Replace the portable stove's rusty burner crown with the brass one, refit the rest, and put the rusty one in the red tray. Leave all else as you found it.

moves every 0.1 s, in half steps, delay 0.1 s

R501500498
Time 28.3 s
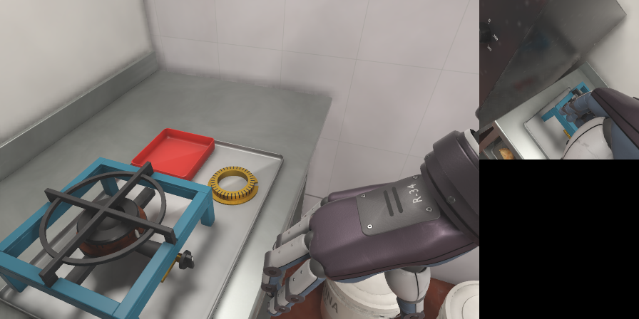C539 R516558279500600500401500514081t513490603i518589604m503590605r489590602l476588586e557490337

R501494498
R501480498e500482500
R501464498e500464500
R502454496e500456500
R502454496e502456501
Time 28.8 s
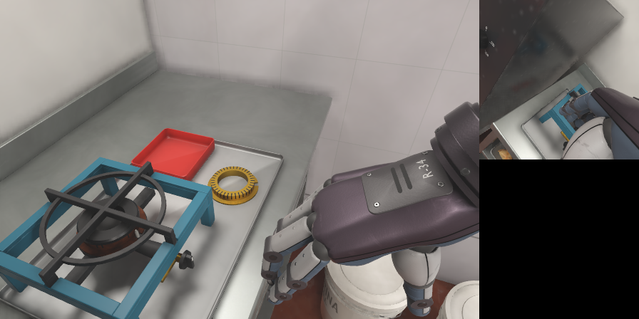C539 R516552279500600500401500514081t513490603i518589604m503590605r489590602l476588586e557486338

R501460498e500458500
R501474498e496466498
hold
hold
hold
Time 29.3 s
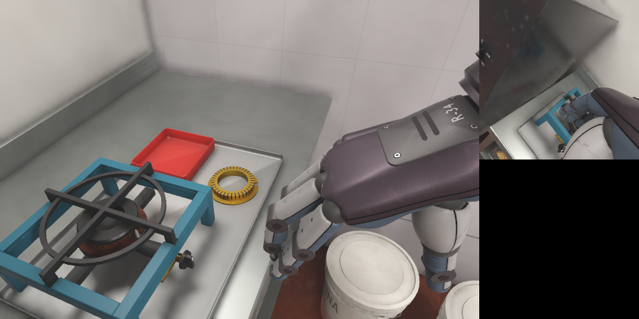C539 R516545279500600500401500514081t513490603i518589604m503590605r489590602l476588586e557477337

hold
R501498498
hold
Rr500496501
Ri501500500m501500500r500476499l501487505
Ri502500500r501450481l504461502
Rm502500500r502451459l506447481
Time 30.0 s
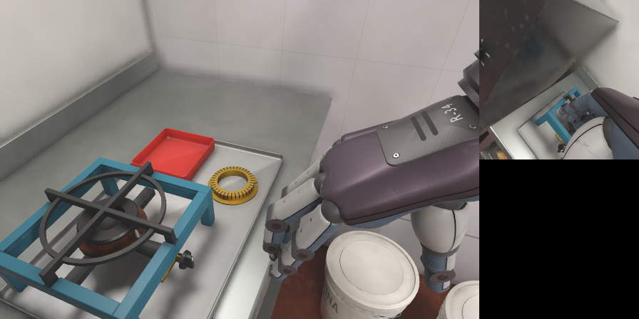C539 R516545279500600500401500514081t513490603i518589604m504590605r489581603l477585588e557477337

Rr502473457l505462461
Rl502485465
Rr500500491l500500483
Rr500500498
R502500505503502499500t500509501i500488501m500491500r500500499l500500498
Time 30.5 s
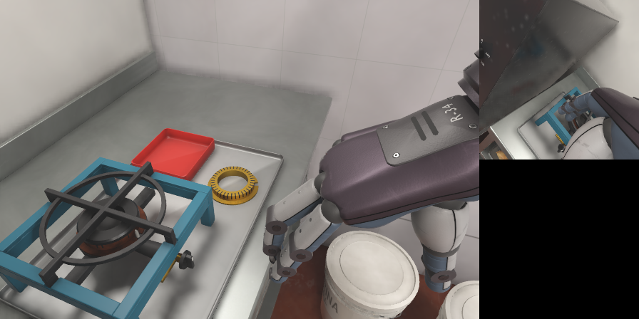C539 R516545279500600500401500514081t513489603i520589604m505590605r491534557l482532552e557477337

R509502524505506498500t500512501i500485501m500488500e522484501
R519502546511512496500t500514501i500487500m500488500e535476505
R526502569516518494500t500511500i500496500m500489500e536482517
R530504584521522492500t500505500i500496500m500495500e538482522
R532506594524524491500t500504500m500495500e546478515
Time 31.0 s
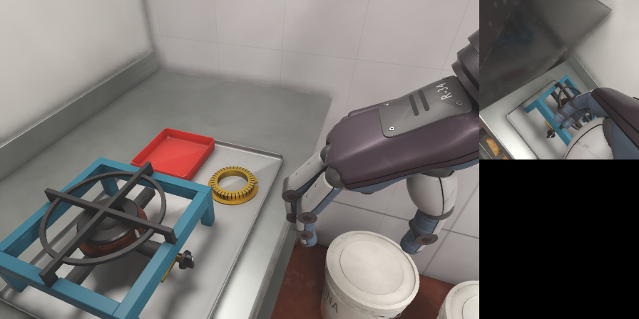C539 R519546289503600507403501522057t513504605i520573605m505575605r491534556l482532551e562474340

R532506598524524491500t500507500i500495500r500500499l501501499e544482518
R535506597524524491500t500501500i500499500m500498500e535490525
R533506596524524491500e533490519
R529506590524524491500e535486505
R526504578521520492500e529490504
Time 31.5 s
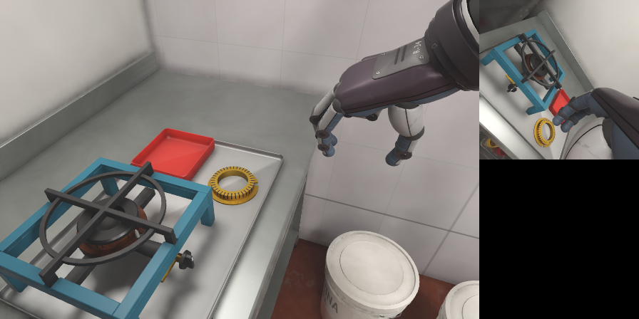C539 R528547316514596525410502544049t513509605i520570605m505571605r491534555l482533550e573470345

R520504557516516494500e516496508
R511502538511510496500
R506500516
R501500503
hold
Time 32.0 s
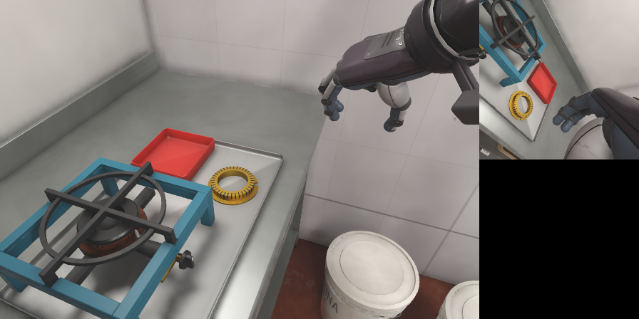C539 R533548331522591534416500554050t513508605i520570605m505571605r491534555l482533550e578469347

hold
hold
hold
R500498496
hold
R500500496
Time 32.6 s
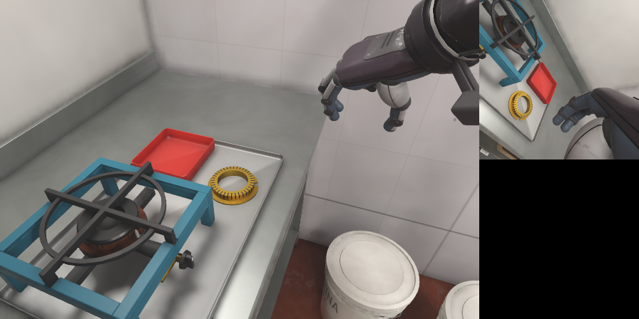C539 R533548331522591534416500554050t513508605i520570605m505571605r491534555l482533550e577469347

hold
hold
hold
B505497500
B514490501
B526482502
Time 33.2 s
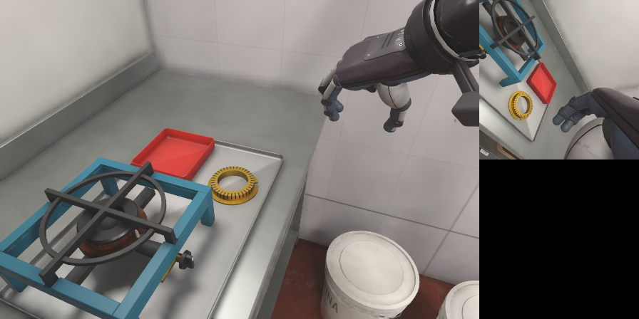C539 R533548330522591534416500554050t513508605i520570605m505571605r491534555l482533550e577469347

B536475502
B543470502
B548466503
B550465503
B548466503
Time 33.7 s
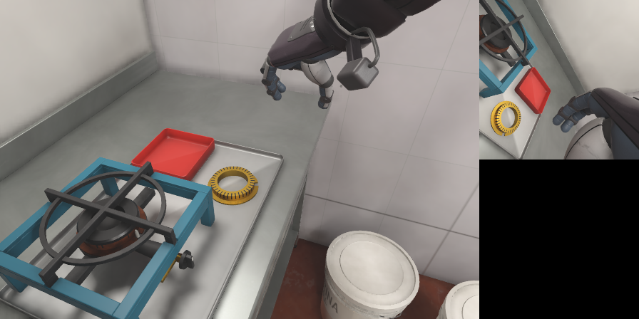C539 R514548347522591535416500554050t513508605i520570605m505571605r491534555l482533550e558469364

B543470503
B536475502
B527481501
B516489501
hold
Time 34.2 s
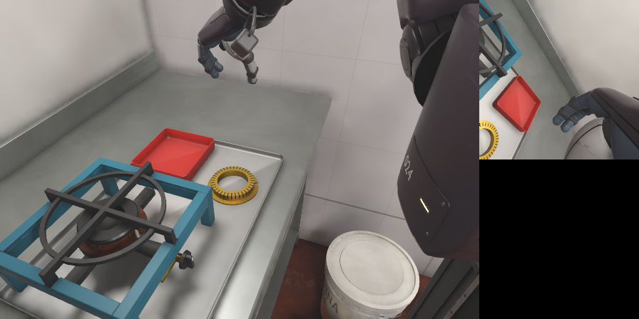C539 R493548364522591535415500553050t513508605i520570605m505571605r491534555l482533550e538469381

R508496493
hold
hold
hold
hold
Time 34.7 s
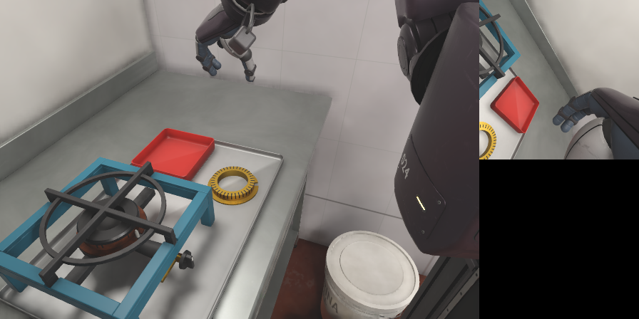C539 R493548364521591535415500553050t513508605i520570605m505571605r491534555l482533550e537469382

hold
hold
hold
hold
R487512494497494501500
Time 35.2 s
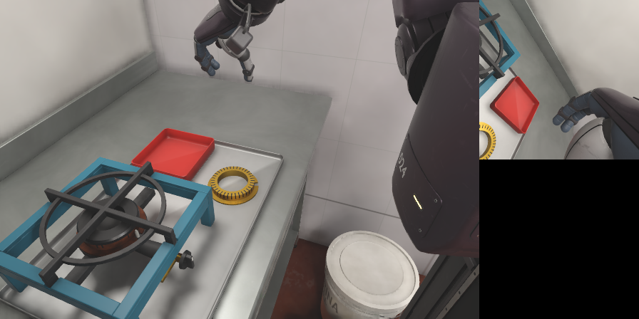C539 R493548364522591535415500553050t513508605i520570605m505571605r491534555l482533550e537469382

R470524488493486501500
R455536484491478500500
R444546479488474501500
R437552475486470502500
R432556475484466501500e441556537
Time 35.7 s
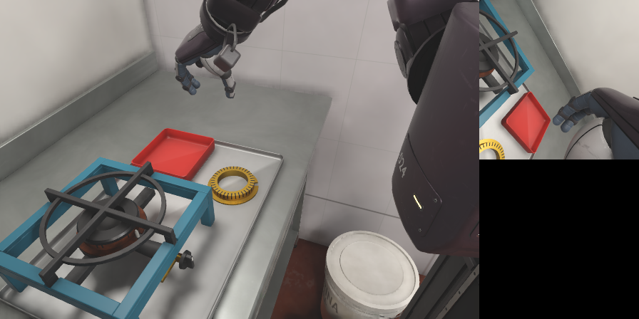C539 R484556361517593531408503540050t513508605i520570605m505571605r491534555l482533550e529474384

R432558475484466501500e439576551
R429558476483466503500e443586553
R430556475483466503500e450592552
R431556473483466503500e454604552
R432558475483468503500e462606544
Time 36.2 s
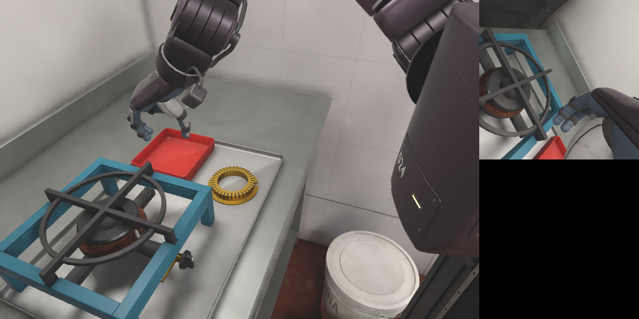C539 R465571355508597521401506509050t513508605i520570605m505571605r491534555l482533550e514493395

R429558476483466503500e468590527
R429556476485466504500
R432556475485466504500
R436552477486468502500
R443546480486472502500
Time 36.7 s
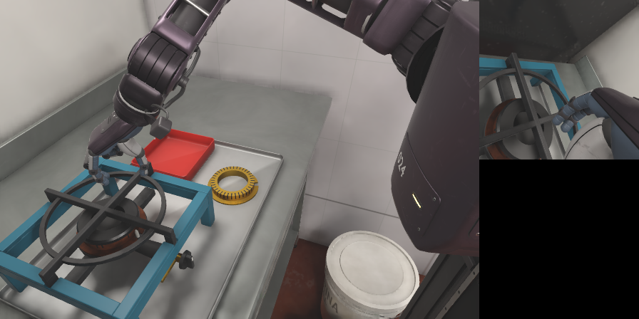C539 R446587348502600508403504478050t513508605i520570605m505571605r491534555l482533550e504515400

R457536484488480503500
R468524488492486503500
R484510492497492503500
hold
hold
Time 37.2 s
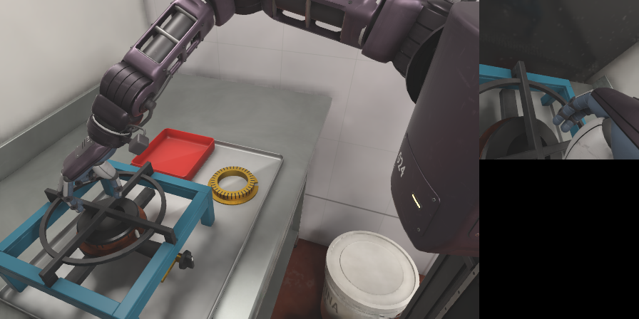C539 R435596345500600500408500461050t513508605i520570605m505571605r491534555l482533550e500523397

hold
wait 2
R503500497
hold
R503498497
hold
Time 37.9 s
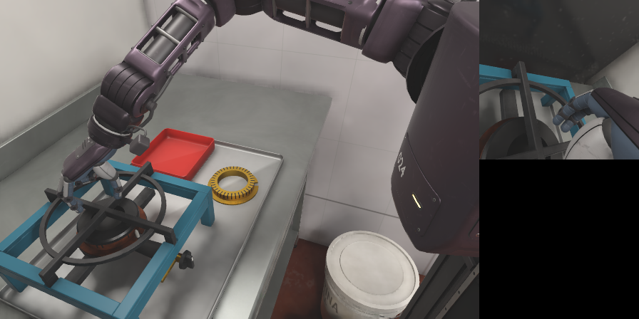C539 R435596345500600500408500461050t513508605i520570605m505571605r491534555l482533550e500523397

hold
hold
R503512497t500505500i500495500m500495500
R503524497
R502530496i500495500m500495500
R502528496t500504500i500495500m500495500
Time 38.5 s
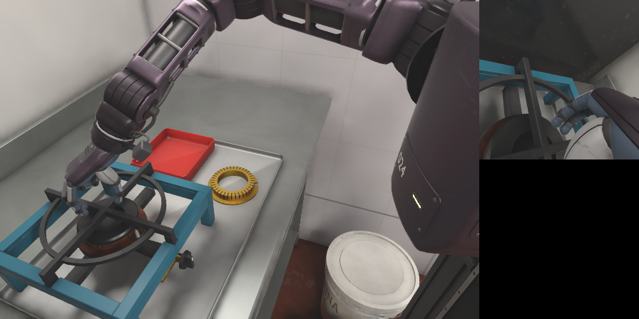C539 R435599345500600500408500461042t513512605i520566605m505566605r491534555l482533550e499525397

R502520496t500504500i500495500m500495500
R502514496t500504500i500495500m500495500
Rt500504500i500495500m500495500
Rt500505500i500495500m500495500
R503498499t500505500i500495500m500495500
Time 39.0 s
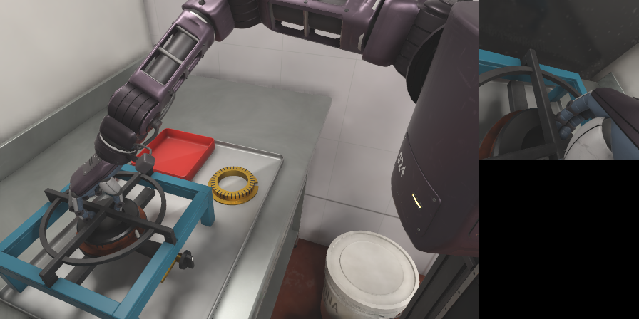C539 R435603344500600500408500461029t513517605i520559605m505559605r491534555l482533550e498528396

Rt500505500i501500500m500495500
Rt500506499i500496499m500497499
Rt502518495i499489497m499491496r500500498l500500499
Rt503525491i498484495m499487494l500500498
Rt504525490m499486494r500500497
Rt504522492i498487496m499488495l501500498
Rr500500498l501500498
Rt504523491i499486495m499487494r500500498
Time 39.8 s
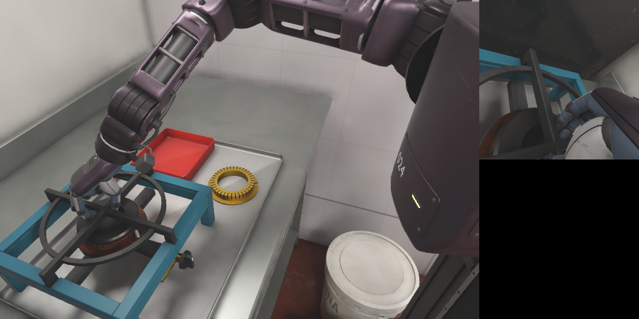C539 R436604344500600500408500461019t512524604i519555605m505555605r491534552l482533547e498528397

Rt504527489i499485495m499485493r500500498l500500498
Rt505530486i499483494m499484492r500500498
Rt505531485m499483491r500501498l500500498
Rr500501498
Rm499483492l500501499
hold
hold
Rr500501499l500501499
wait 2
R503482497t505529487m499484492r500501499
R504466500t505527488i498484494m499485493
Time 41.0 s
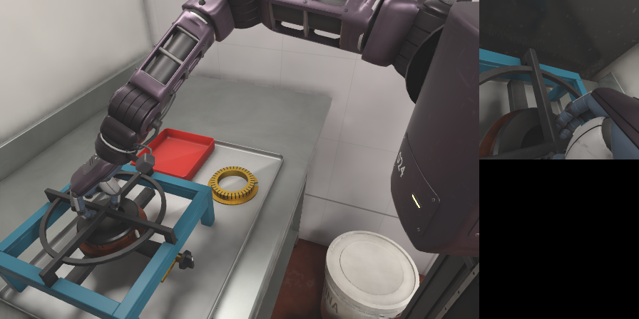C539 R436603344500600500408500461018t512524604i519555605m505555605r492535547l481535543e498529397

R508446506t504524490i499487495m499487494
R520436518500504500500t504526490i499486495m499486494e522456519
R540450543500510500500t503525490e540466543
R562478566500514500500m500488494e559498569
R570492578500516500500i499486495e572518579
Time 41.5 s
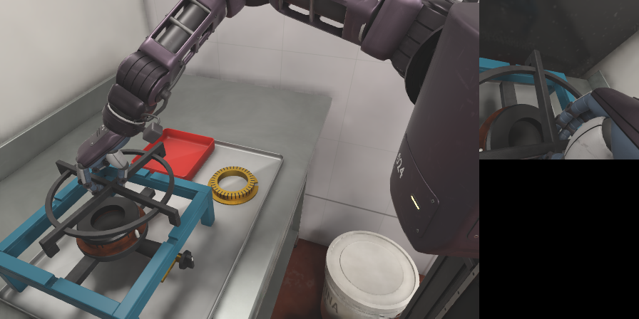C539 R441593352500600500406500466019t514523604i519555605m505554605r492536547l481535543e504521403

R571494581500516500500e579518573
R570492578501516498500e581514563
R571494576501516498500e589526561
R570494578500516500500t501524491i499488496e598526556
R571494581500516500500e604522548
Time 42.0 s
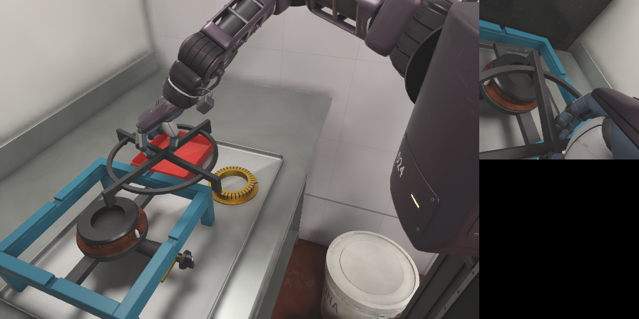C539 R460593374500600500402500481018t514523604i519554605m506554605r492536547l481535543e526527422

R572492579501514498500
R571494576501516498500
R570494578503516499500
R570494578503516499500
R570494578500516500500
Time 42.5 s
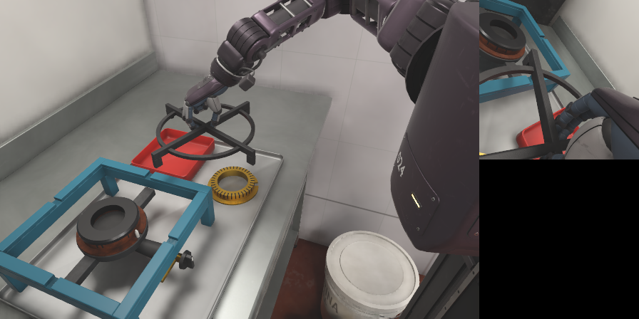C539 R478593397500600500400500495018t513523604i519554605m506554604r492536547l481535543e555534432

R570494578500516500500
R570494578501516498500
R569494580501516498500
R569492580500516500500
R569492580500516500500
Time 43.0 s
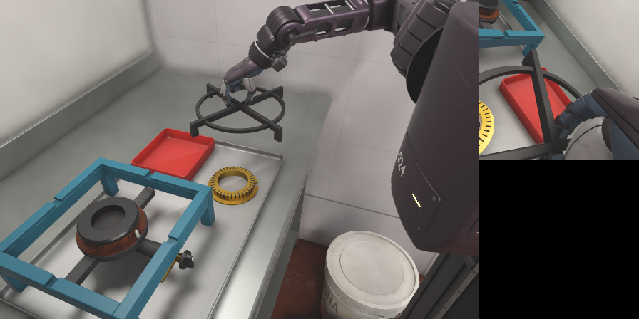C539 R497593419500600499401500511018t513523604i519554605m506554604r492536547l481535543e584545430

R569494580501516498500
R568496577503516499500e558516469
R555498563503514499500e542514475
R543502550500512500500e530500483
R537504543500512500500e520454494
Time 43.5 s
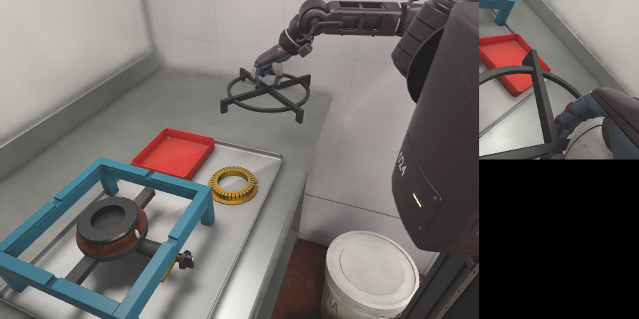C539 R514594440500600500403500524018t513523604i519554605m506554604r492536547l481535543e602549422

R534526540501512498500e513442500
R532558537501512498500
R521582525502512501500
R510590511502510501500e473494516
R500584500501508498500e461484524
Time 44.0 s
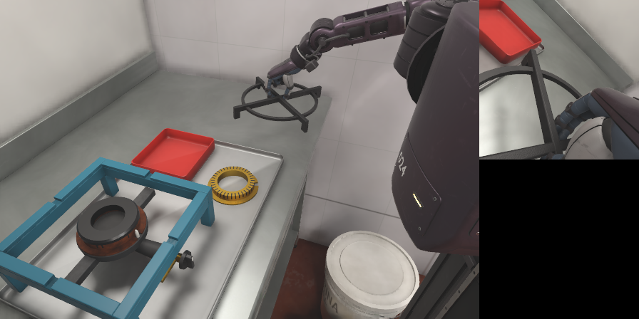C539 R522609450500600500406500535018t513523604i519554605m506554604r492536547l481535543e604542421

R498566495501506498500e456488524
R499546493e466496517
R501528494e478502510
R500520496e481504509
R498514495e483500508
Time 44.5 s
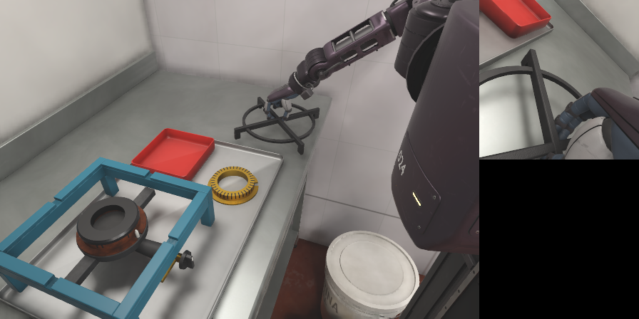C539 R522625450500600500407500538018t513523604i519554605m506554604r492536547l481535543e596541426

R498510495e486500507
hold
hold
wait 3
R498494495
R495496496
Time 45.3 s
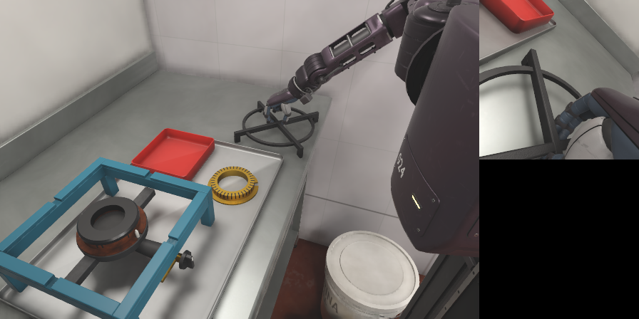C539 R522627450500600500407500538018t513523604i519554605m506554604r492536547l481535543e594541427

hold
hold
hold
R500500496t501513496i500494498m499494498
Rt500499500i500499500m500499500
Rt500498500i500502500m500502500
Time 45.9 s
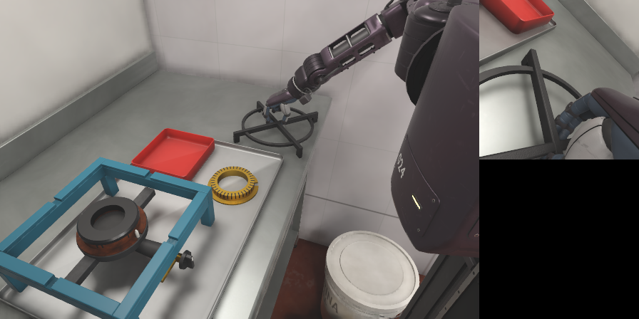C539 R522627450500600500407500538019t513523604i519554605m506554604r492536547l481535543e593541427

Rt500496500i500504500m500504500
Rt500490500i500511500m500511500r500500501l500500501
Rt500479499i500523499m500520500r500498505l501498503
R499500497500502500500t500484500i501517500m499517500r500499504l500499503
Rt500492500i501508500m499509500r500498504l501498503
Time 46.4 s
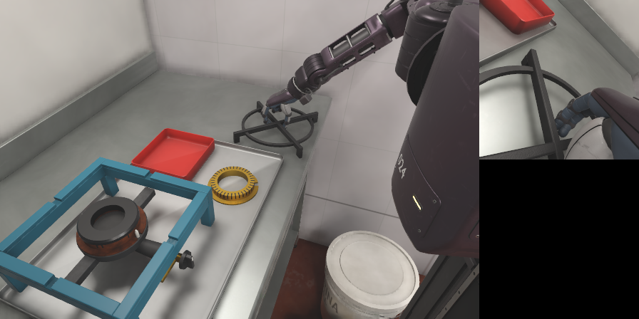C539 R522627449500600500407500538043t512511604i519568605m507566605r492535548l482534544e593541427

R499500497500500500500r500499504l500499504
Rr500500504
R499486497
R499466497l501500501e504472500
R499440497r500500501
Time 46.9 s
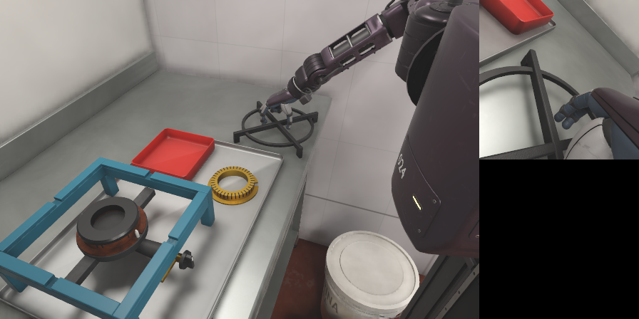C539 R522626449500600500408500538060t512503604i520576605m506575605r492534555l482533549e594541427

R499418497
R493406492
R481400478
R462416458
R442448440
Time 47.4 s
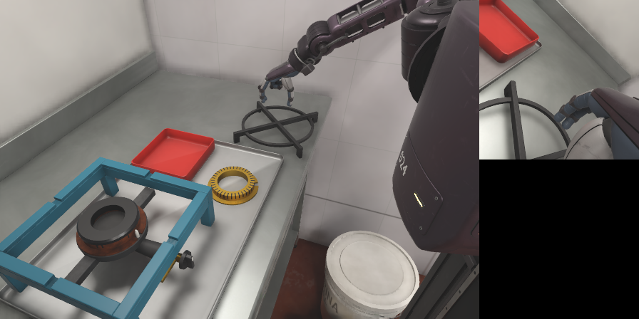C539 R520605448500600500408500538060t512503604i520576605m506575605r492534555l483533550e599530424

R426474426498500499500
R419488421e444528527
R420494419499500497500
R421496418
R423496418
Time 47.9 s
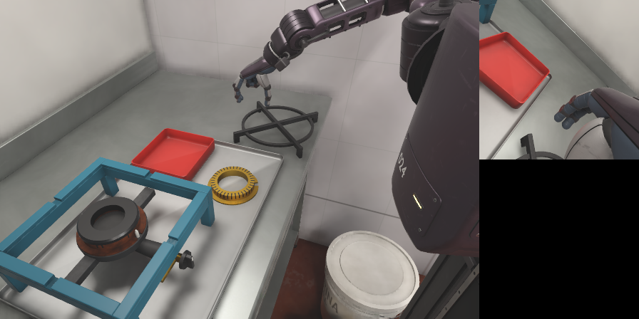C539 R502597429501600499408502539060t512503604i520576605m506575605r492534555l483533550e587534429

R423496418
R423496418
R423496418
R423496418499500497500e387508497
R423496418e384506484
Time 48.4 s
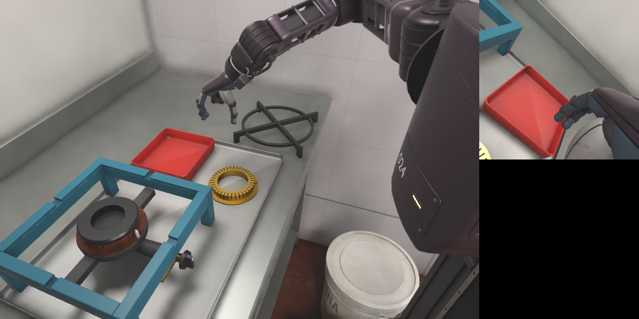C539 R481596407502600499408502539060t512503604i520576605m506575605r492534555l483533550e560540433

R422494420e388506475
R425496419
R426494417e396498459
R426494417498500499500e399480452
R424494417e398466440
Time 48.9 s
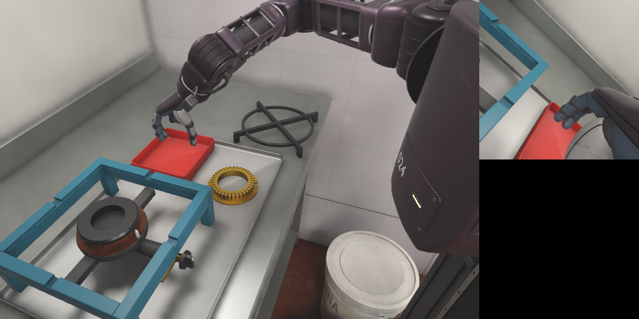C539 R461595386503600499408504539060t512503604i520576605m506575605r492534555l483533550e529541425

R425496419
R425494419500500500500
R427494420
R429494424
R434496428500498500500
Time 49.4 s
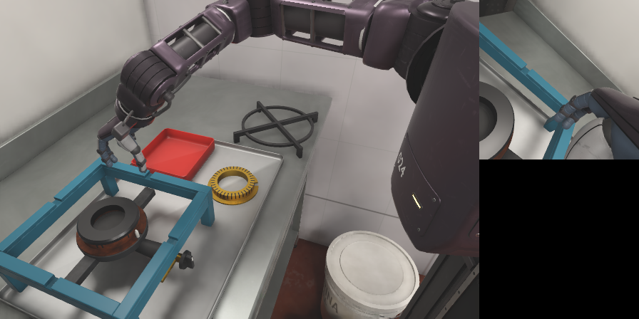C539 R440594364505600498408505539060t512503604i520576605m506575605r492534555l483533550e505537406

R445496437
R460496453
R478496472
R492498488
hold
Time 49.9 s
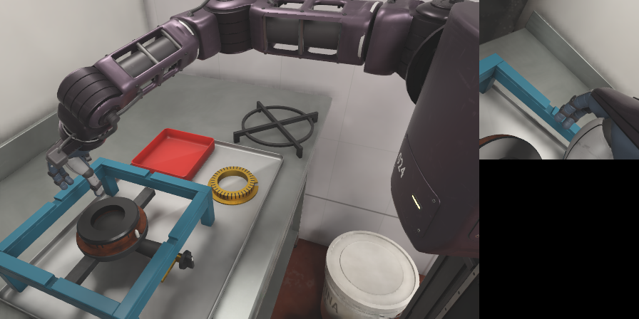C539 R427593350505600498408506538060t512503604i520576605m506575605r492534555l483533550e494538390

hold
hold
hold
R503498499
R504498502
hold
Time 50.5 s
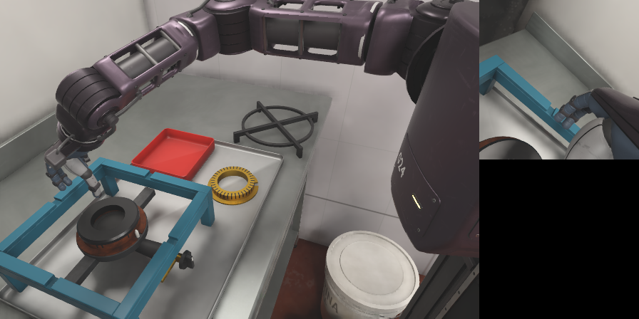C539 R426593350505600498408505538060t512503604i520576605m506575605r492534555l483533550e494538390

hold
R502500496
hold
Ri500501500
Rt500497500i500504500m499503500r500499504l500500501
Rt500492500i499507500m499507500r499501521l501497510
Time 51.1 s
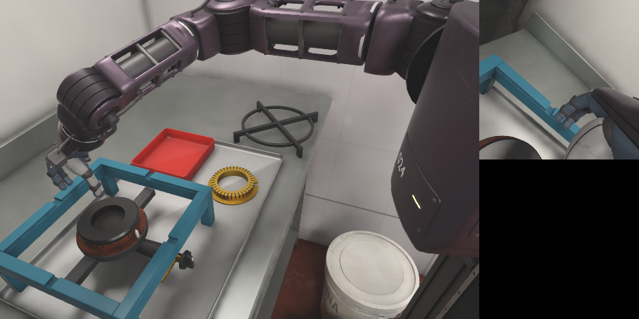C539 R427593350505600498408505538061t512503604i520576605m506575605r492534556l483533550e494538390

Rt500489499i498511499m498511500r497523542l499508532
Rt500490499i498507500m498511500r497551540l494535539
Ri499505499r499550523l491553524
Rr500529505l493546504
Rm500501500r501512498l499522496
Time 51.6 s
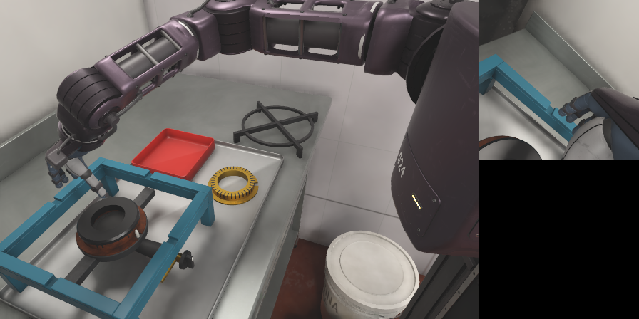C539 R427593350505600498408505538081t512490603i518588605m503589605r489581604l476572591e494538390

Ri500501500r500507499l502507497
Rr500505499l502503498
hold
hold
R503510497t500516501i500489501m500488500r500489500l500490504
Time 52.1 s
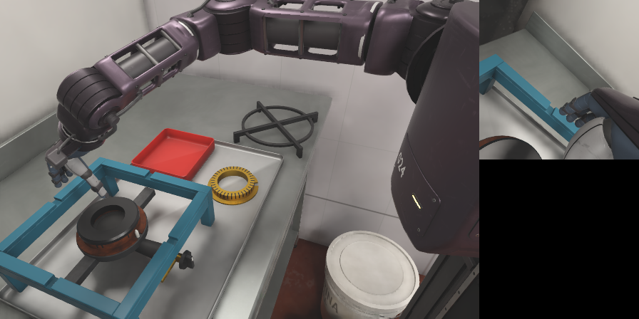C539 R427593350505600498408505538081t512489603i518589604m503589605r490590602l477585587e494538390

R503522497i500488501r500488500l500489505
R502530496t500514500i500488500m500489500r500489500l500488503e498498495
R500534496t500510500i500489500m500488500r500489500l499495500e495500491
R502534496i500490500m500489500r500489500l499497500e498512495
R501532498t500505500i500495500m500495500r500496500l500498500e501518498
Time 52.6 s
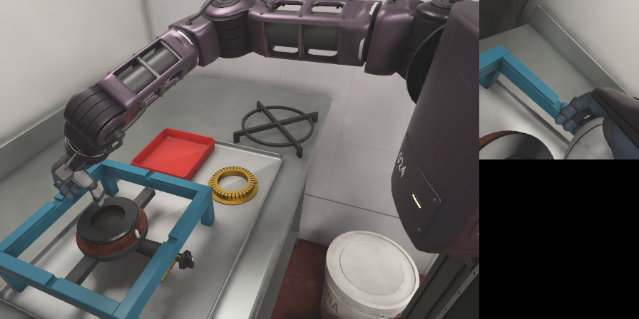C539 R427601349505600498408505538050t512509604i518571605m503572606r490573602l477570592e494539389

R501526498t500504500i500499500r500496500
R503524497t501514498i500495499m500497499r500498500
R503516497t500504500i500497500m500498500
R501510498t500496500i500499500
R501506498i500502500
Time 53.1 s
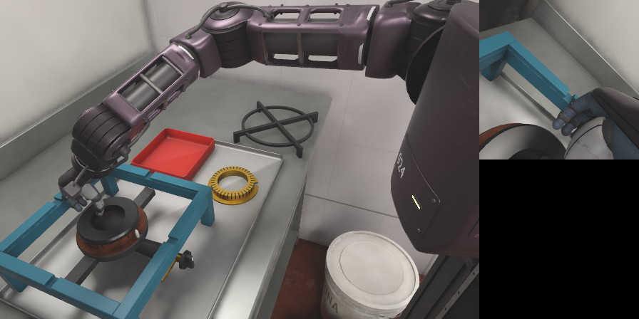C539 R427607349505600498408505538035t513518604i518565605m503567605r490567602l477569592e493543388

hold
Ri500501500
hold
Rt500505500i500495500m500495500r500495500l500496500
Ri500495500
Rt500505500i500495500m500495500r500495500
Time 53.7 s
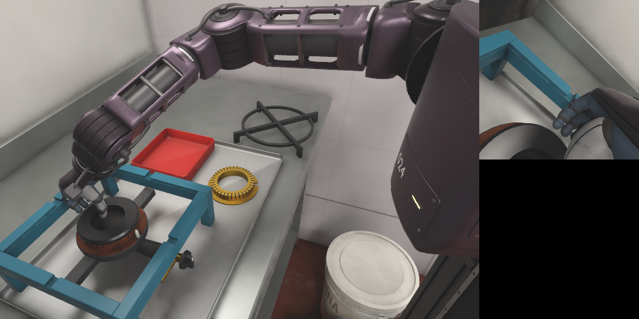C539 R427608349505600498408505538037t513514604i518564605m503564605r490565602l477566592e493543388

Rt500504500i500496500m500495500r500494500l500496500
Rt500504500i500496500m500495500r500494500
Ri500496500m500495500r500494500l500496500
Rt500503500i500496500m500495500r500494500l500496500
Rt500504500i500496500m500495500r500494500l500496500
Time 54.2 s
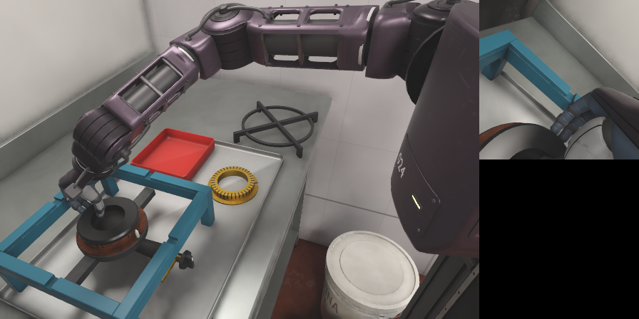C539 R427608350505600498408505538025t513520604i518557605m503557605r490556603l477561592e493543388

Rt500504500i500496500m500494500r500494500l500495500
Rt500501500i500496500m500500499r500494500l500495500
Rt500501500i500499500m500498499r500497500l500493500
Rt501515496i500494498m500495498
Rt503528489i499487495m501491497
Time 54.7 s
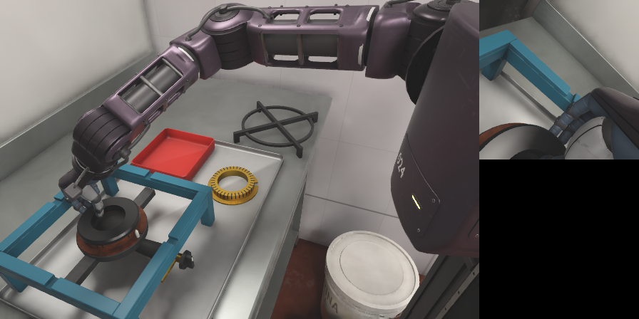C539 R427608350505600498408505538020t513521605i518554605m503554605r490548603l477552592e493543388

Rt504536483i499483493m501489496
Rt504534484i499483493m501489495r500498499
Ri500481493m500487495r501494497l500499500
hold
hold
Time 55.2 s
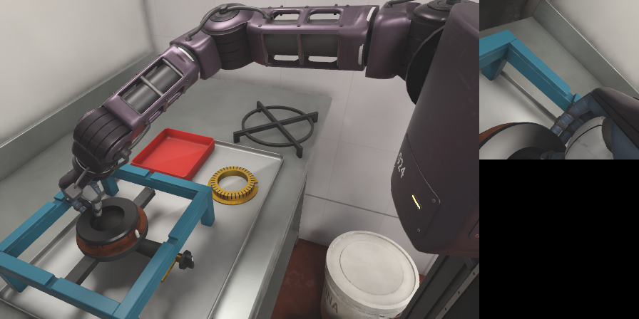C539 R427608350505600498408505538017t513524604i518554605m503553606r490547602l477550592e493543388

hold
R502486496t502532485i497482493m501489496r500497499
R503470499499502497500t502530487i497484494m501490496r500498499
R502454505497502492500t501528488i499485494m501491496
R507448519496502489500t501526489r500499500
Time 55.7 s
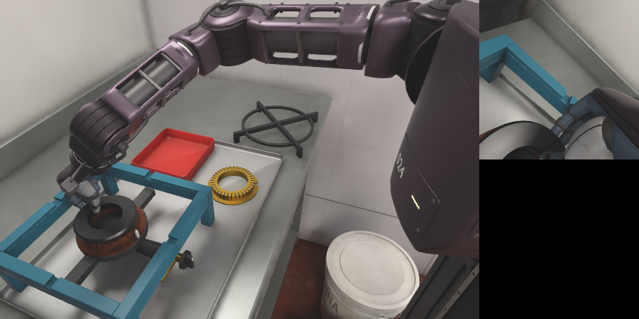C539 R427604350506600497408507539017t514524604i516554605m502553606r490546601l477549592e493542388

R521462551496506494500t500525490i500486495
R532480583499510497500
R540492600501512498500t500524490
R540496600500512500500t500524491m501492497
R541496598500512500500t499524491i499487496
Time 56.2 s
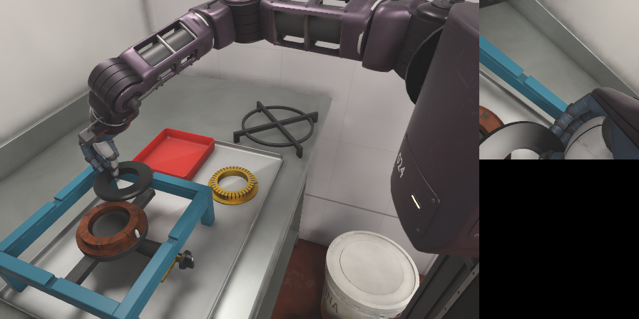C539 R434597369510599495412511545017t514524604i518553605m503553606r490546602l477549592e501537401

R539496597501512498500
R539498597499512497500
R543498599498512499500
R542498601500512500500
R540496600501512498500
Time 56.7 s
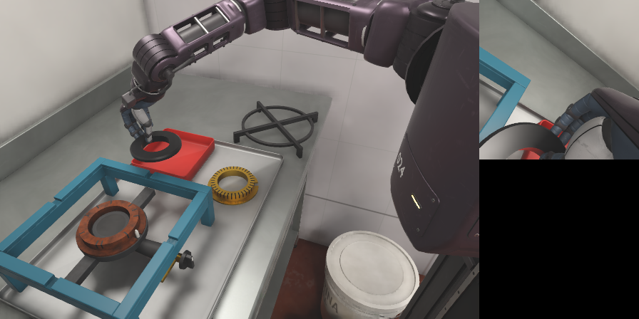C539 R444598396509599493417511555017t513523604i517553605m503553606r490546602l477549592e517537417

R541496598501512498500
R541496598500512500500
R541498598500512500500e556498528
R541498598500512500500e549498523
R541496598501512498500e547500517
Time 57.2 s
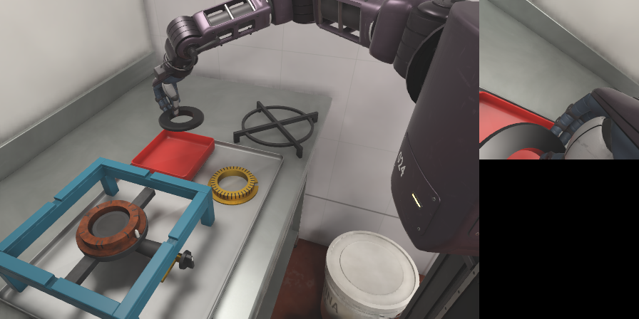C539 R454597424509599492424512564017t513523604i517553605m503553606r490547602l477549592e532537426

R543496599501512498500e543502516
R541496598500512500500e540500514
R540500595502512501500e531500510
R540508595502514501500
R539524588500514500500t499524491r500500501
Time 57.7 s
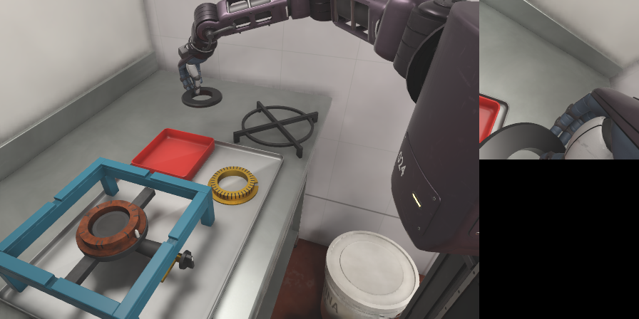C539 R465598451508599492432511572017t513523604i517553605m503553606r490547602l477549592e543537430

R529554566501512498500
R518580541501508498500
R510592518500506500500
R505590503500506500500
R502574496
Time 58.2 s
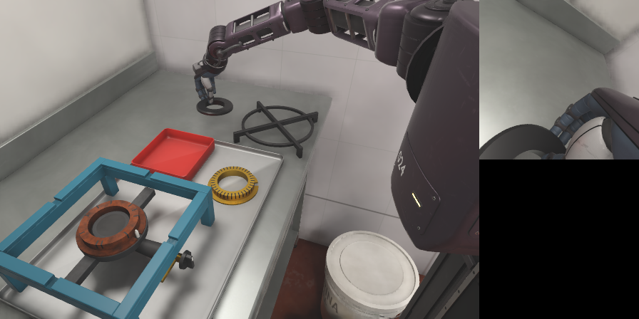C539 R470617465508599491438512578017t511523604i517553605m503553606r489548603l477549592e542543429

R503556495502502501500t501523491r500500499
R503538495
R502524496500502500500
R502518496t502523491r500497499
R502516496
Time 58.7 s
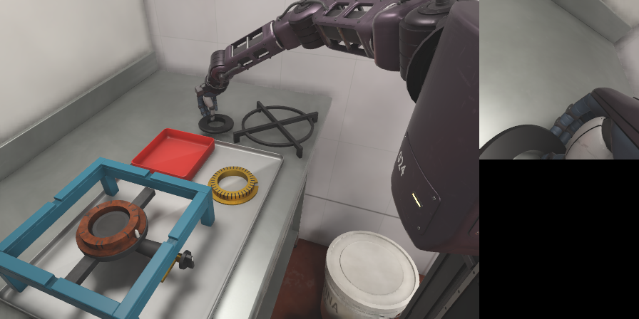C539 R470630465507599491440511579017t511523604i517553605m503553606r489548602l477549592e536550427

R502508496
R502504496
hold
hold
Rt501518495i500491497m501494498r500499500
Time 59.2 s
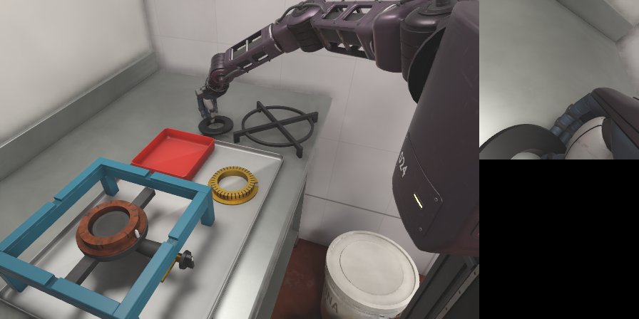C539 R471631464507599491440511579017t512523604i517553605m503553606r489547602l477549592e535551426

Rt500506498i500497499m500498499
Rt500499500i500501500m500501500r500501500l500501500
Rt500497500i500503500m500503500r500504500l500504500
Rt500496500i500506500m500506500r500506500l500506500
Rt500488500i500516500m500517500r500519500l500517500
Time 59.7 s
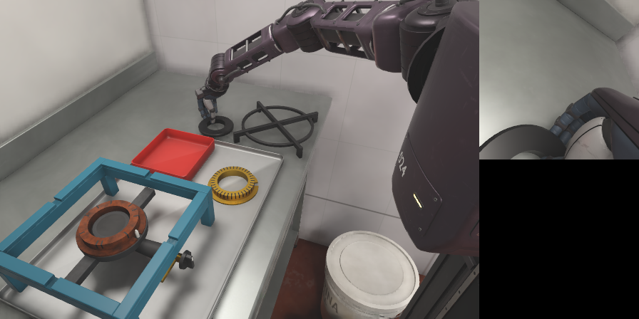C539 R470631465507599491440511579022t512519604i517554605m503554605r489550602l477552592e535551426

Ri500519500m500518500l500514500
Rt500494500i500518500m501516500l500511499
Ri500513500m501510500l500505499
Rt500501500
R501502498m500503500
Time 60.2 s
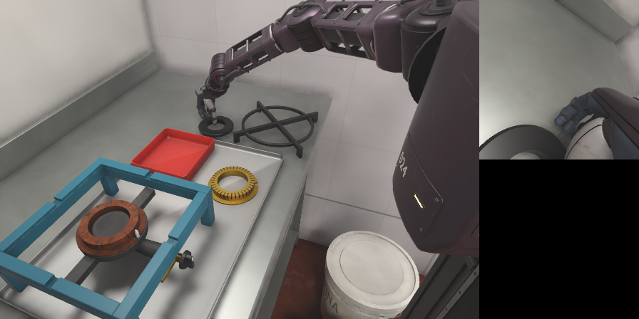C539 R471631465507599491440511579050t512510604i517571605m504573605r489567602l476569592e535551426

R501484498i501504500m500501500
R502458496i501501500m500499500
R502426496i500495500m500495500
R501404494i500493501m500494501
R499394488
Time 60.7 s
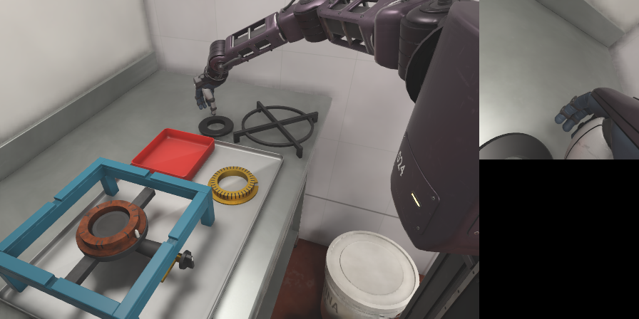C539 R470620465507599491440511579049t512510604i518572605m504571605r489568602l476569591e539547428

R495396478500498500500i500497500
R483418450500494500500
R471444423498488499500i500499500e499478502
R462474406498486499500e481484498
R459494398498486499500
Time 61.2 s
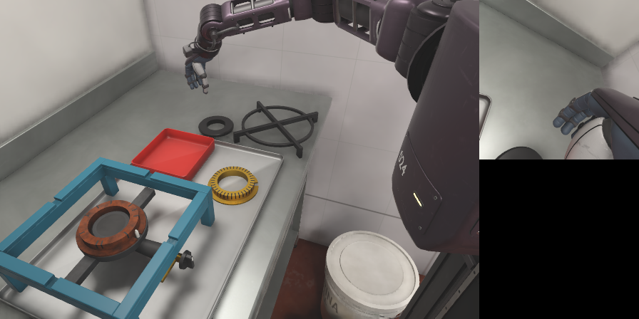C539 R466599452507599491435511576045t512510604i518568605m504568606r489568602l476569591e545538430

R458502395500486500500
R460502396500486500500
R462504397499488497500
R461504394498488499500
R461502394498486499500
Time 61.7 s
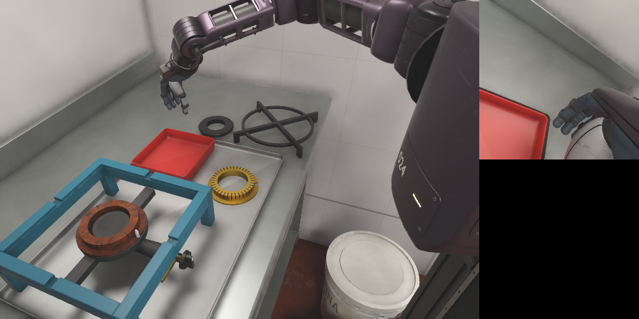C539 R455600425509599492427512567045t512511604i518568606m504568606r489568602l476569591e535537427

R461502394500486500500e443496472
R462502397500486500500e440494468
R460502396498486499500
R460502396498486499500
R462502397500486500500
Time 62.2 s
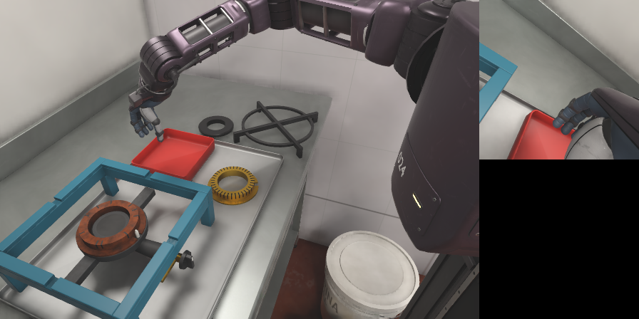C539 R444600396511599493419513557045t512511604i518568606m504568606r489568602l476569591e519537419

R462502397500486500500
R462502395500486500500
R462502395500488500500
R462502397499488502500
R464502402497488501500
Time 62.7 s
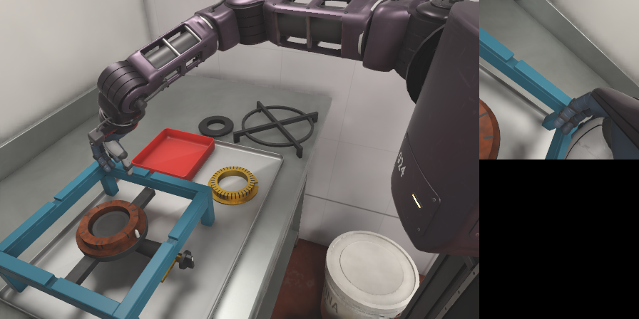C539 R433601368512599494412514546045t512511604i518568606m504568606r489568602l476569591e503538403

R468502413498488499500
R476500432500490500500
R483500450
R492500474499496502500
hold
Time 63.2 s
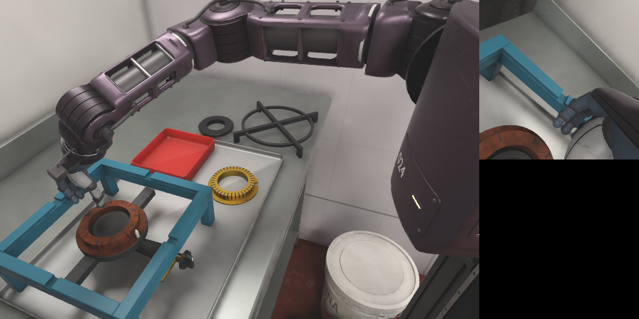C539 R426602350513599495409514539045t512511604i518568606m504568606r489568602l476569591e493540388

R503498499500500500500
hold
hold
R502512496t500505500i500495500m499495500r501495500l501494500
R501524498
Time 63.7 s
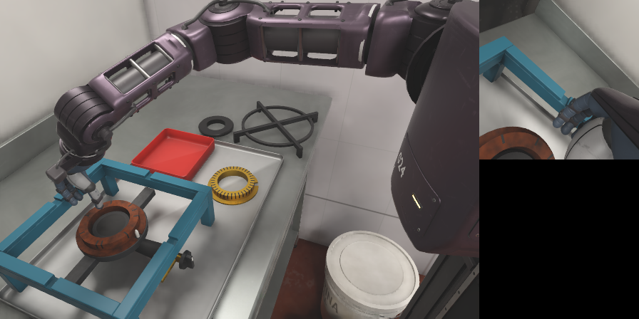C539 R426602350513599495409514538044t512511604i518567606m504568606r489567602l476569591e493540387

R501530498t500505500i500495500m500495500r500495500l500494500
R501528498t500504500i500494500m500494500r500495500l500494500
R503522497t500504500i500494500m500494500r500495500l500495500
R503514497t500504500i500494500m500494500r500495500l500495500
Rt500504500i500494500m500494500r500495500l500495500
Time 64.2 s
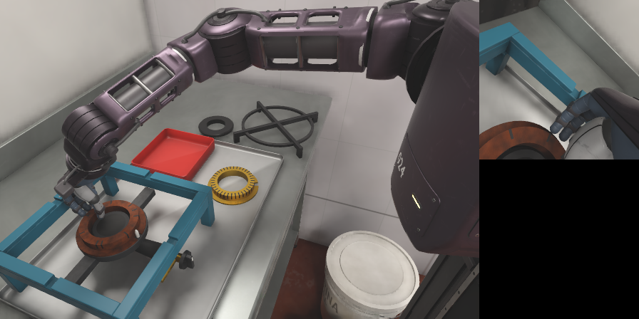C539 R426609350513599495409514538028t512518605i518558606m503558606r490559602l477559591e493544386

Rt500504500i500494500m500494500r500495500l500495500
Rt500505500i500493500m500494500r500495500l500495500
Rt500505500i500493500m500494500r500495500l500495500
Rt500505500i500499499m500494500r500495500l500495500
Rt500505500m500494500r500495500l500495500
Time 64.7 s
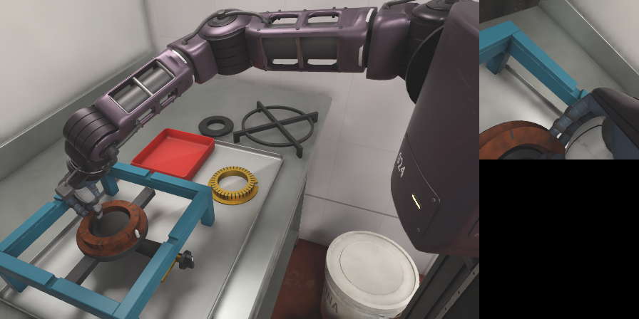C539 R426610350513599495409514538013t513524605i518551607m503549606r490551602l477551592e493545386

Rt500502500i500498499m500498499r500493500l500494500
Rt501511496i499489497m500496497r500493500l500495500
Rt502521491i499484495m501492495
Rt503528487i498481493m501490495
Rr501495498
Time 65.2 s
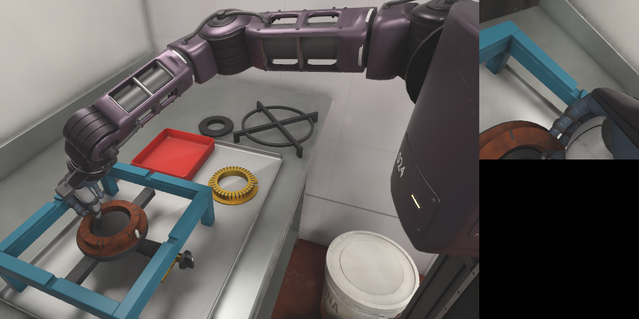C539 R426610350513599495409514538009t513527604i518549606m503548605r489543603l476544592e493545386

Rt503524490i501483493l500499500
Rt503525489i503483493
R502486496t502526488i502482493
R502472496499500497500i500483493
R501454498496500494500t501525489m500492496
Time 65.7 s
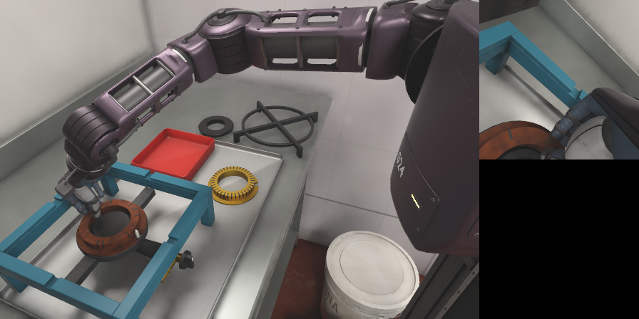C539 R426609350513599494409514538009t514527604i518549606m503547605r490542602l476543592e493544386

R502444505496502489500i498485494m500493497
R509446537496508489500e507462523
R518458570497514492500
R526474591497518497500e532468559
R530488597498520499500e538478561
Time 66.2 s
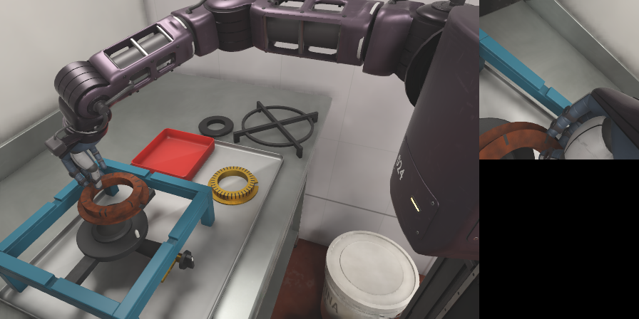C539 R428597360520598490413522544009t515526605i520548606m503547605r490541602l476543592e495537391

R533496601501520498500t499526489i497487494m501494497r500498499e544490562
R533498601501520498500e544500558
R531496600500522500500e546500554
R533498601500522500500e547500550
R534496599501520498500e544496542
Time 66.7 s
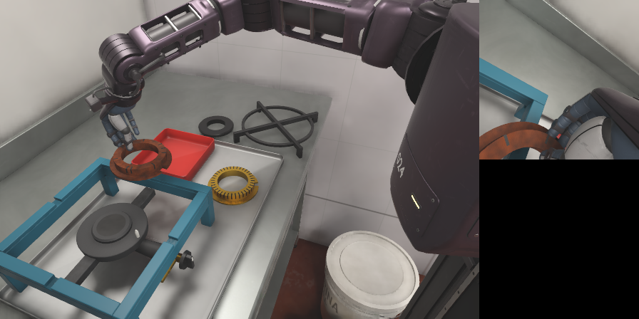C539 R436597388517598486423522560009t514526605i519548605m504547605r489542602l476543592e506534408

R534496599501520498500
R533498596500520500500
R531502596500522500500
R531524587499520497500t499526489r501497498
R526546573499516497500
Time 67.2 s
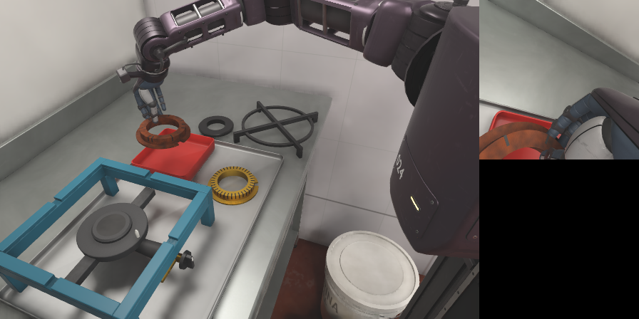C539 R445598415514598483436522574009t514526605i519548605m504547605r489542602l476543592e518535418

R519564546500510500500
R509570519
R505558504
R501540498
R502520496
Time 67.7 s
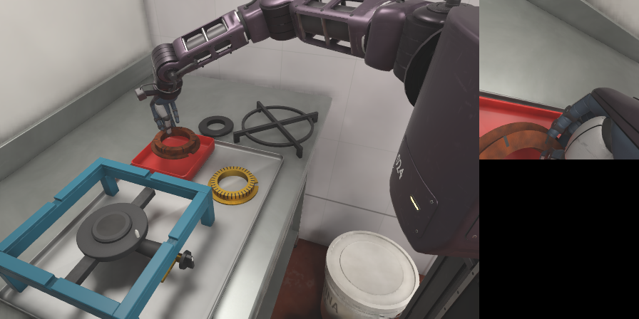C539 R447615424514597482441523577009t514526605i519548605m504547605r490542602l476543592e520542419

hold
hold
hold
hold
Rt498526489i498487495
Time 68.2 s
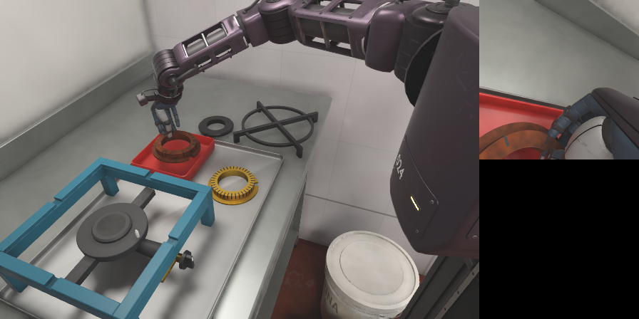C539 R447617424513597482441522577009t514526605i519548605m504547605r490542602l476543592e519544419

R502494496
hold
hold
hold
R497502497501500494500
R493512497501500487500
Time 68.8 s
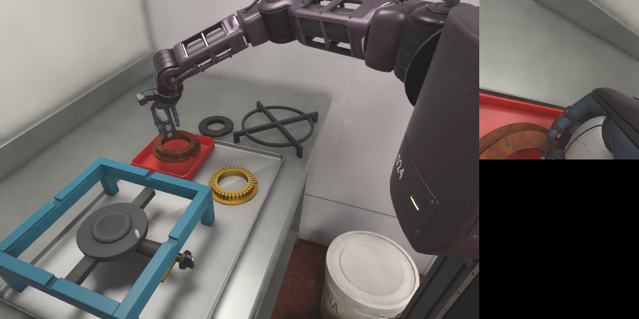C539 R447616424513597482441522577009t513526605i519548606m504547605r490542602l476543592e519544419

R494526495
R495536496
R501534498
R503522499
R503516497
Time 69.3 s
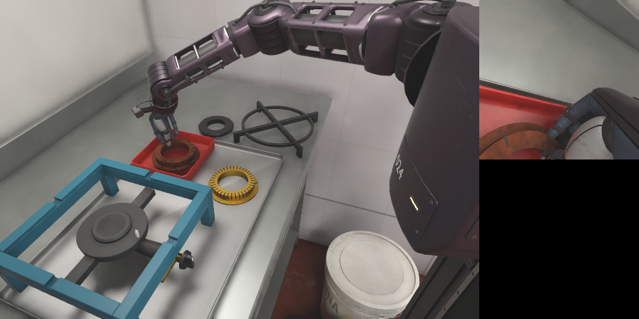C539 R446624424519597483442525578009t513526605i519548606m504547605r490542602l476543592e514548414

R502514496
hold
hold
hold
R503498499t499520492i498490496m500495498r500497499
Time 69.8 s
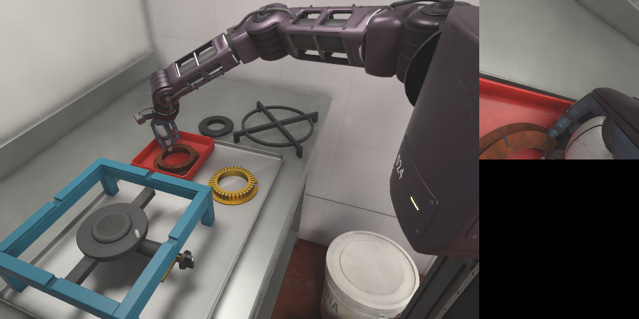C539 R446628424519597483442525578009t513526605i519548606m504547605r490542602l476543592e513550413

Rt499507498i499497499m500498500r500499500
Rt500499500i500501500m500501500r500501500l500501500
Rt500497500i501503500m500503500r500504500l500504500
Rt500496500i501505500m500505500r500506500l500505500
Rt500488499i500515499m500515500r500520500l499517501
Rt500491500i499513500m500513500r500517500l500517500
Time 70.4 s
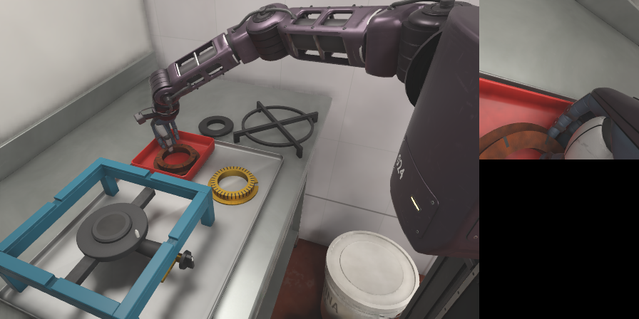C539 R446628424519597483442525578016t513522605i519551606m503550605r490546602l476546592e513550413

Rt500496500
Ri499503500r500504500l501507499
R502498496502500501500r500502500
R502494496
R503476499i500499500
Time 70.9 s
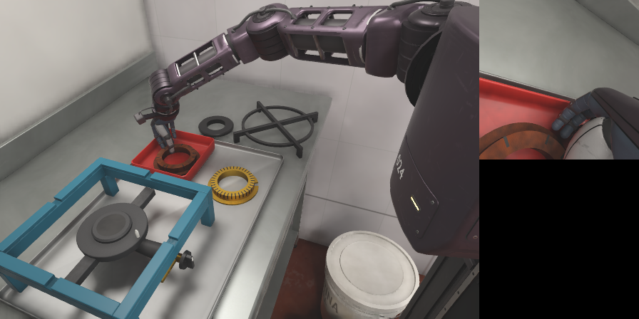C539 R446628424519597483442525578036t513515605i518564605m503563605r490563602l476564591e513550413

R503456497
R509434491
R514422484500496500500
R522440475499482502500
R529468469499470502500
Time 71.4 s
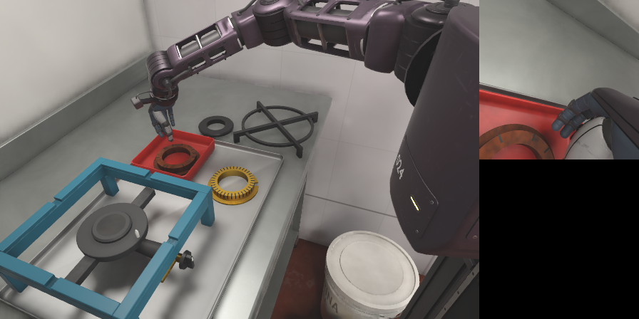C539 R447615422518597484441524577035t513515605i518563605m503563605r490564602l477565591e517543417

R535488463501464503500
R539496458500464504500
R543498454498462504500
R543498454498462504500
R542500456498464504500
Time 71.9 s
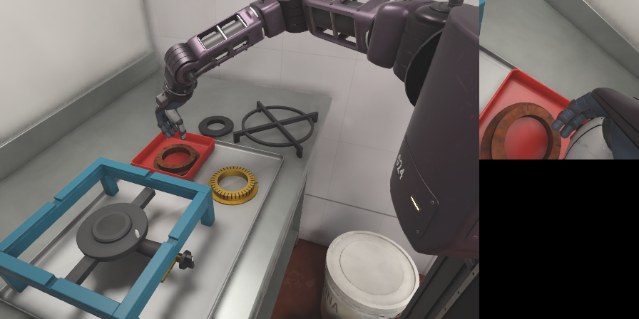C539 R457611413519598490419522555035t513515605i518563605m503563605r490564602l477565591e529540424

R542500456500464504500
R542500456500464504500
R542498456498464504500
R542498456498464504500
R542500456500462504500
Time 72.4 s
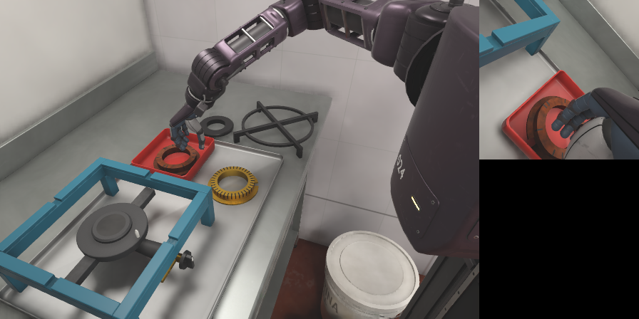C539 R468611401518598496405518524035t513515605i518563605m503563605r490564602l477565591e538540429

R540504457500462504500
R536508459498464504500
R531522466499472502500e510502502
R525536474500480500500e500504500
R515542483500490500500
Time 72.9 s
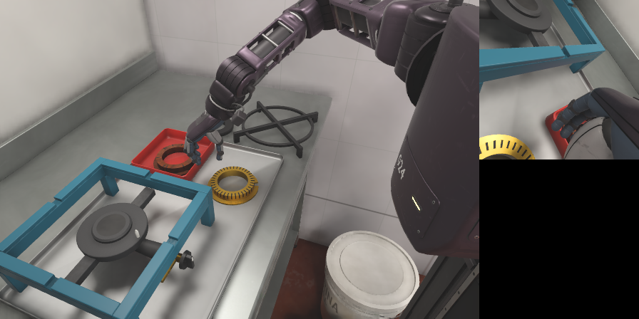C539 R478613391514599501401514492035t513515605i518563605m503563605r490564602l477565591e545541430

R506540492
R501522498
R501506498
hold
hold
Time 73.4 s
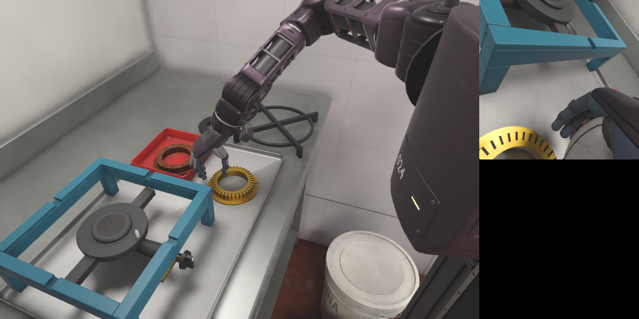C539 R480621389514599502402514488035t513515605i518563605m503563605r490564602l477565591e543543430

hold
hold
R498500499
R498502499
hold
hold
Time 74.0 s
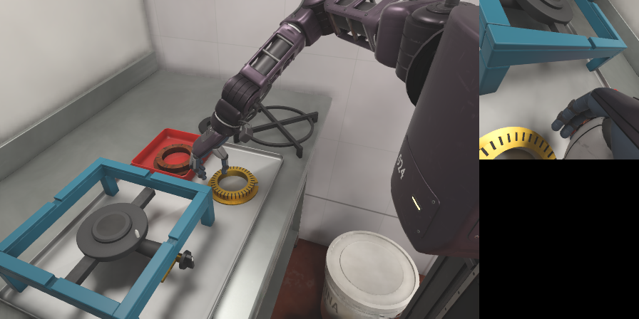C539 R480621389514599502402514488035t513515605i518563605m503563605r490564602l477565591e543544430

hold
R501512498t499506500i500495500m500495500r500495500l500494500
R498524499
R498530499t500505500i500495500m500495500r500495500l500494500
R500528500t500505500i500495500m500495500r500495500l500494500
R501522498t500505500i500495500m500495500r500495500
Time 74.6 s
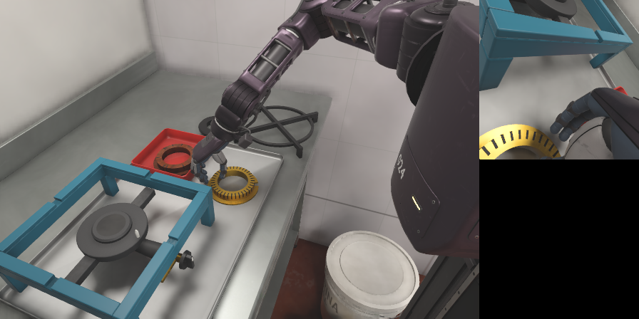C539 R479626389514599502402514488025t512520605i518558605m503559605r490559602l476559591e541545429

R501514498t500505500i500495500m500495500r500495500l501495500
Rt500505500i500495500m500495500r500495500l501495500
Rt500505500i500495500m500495500r500495500l500495500
R501500498t500505500i500494500m500495500r500495500l500496500
Rt500500499i500500499m500494500r500495500l500495500
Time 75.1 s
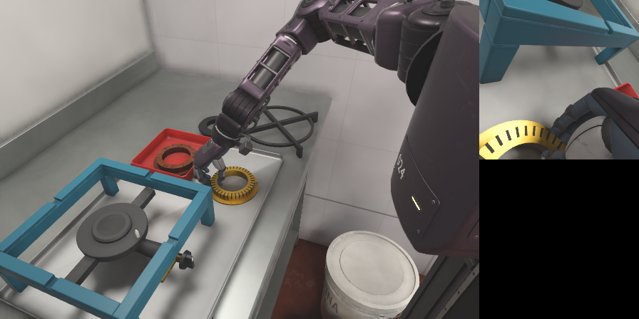C539 R479629389514599502402514488012t513527605i518551606m503551605r490551602l477551592e540547429

Rt500507498i500496498m500498499r500494500
Rt501517494i499491497m500497498
Rt503526490i499487496m500495497
Rt503527489i499486495m501494497r501496498
R501496498m501493497r501495498l500499500
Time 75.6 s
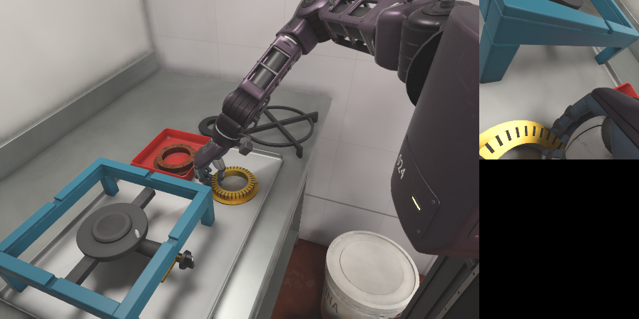C539 R479629390514599502402514488008t513529605i518550606m503549605r489545603l477546592e540547429

R499486497t503525489i499485494
R499470497t502525489r500496498
R499452497501500498500
R499436497501502494500
R498416499500504491500i498486495r500499500
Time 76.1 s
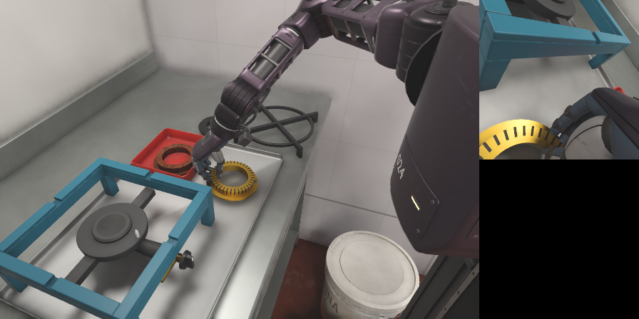C539 R479622390515599502402515488008t514528605i518550606m504549605r489543602l477545592e542545429

R495404497500506491500
R480404486502508490500
R464414473502510490500
R443440456501514494500e427466473
R428468445499516497500
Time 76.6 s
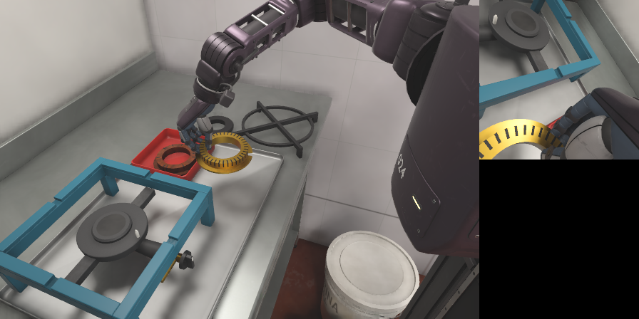C539 R474599386522597501403523495008t514528605i517550606m504549605r489543602l477545592e540537429

R420488439501518498500
R421496437501516498500
R423498438500516500500t500525489i500485494
R423498438499516502500
R423498438499516502500
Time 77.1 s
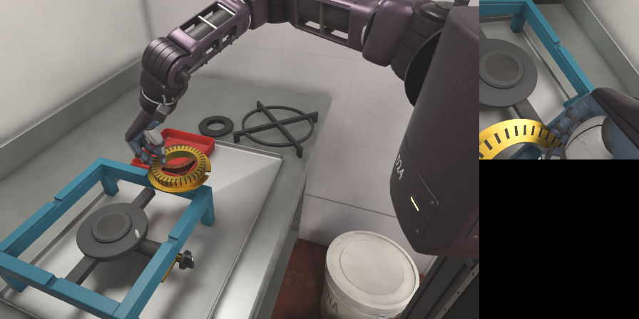C539 R453597370524597497403524511008t514528605i517550606m504549605r489543602l477545592e516533416

R423496438500516500500
R423496438502518501500
R426500440502516501500
R433508445499514502500
R444518454499512502500
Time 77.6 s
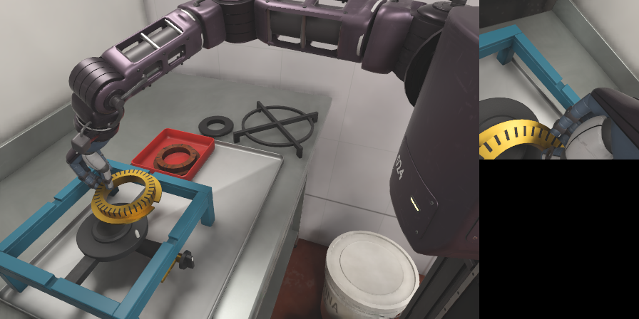C539 R432597354523597494406524525008t513528605i517550606m504549606r489543602l477545592e497535395

R468528474500508500500
R489532491
R500520500
hold
hold
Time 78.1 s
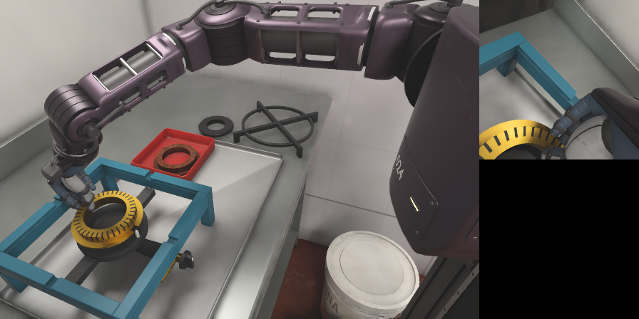C539 R425604349523597493407524529008t513528605i517550606m504549606r489543602l477545592e492540384

hold
hold
hold
Rt499525489i500486494
R503496497
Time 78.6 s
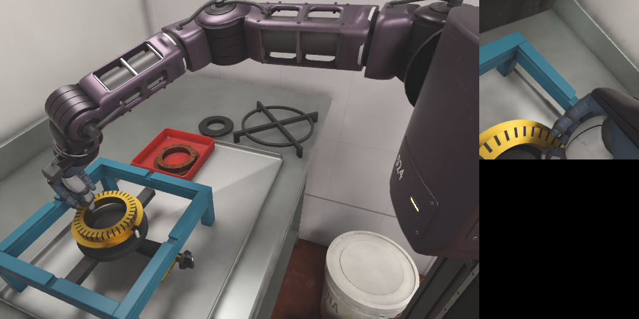C539 R425604349522597493407523529008t513528605i517550606m504549606r489543602l477545592e492540384

hold
hold
hold
R503498497499502497500
R503502497
R502504496499502497500
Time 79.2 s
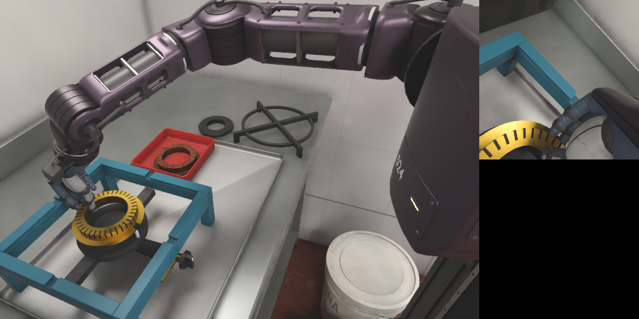C539 R426604349523597493408524530008t512528605i519549606m504549606r489544603l477545592e492540384

R502506496499502497500t501524489i498487495m500492496r501496498
R502508496
R502510496
R503510499
R503510499
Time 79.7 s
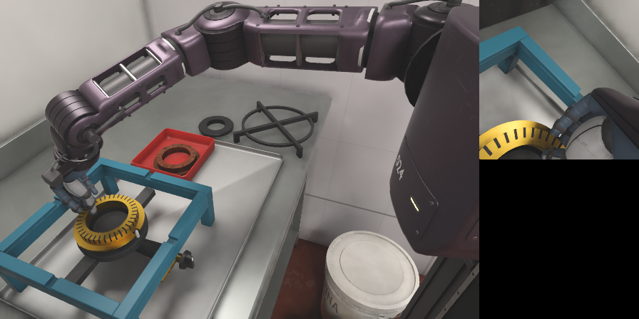C539 R425607349524597492408525531008t512528605i517550606m503549605r489544602l477545592e491542383

R503510499
R502510496
hold
hold
hold
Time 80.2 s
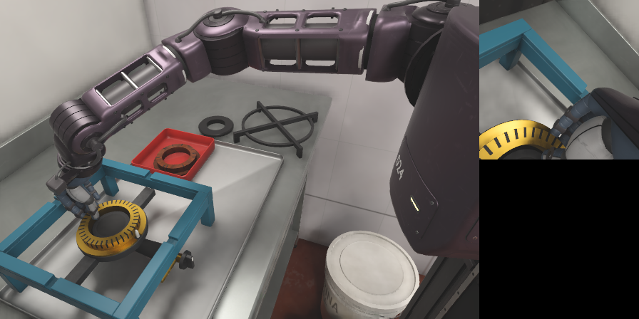C539 R425610349524597492408525531008t512528605i517550606m503549605r489544602l477545592e491544383

R503498499t500513496i500493498m500496499r500499499
Rt500499500i500499500m500499500r500499500
Rt500498500i500502500m500502500r500502500l500502500
Rt500496500i500504500m500504500r500504500l500505500
Rt500491499i500510499m500511499r499516501l500515500
Rt500480499i500520499m500518500r500523500l499520501
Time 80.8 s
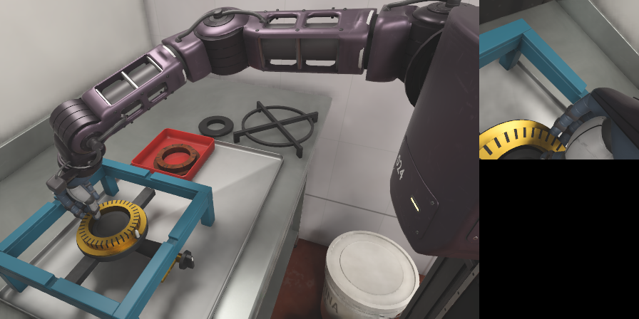C539 R426610349524597492408526531016t512524605i517553606m503552606r489547602l477549592e491543383

Rt500484500i500521499m500514500l500517501
Rt500491500m500511500r501510499l501511500
Ri500503500r501506500l501507499
Ri500497501
Rr500502500
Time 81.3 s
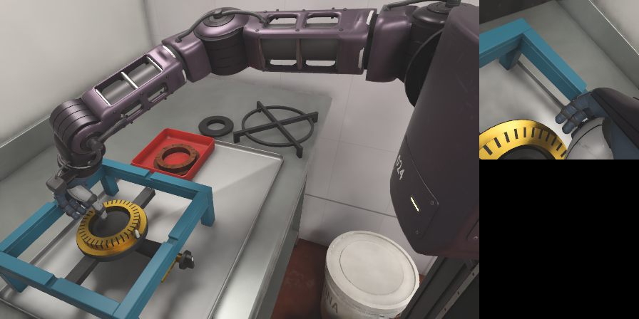C539 R426610349524597492408526531052t512508605i517573605m503571605r489570602l477571592e491544383

Ri500498500l500501500
R501488498
R501466498
R508448510502502501500
R519442535501504503500
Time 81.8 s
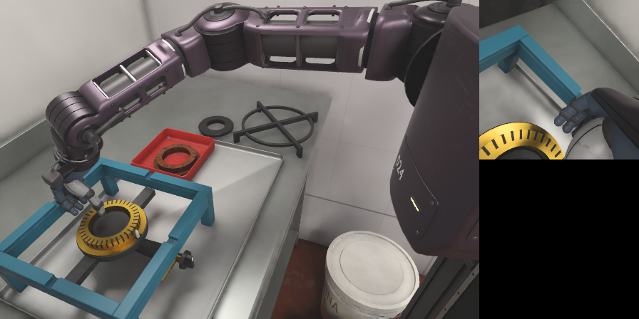C539 R425605349524597492408525531050t512508605i517570605m503571605r489571602l477573592e491542383

R528454563501506503500
R535478587503508503500e540474571
R541494598503510503500
R542498601503510503500
R542498601503508503500
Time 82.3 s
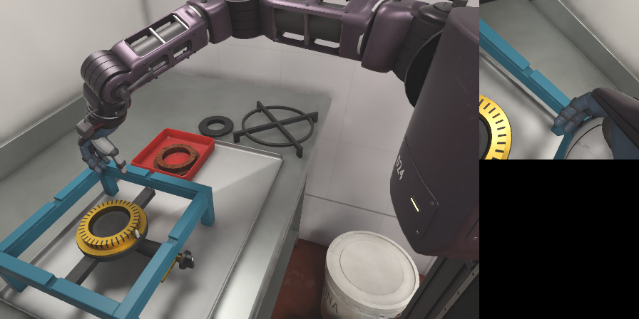C539 R434598370520598492410522538050t512508605i517571605m503571605r489571602l477573592e500534400

R542500601503508503500
R542500601503510503500
R543498599505510504500
R541498598505510504500
R542498601502510505500
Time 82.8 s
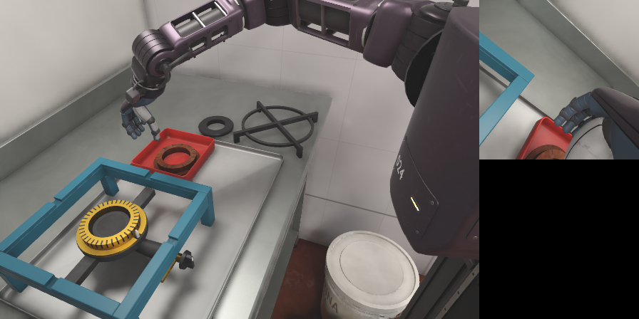C539 R444598398515599493413517546050t512508605i517571605m503571605r489571602l477573592e517535417

R542498601502510505500
R542498601505510504500
R542498601505510504500e555500525
R540498600503510503500
R540498600503510503500
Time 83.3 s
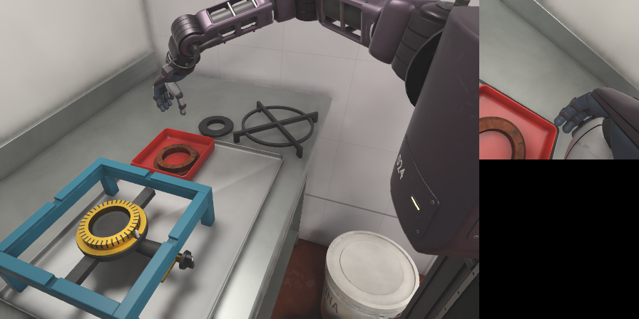C539 R455598426510599494417512555050t512508605i517571605m503571605r489571602l477573592e534536427

R542498601505510504500
R542500601504510506500
R541504598504510506500
R538524590503510503500
R531554576503510503500
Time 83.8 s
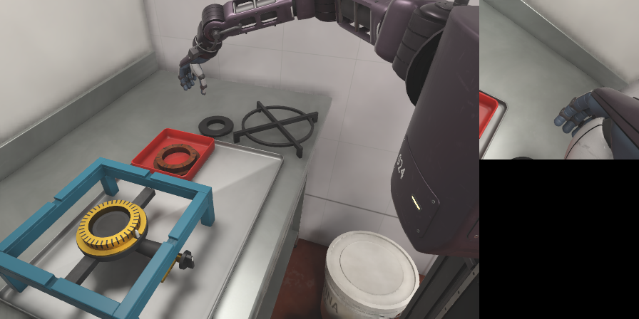C539 R465599454505600496422507562050t512508605i517571605m503571605r489571602l477573592e546538431

R520576549503510503500
R508588521502508501500
R501580503
R500560496502502501500
R502536496e483510494
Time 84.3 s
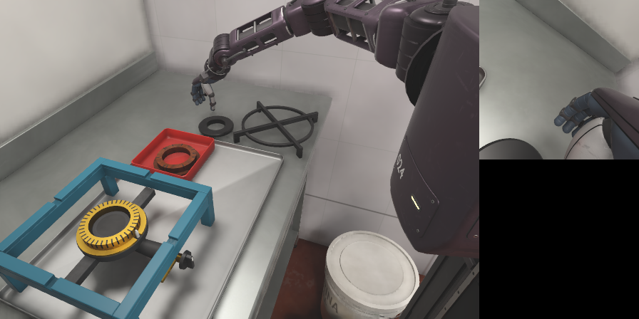C539 R469619463504600496426506567050t512508605i517571605m503571605r489571602l477573592e543544430

R503514497500502500500
hold
hold
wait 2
R499498497
hold
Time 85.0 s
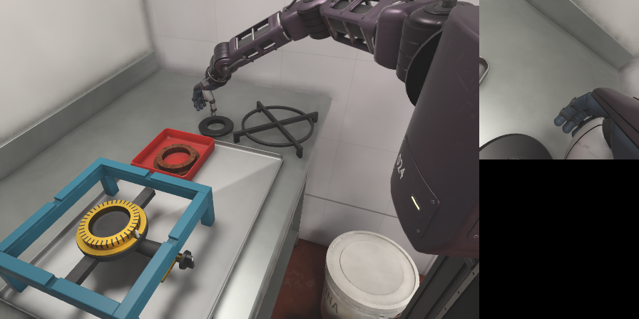C539 R469623463504600496427505568050t512508605i517571605m503571605r489571602l477573592e541545429

hold
hold
R502510496t500505500i500495500m500495500r500495500l500496500
R503524495
R503530495t500505500i500495500m500495500r500495500l500496500
R502528496t500504500i500495500m500495500r500495500l500496500
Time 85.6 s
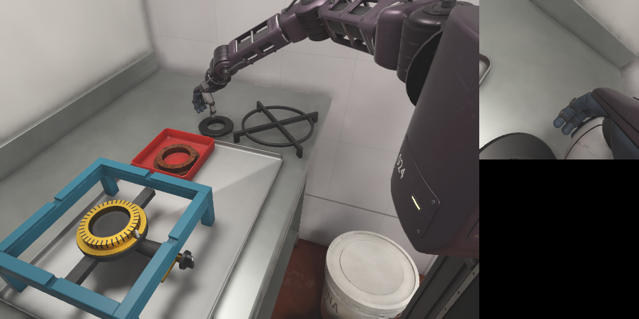C539 R469625463504600496427505568044t513511605i517567605m503567605r489567602l477569592e539546428

R502522496t500504500i500495500m500495500r500495500l500496500
R502514496t500504500i500495500m500495500r500495500l500496500
R502506496t500504500i500495500m500495500r500494500l500496500
Rt500504500i500495500m500495500r500494500l500496500
Rt500504500i500495500m500495500r500494500l500496500
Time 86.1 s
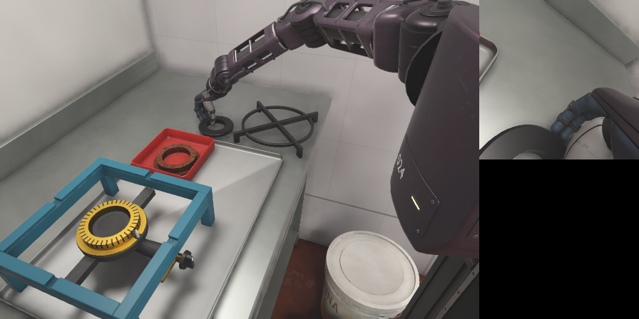C539 R469631463504600496427505568030t513517605i517559605m503560605r489560602l477563592e537549427

Rt500505500i500495500m500495500r500494500l500496500
Rt500505500i500495500m500495500r500494500l500495500
Rt500505500i500501500m500495500r500494500l500495500
Rt500500499i500501500m500494500r500494500l500494500
Rt500508498i500494499m501498499r500497500l500493500
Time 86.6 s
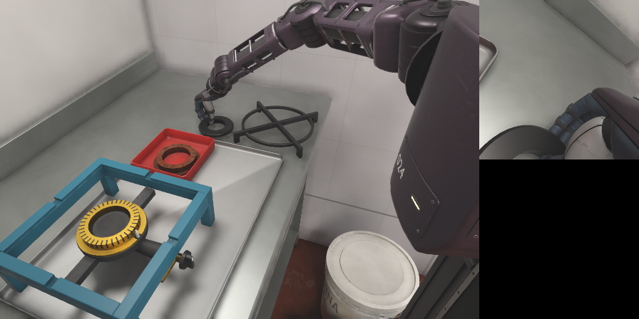C539 R469631463504600496427505568020t513521605i517555606m503553606r489550603l477556592e537549427

Rt502523492i500486496m501495497r501496499
Rt504535485i499481493m501492496r500499499
Rt504536482i499481492m500491495r500498499
Rt504536483i499480492m500490496r501494497l500499500
R501496498t503533484
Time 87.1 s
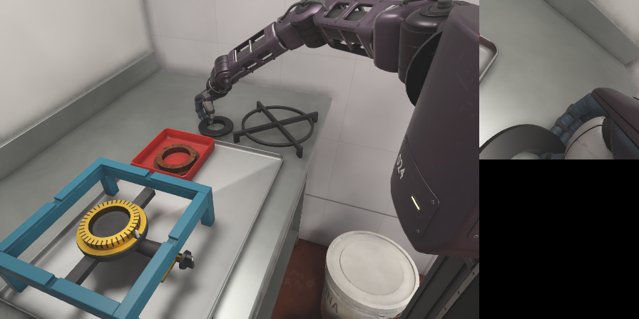C539 R469631463504600496427505568017t513524604i516554605m503552605r489548603l476549592e537549427

R501484498t502530487i501481493m501491496r501495498
R502468496t501528488i503482493r500497499
R500448496498498499500t499527489i503483494m501493497
R502430496497496497500t499527489
R500412496497494497500t499526490i500485495
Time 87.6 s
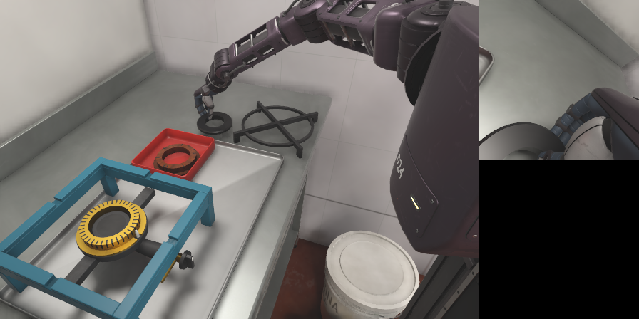C539 R469625463504600496426506567017t515523604i517554605m504552605r489547602l476548592e540546429

R497402492495494496500t499526490
R491402476496492494500t499525490m500493497
R484410453496490494500i500486495
R472438426497488497500
R464466406498488499500t499525491e485484495
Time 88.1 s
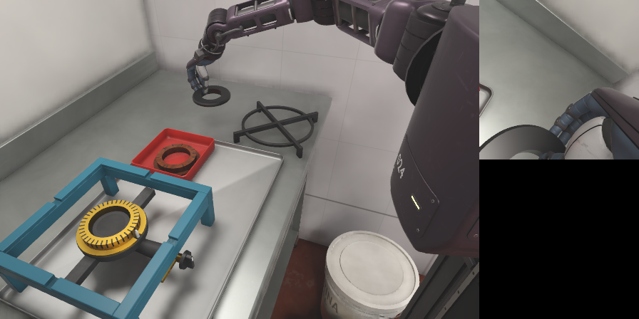C539 R467601458508599494422510562017t514523604i517553605m504552605r489547602l476548592e545538431

R460486396500488500500e476486491
R459496393500488500500
R462498395498488499500
R461498394498488499500
R461498392498488499500i499488496m500494498
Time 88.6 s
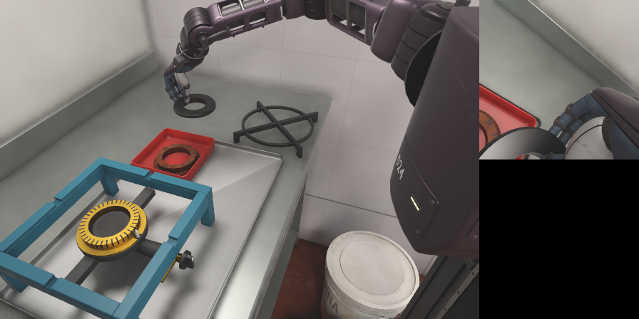C539 R457597432509599494416511553018t512522605i518553605m504552605r489547602l476548592e539536429

R461496394500486500500
R462498395500488500500
R463498393498488499500e440492468
R464496396498488499500e442492464
R464496396500488500500e440496459
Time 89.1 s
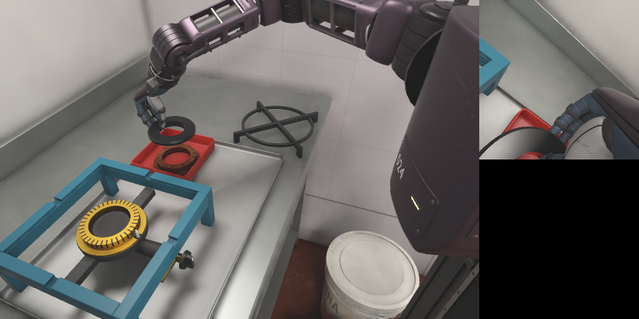C539 R446597403510599495410511543018t512522605i518553605m503552605r489548602l476548592e524535422

R462498395500488500500e437496451
R462496395500488500500
R464496396500488500500
R465496394498488499500
R463498393498488499500
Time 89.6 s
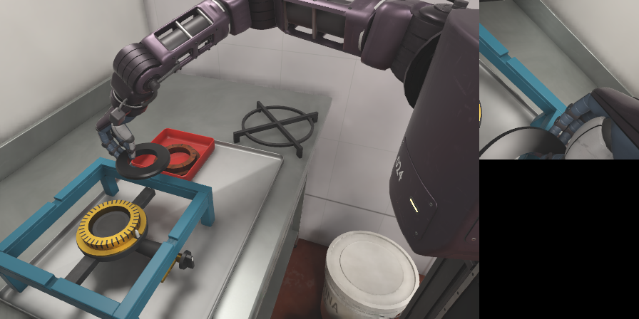C539 R436597375511599497406511532018t512522605i518553605m503552605r489548602l476548592e507534408

R464500396500488500500t502526491
R468508406500488500500
R474518422500490500500
R487528452
R496532480
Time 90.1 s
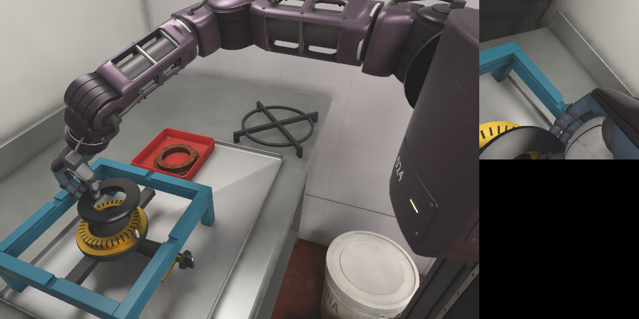C539 R426600350512599498403512522017t513523605i518553605m503552605r489548602l476548592e494536390

R502520496499500502500
hold
R503498499
hold
hold
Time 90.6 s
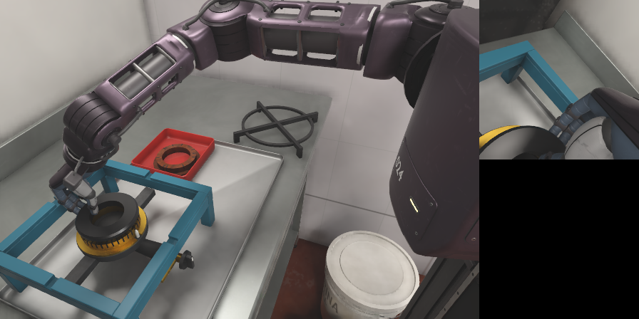C539 R426605348511599497403511522017t513523605i518553605m503552605r489547602l476548592e493539387

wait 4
R503500499499500497500
R503502497497500497500
R502504496
R502506496498500499500
R503508497
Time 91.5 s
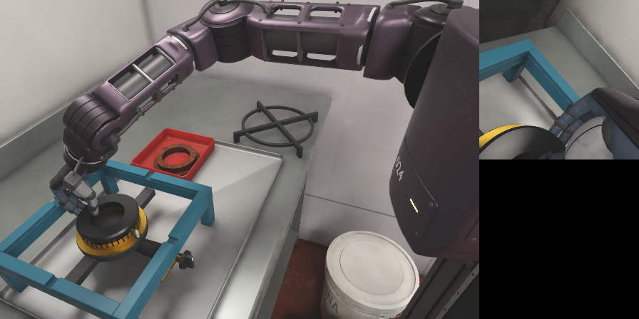C539 R426606348512599496403513521017t513523605i518553605m503552605r489547602l476548592e493540387

R503508499t500525490r501497499
hold
hold
hold
R502500496t500513496i500493498m500497498r500498499
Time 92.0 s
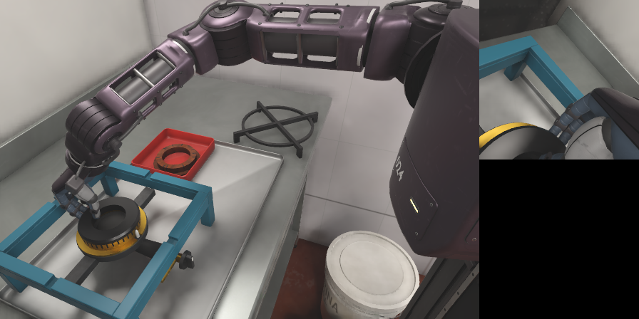C539 R426608348512599496403513521017t513523605i518553605m503552605r490548602l476548592e493541387

Rt500500501i500499500m500499500r500499500
Rt500498500i500502500m500502500r500502500l500502500
Rt500497499i500505500m500505500r500505500l500505500
Rt500492499i500511500m500510500r500517500l499514500
R503498499t500480499i500521500m500517501r500522500l500522500
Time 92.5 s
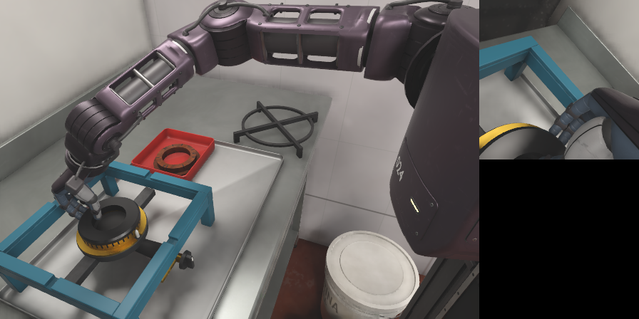C539 R426608347512599496403513521023t513519605i518555605m503554605r489550602l476550592e493541387

Rt500484500i500517500m500516501l499521499
Rt500491500m500513500r500512500l500514498
Rr500507500l501506499
Rm500503499
R501488498t500501500l501501500
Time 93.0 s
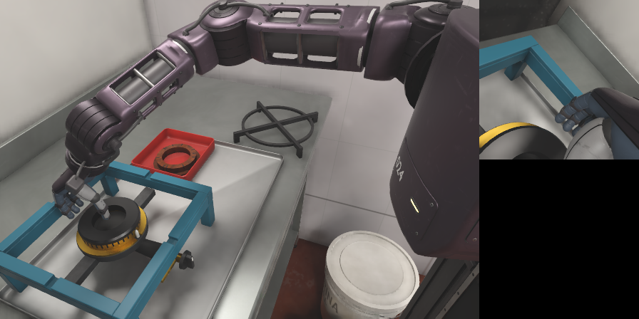C539 R426608348512599496403513521060t513502605i518575606m503575606r489574603l476576591e493541387

R501468498
R513454510
R536456532502502501500
R555468552501504503500
R568484568
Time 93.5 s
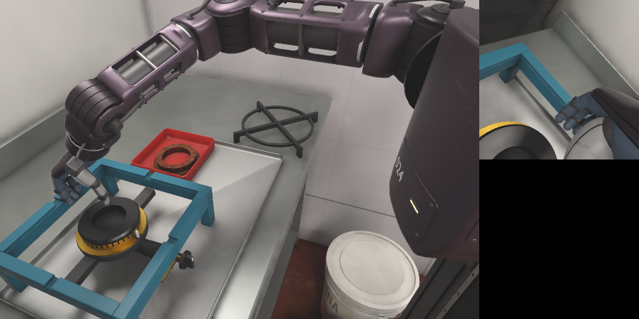C539 R429600351512599496403513522060t513503605i518576606m503575605r489576603l476577591e496536392

R575496576502502501500
R576500574502504501500
R577500573501504503500e575492572
R576498574501504503500
R575498576502504501500
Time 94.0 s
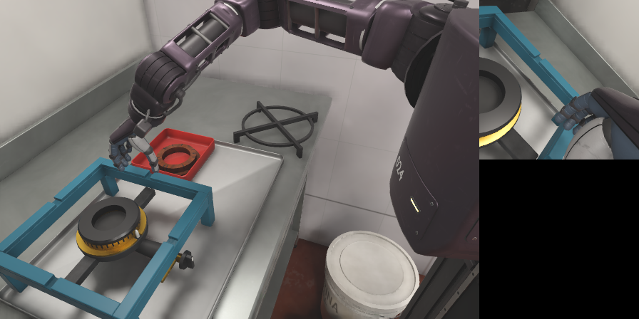C539 R448598371509600496404510525060t513503605i518576606m503575605r489576603l476577591e513534414

R575500576502504501500
R576500574502504501500
R576500574502504501500
R574498574502504501500
R574500574501504503500
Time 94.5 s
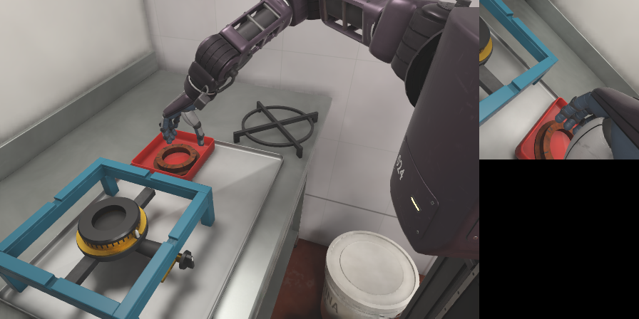C539 R468598392507600497405507529060t513503605i518576606m503575605r489576603l476577591e539536429

R576500574501504503500
R575500576504504502500
R573498575504504502500
R572500573502504501500
R573500575501504503500e608520479
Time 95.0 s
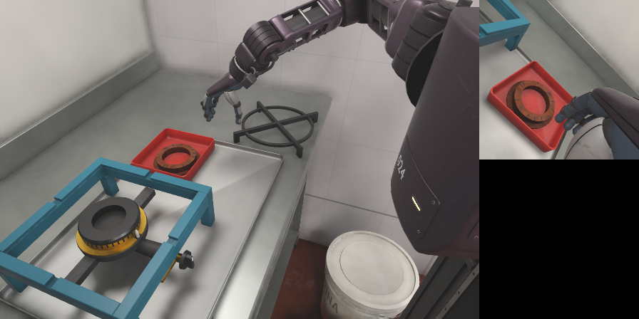C539 R488598413504600498406504533060t513503605i518576606m503575605r489576603l476577591e570540432

R573500575501504503500e600520473
R573500575502504501500e591518469
R575500576502504501500e577512467
R573504575501504503500e570506466
R571510575503504503500e556506469
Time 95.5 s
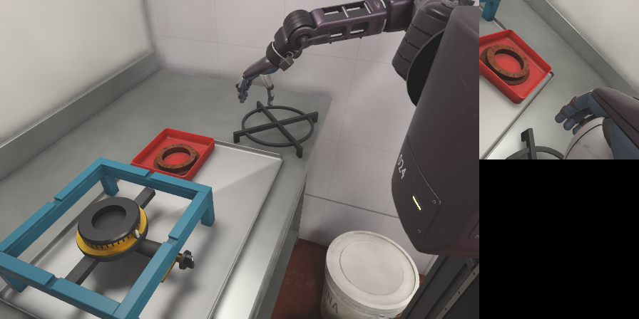C539 R508598434502600499407502536060t513503605i518576606m503575605r489576603l476577591e596545425

R561528563
R542554543502502501500
R522564523e497492503
R506556507e483482512
R498536499e483482512
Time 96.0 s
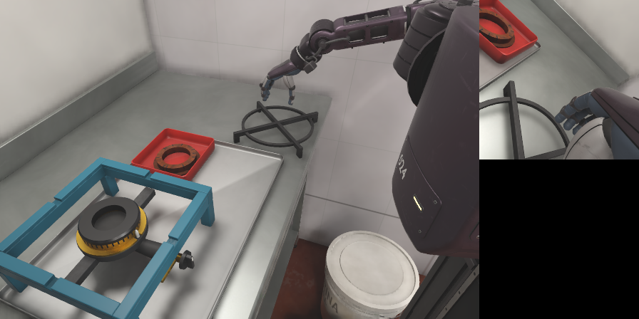C539 R522608449499600500408500538060t513503605i518576606m503575605r489576603l476577591e604545421

Re490492507
hold
R499498497
hold
hold
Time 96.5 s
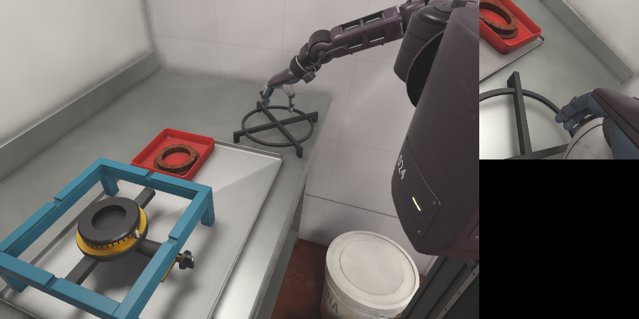C539 R522613450500600500408500538060t513503605i518576606m503575605r489576603l476577591e602543422

hold
R495500497
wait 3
Ri500501500
Rt500497500i500504500m500502500r500495499l501499500
Rt500492500i501508500m501507501r501476492l502484502
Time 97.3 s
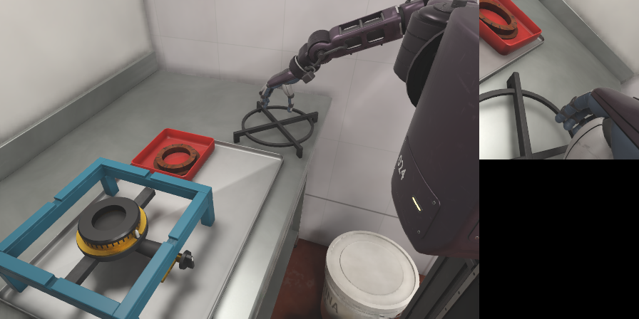C539 R522613450500600500408500538060t513503605i518576606m503576605r489576602l477577591e602543422

Rt500489499i502509500m502511501r502460472l505463492
Rt500490499i502509499m502511500r502466460l506458470
Rm501507499r501485466l503475460
Rr501498481
Rl499502487
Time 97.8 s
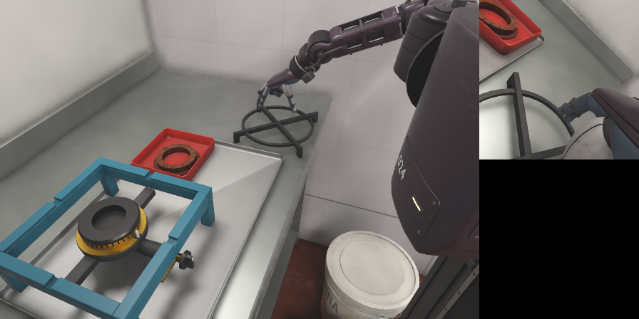C539 R522613450500600500408500538081t513490603i520588605m505589605r491534560l482531558e602543422

Rl500501497
Rr500500499l501500498
Rr500500499
Rl500500499
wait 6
R499512497t500514501i500490500m500490500
R499524497t500516501i500488500m500488500
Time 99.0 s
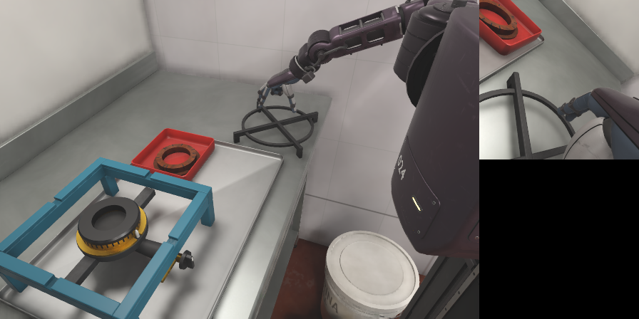C539 R522613450500600500408500538081t513490603i520588605m505589605r492534556l482533550e602543422

R497532497501502498500t500514501i500489500m500488500e482496510
R497536497i500490500m500488500e476490513
R499536497t499506500i500494500m500495500e474490514
R499534497i500495500m500495500e477496512
R499528497t500504500i500499500m500498500e481500509
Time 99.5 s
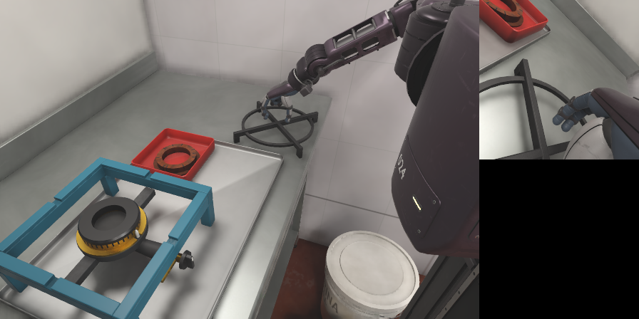C539 R522622449500600500408500539050t513508605i520570605m505572605r492534556l482533550e597542425

R499522497t501515498i499493500m500492499r500500498l500500498e486500507
R499518497t500505500i500497500m500497500r500500499l500500499e486498507
R499512497t500497500i500501500m501500500r500500501l501500500e489496506
Ri501503500m500502501r500500501
Rm500501500l500500501
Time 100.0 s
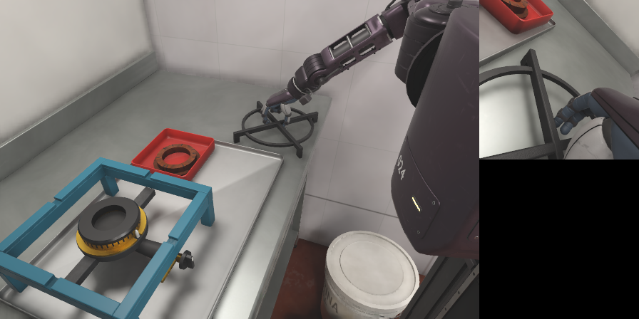C539 R522627449500600500408500539041t513514604i520567605m505567605r492534555l482533550e594542427

R499500497
hold
Rt500506500i500495500m500495500
hold
Ri500495500m500495500
Rt500504500i500495500m500495500
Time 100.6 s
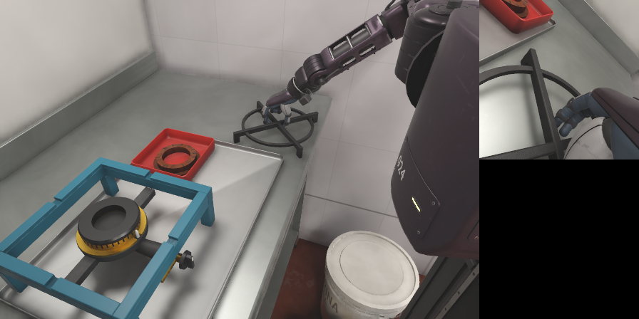C539 R522628449500600500408500539035t513516605i520564605m505564605r492534555l482533550e593542427

Rt500504500i500495500m500495500
Rt500504500i500494500m500495500
Rt500504500i500494500m500495500
Rt500504500i500499500m500495500
Rt500501500i499498500m500499500
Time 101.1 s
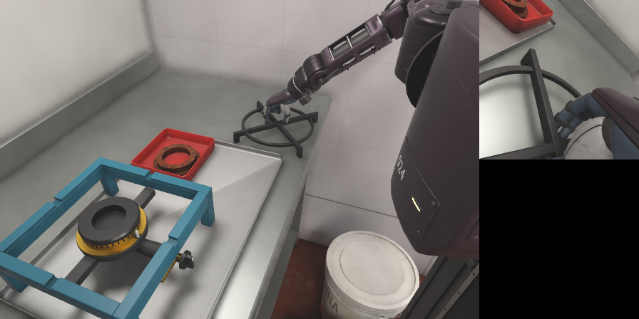C539 R522627449500600500408500539024t513520605i520558606m505557605r492534555l482533550e593542427

Rt501514496i499492498m500494498r500500499l500500499
Rt503525491i498486496m499489495r500500497l501500498
Rt503525491
Rt503525491i498485496m499487495l501500498
Rr500500498l501500498
Rr500500498
Rr500500498l500500498
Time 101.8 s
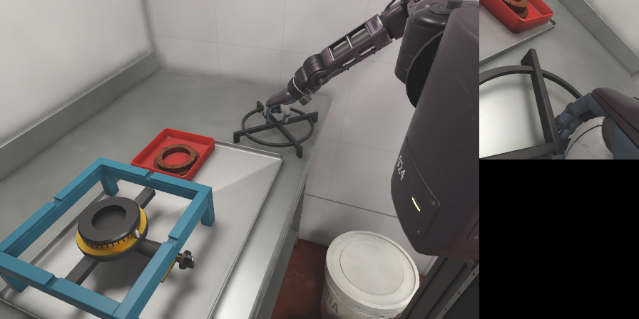C539 R522628449500600500408500539019t512523604i519555606m505555605r492534552l483533547e593542427

hold
Ri500488496r500500498l500500498
hold
hold
Rr499501498l500501499
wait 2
R502484496t503522492i499489496m499489495r500501499l500501499
R502468496t502520493i499490496m499490496
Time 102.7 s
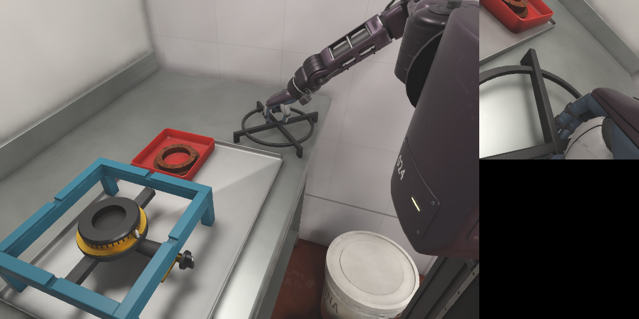C539 R522627449500600500408500539019t512523604i519555606m505555605r491534548l482534544e593542427

R497444497499496502500t502522492r500501499
R498416495499494502500t503523491i499489496m500489495r500501499
R496398494500492500500t503525491i499488496e524456487
R495390491502492501500t502523491
R482394476502488501500
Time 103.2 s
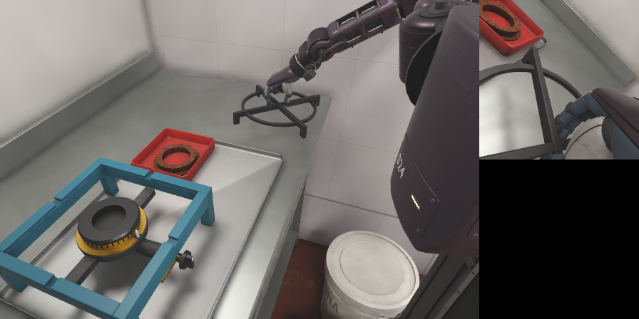C539 R522609449500600500406500535019t513523604i519555605m506555605r492536547l482535543e598533424

R466408458500484500500
R448436436500484500500t502522492i500489497m498489495
R435468422500484500500
R427486414500482500500e449522525
R425492413500482500500
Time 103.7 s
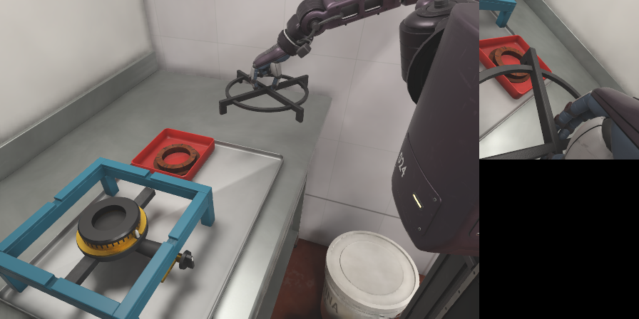C539 R510593435500600500402500521019t513523604i520555605m506555605r492536547l482535543e598529424

R428494412500484500500
R431496411499484502500
R430496413499484502500
R430494413500484500500
R430494413500484500500
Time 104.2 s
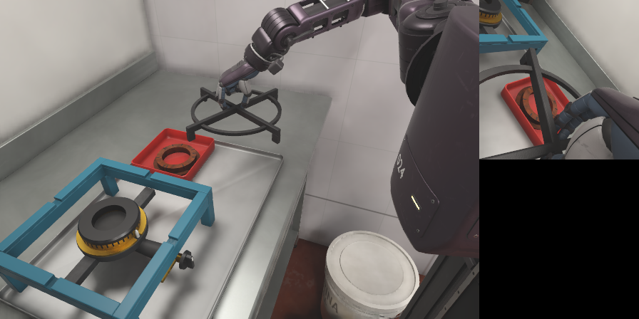C539 R491593412500600500400500506019t513523604i520555605m506555605r492536547l482535543e579535431

R430494413500482500500
R432494414500482500500
R432494414499484502500
R432494414499484502500e398520482
R432492414500484500500e397512475
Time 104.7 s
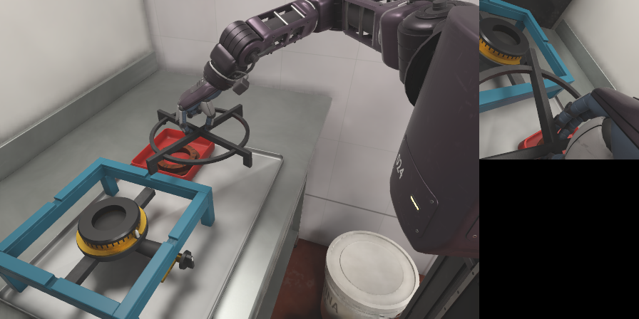C539 R472594389500600500400500490019t513523604i520555605m506555605r492536547l482535543e552543432

R433492412500484500500e399514467
R433492412499484502500e406512461
R434492415501484503500e409510454
R434492415501484503500e415508450
R434492413500482500500e417506442
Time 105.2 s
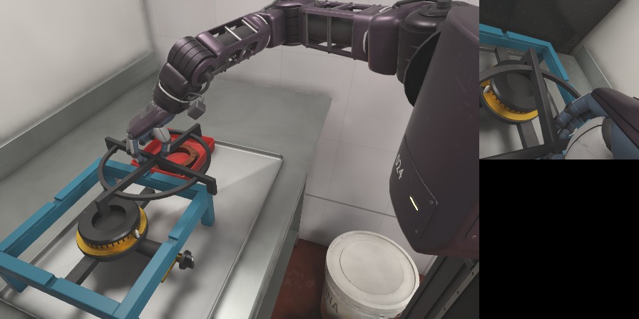C539 R453594366500600500403500475019t513523604i520554605m506555605r492536547l482535543e525547422

R434492415500484500500e423502438
R437494421499484502500e431506435
R448502432499486502500e445506442
R470514455499492502500e467510461
R488524479e487514481
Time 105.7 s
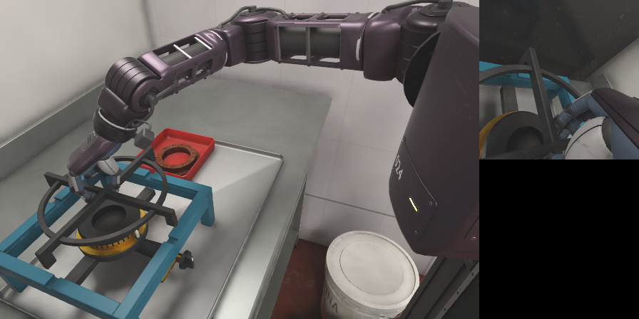C539 R436595345501600500408501462019t513523604i520555605m506555605r492536547l482535543e505549405

R500516496t502521493i499490497e498510495
Re500502500
R503492499
hold
hold
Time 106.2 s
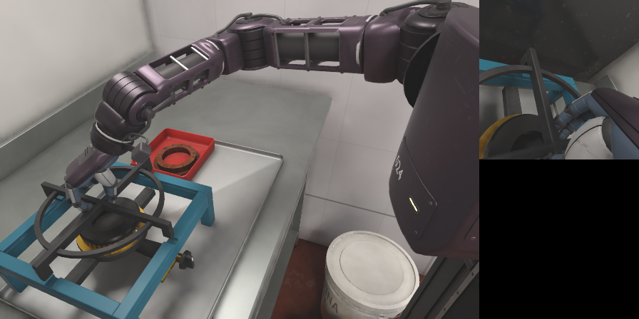C539 R435599344500600500408500461019t512523604i520554605m506555605r492536547l482535543e503551402

hold
R505492498
R507490499
hold
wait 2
R502498496504500500500
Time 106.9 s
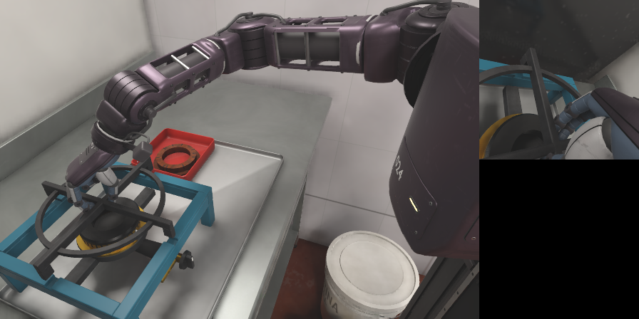C539 R436599345500600500408500461019t512523604i520554605m506555605r492536547l482535543e504551403

R501504494
R501506494504500500500
R502506496
R503506497
R505506498
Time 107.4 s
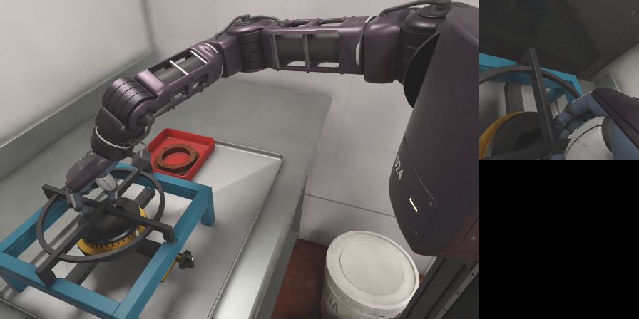C539 R435601344500600503408501461019t512523604i520554605m506555605r492536547l482535543e503552401

R503502497
hold
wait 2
R503496497t501511497i500495499m499494498
Rt501500500i500499500m500499500
Rt500498500i500502500m500502500
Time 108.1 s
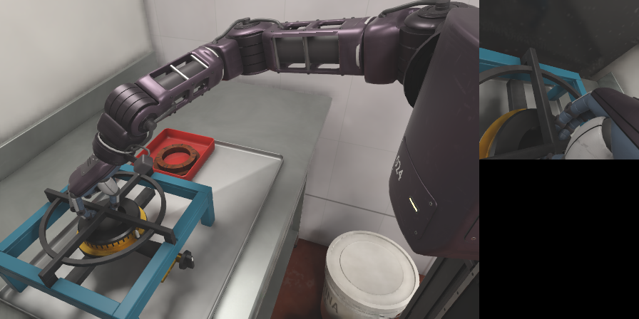C539 R435603344500600502408501461020t512522605i520555606m506555605r492536547l482535543e503553401

Rt500496500i500504500m500504500
Rt500491499i500510499m500510499r500500501l500500501
R503500499t500478499i500523499m500522499r500498505l501498502
Rt500479500i500522500m500521500r500499504l500499504
Rt500487500i500514500r500498504l500499503
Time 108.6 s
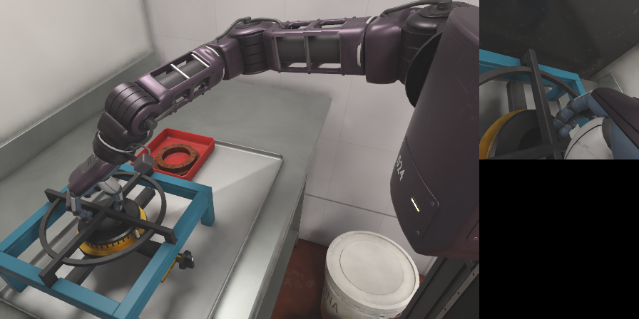C539 R435603344500600502408501461044t512511605i520567606m506567605r492535548l482534544e503553401

Ri500504500r500500504
Rr500500504l500500501
R501490498l500500501
R501472498l500500501
R505448498l500500501
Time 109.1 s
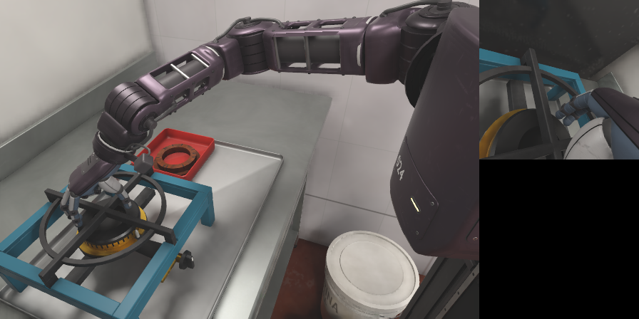C539 R435602344500600503408501461070t512498605i520581606m506581605r492534555l482533547e503553401

R508428497l500500501
R524420500l501500502
R549426503
R568438505
R574452506
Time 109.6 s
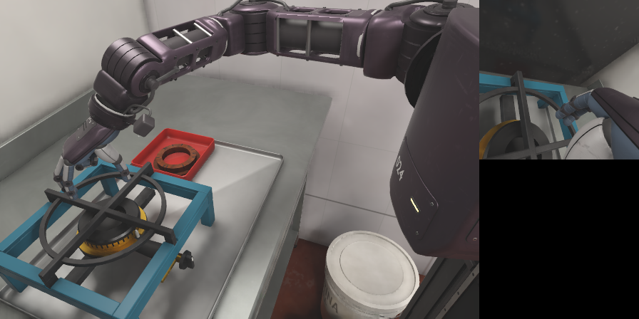C539 R441585345500600503408501462071t512498604i520581606m506581605r492534555l482533549e505544405

R566470506
R549480503
R530488501
hold
R503498497
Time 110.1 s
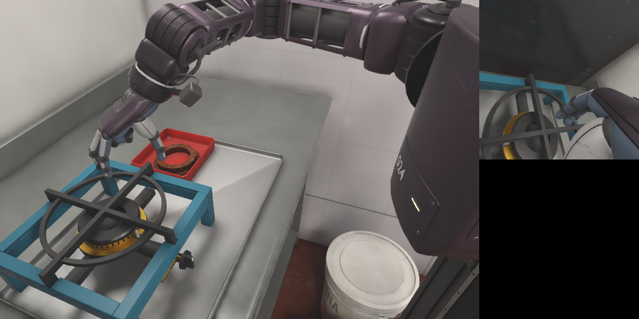C539 R455577347500600503408501461071t512498604i520581606m506581605r492534555l482533550e511540413

hold
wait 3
R499500497
hold
hold
hold
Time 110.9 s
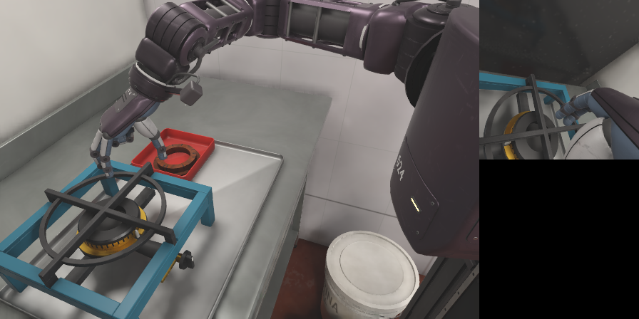C539 R455577347500600503408501461071t512498604i520581606m506581605r492534555l482533550e511540412

hold
hold
hold
hold
hold
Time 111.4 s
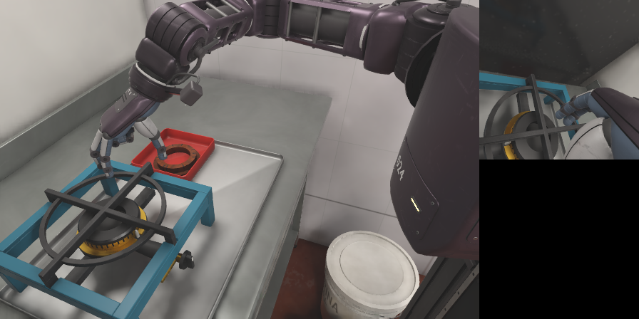C539 R455577347500600503408501461071t512498604i520581606m506581605r492534555l482533550e511540412

hold
hold
hold
hold
hold
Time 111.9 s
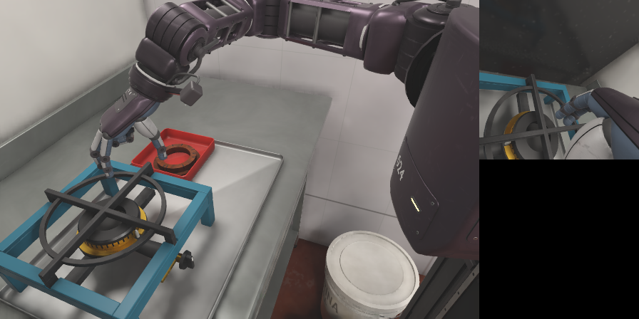C539 R455577347500600503408501461071t512498604i520581606m506581605r492534555l482533550e511540412

done
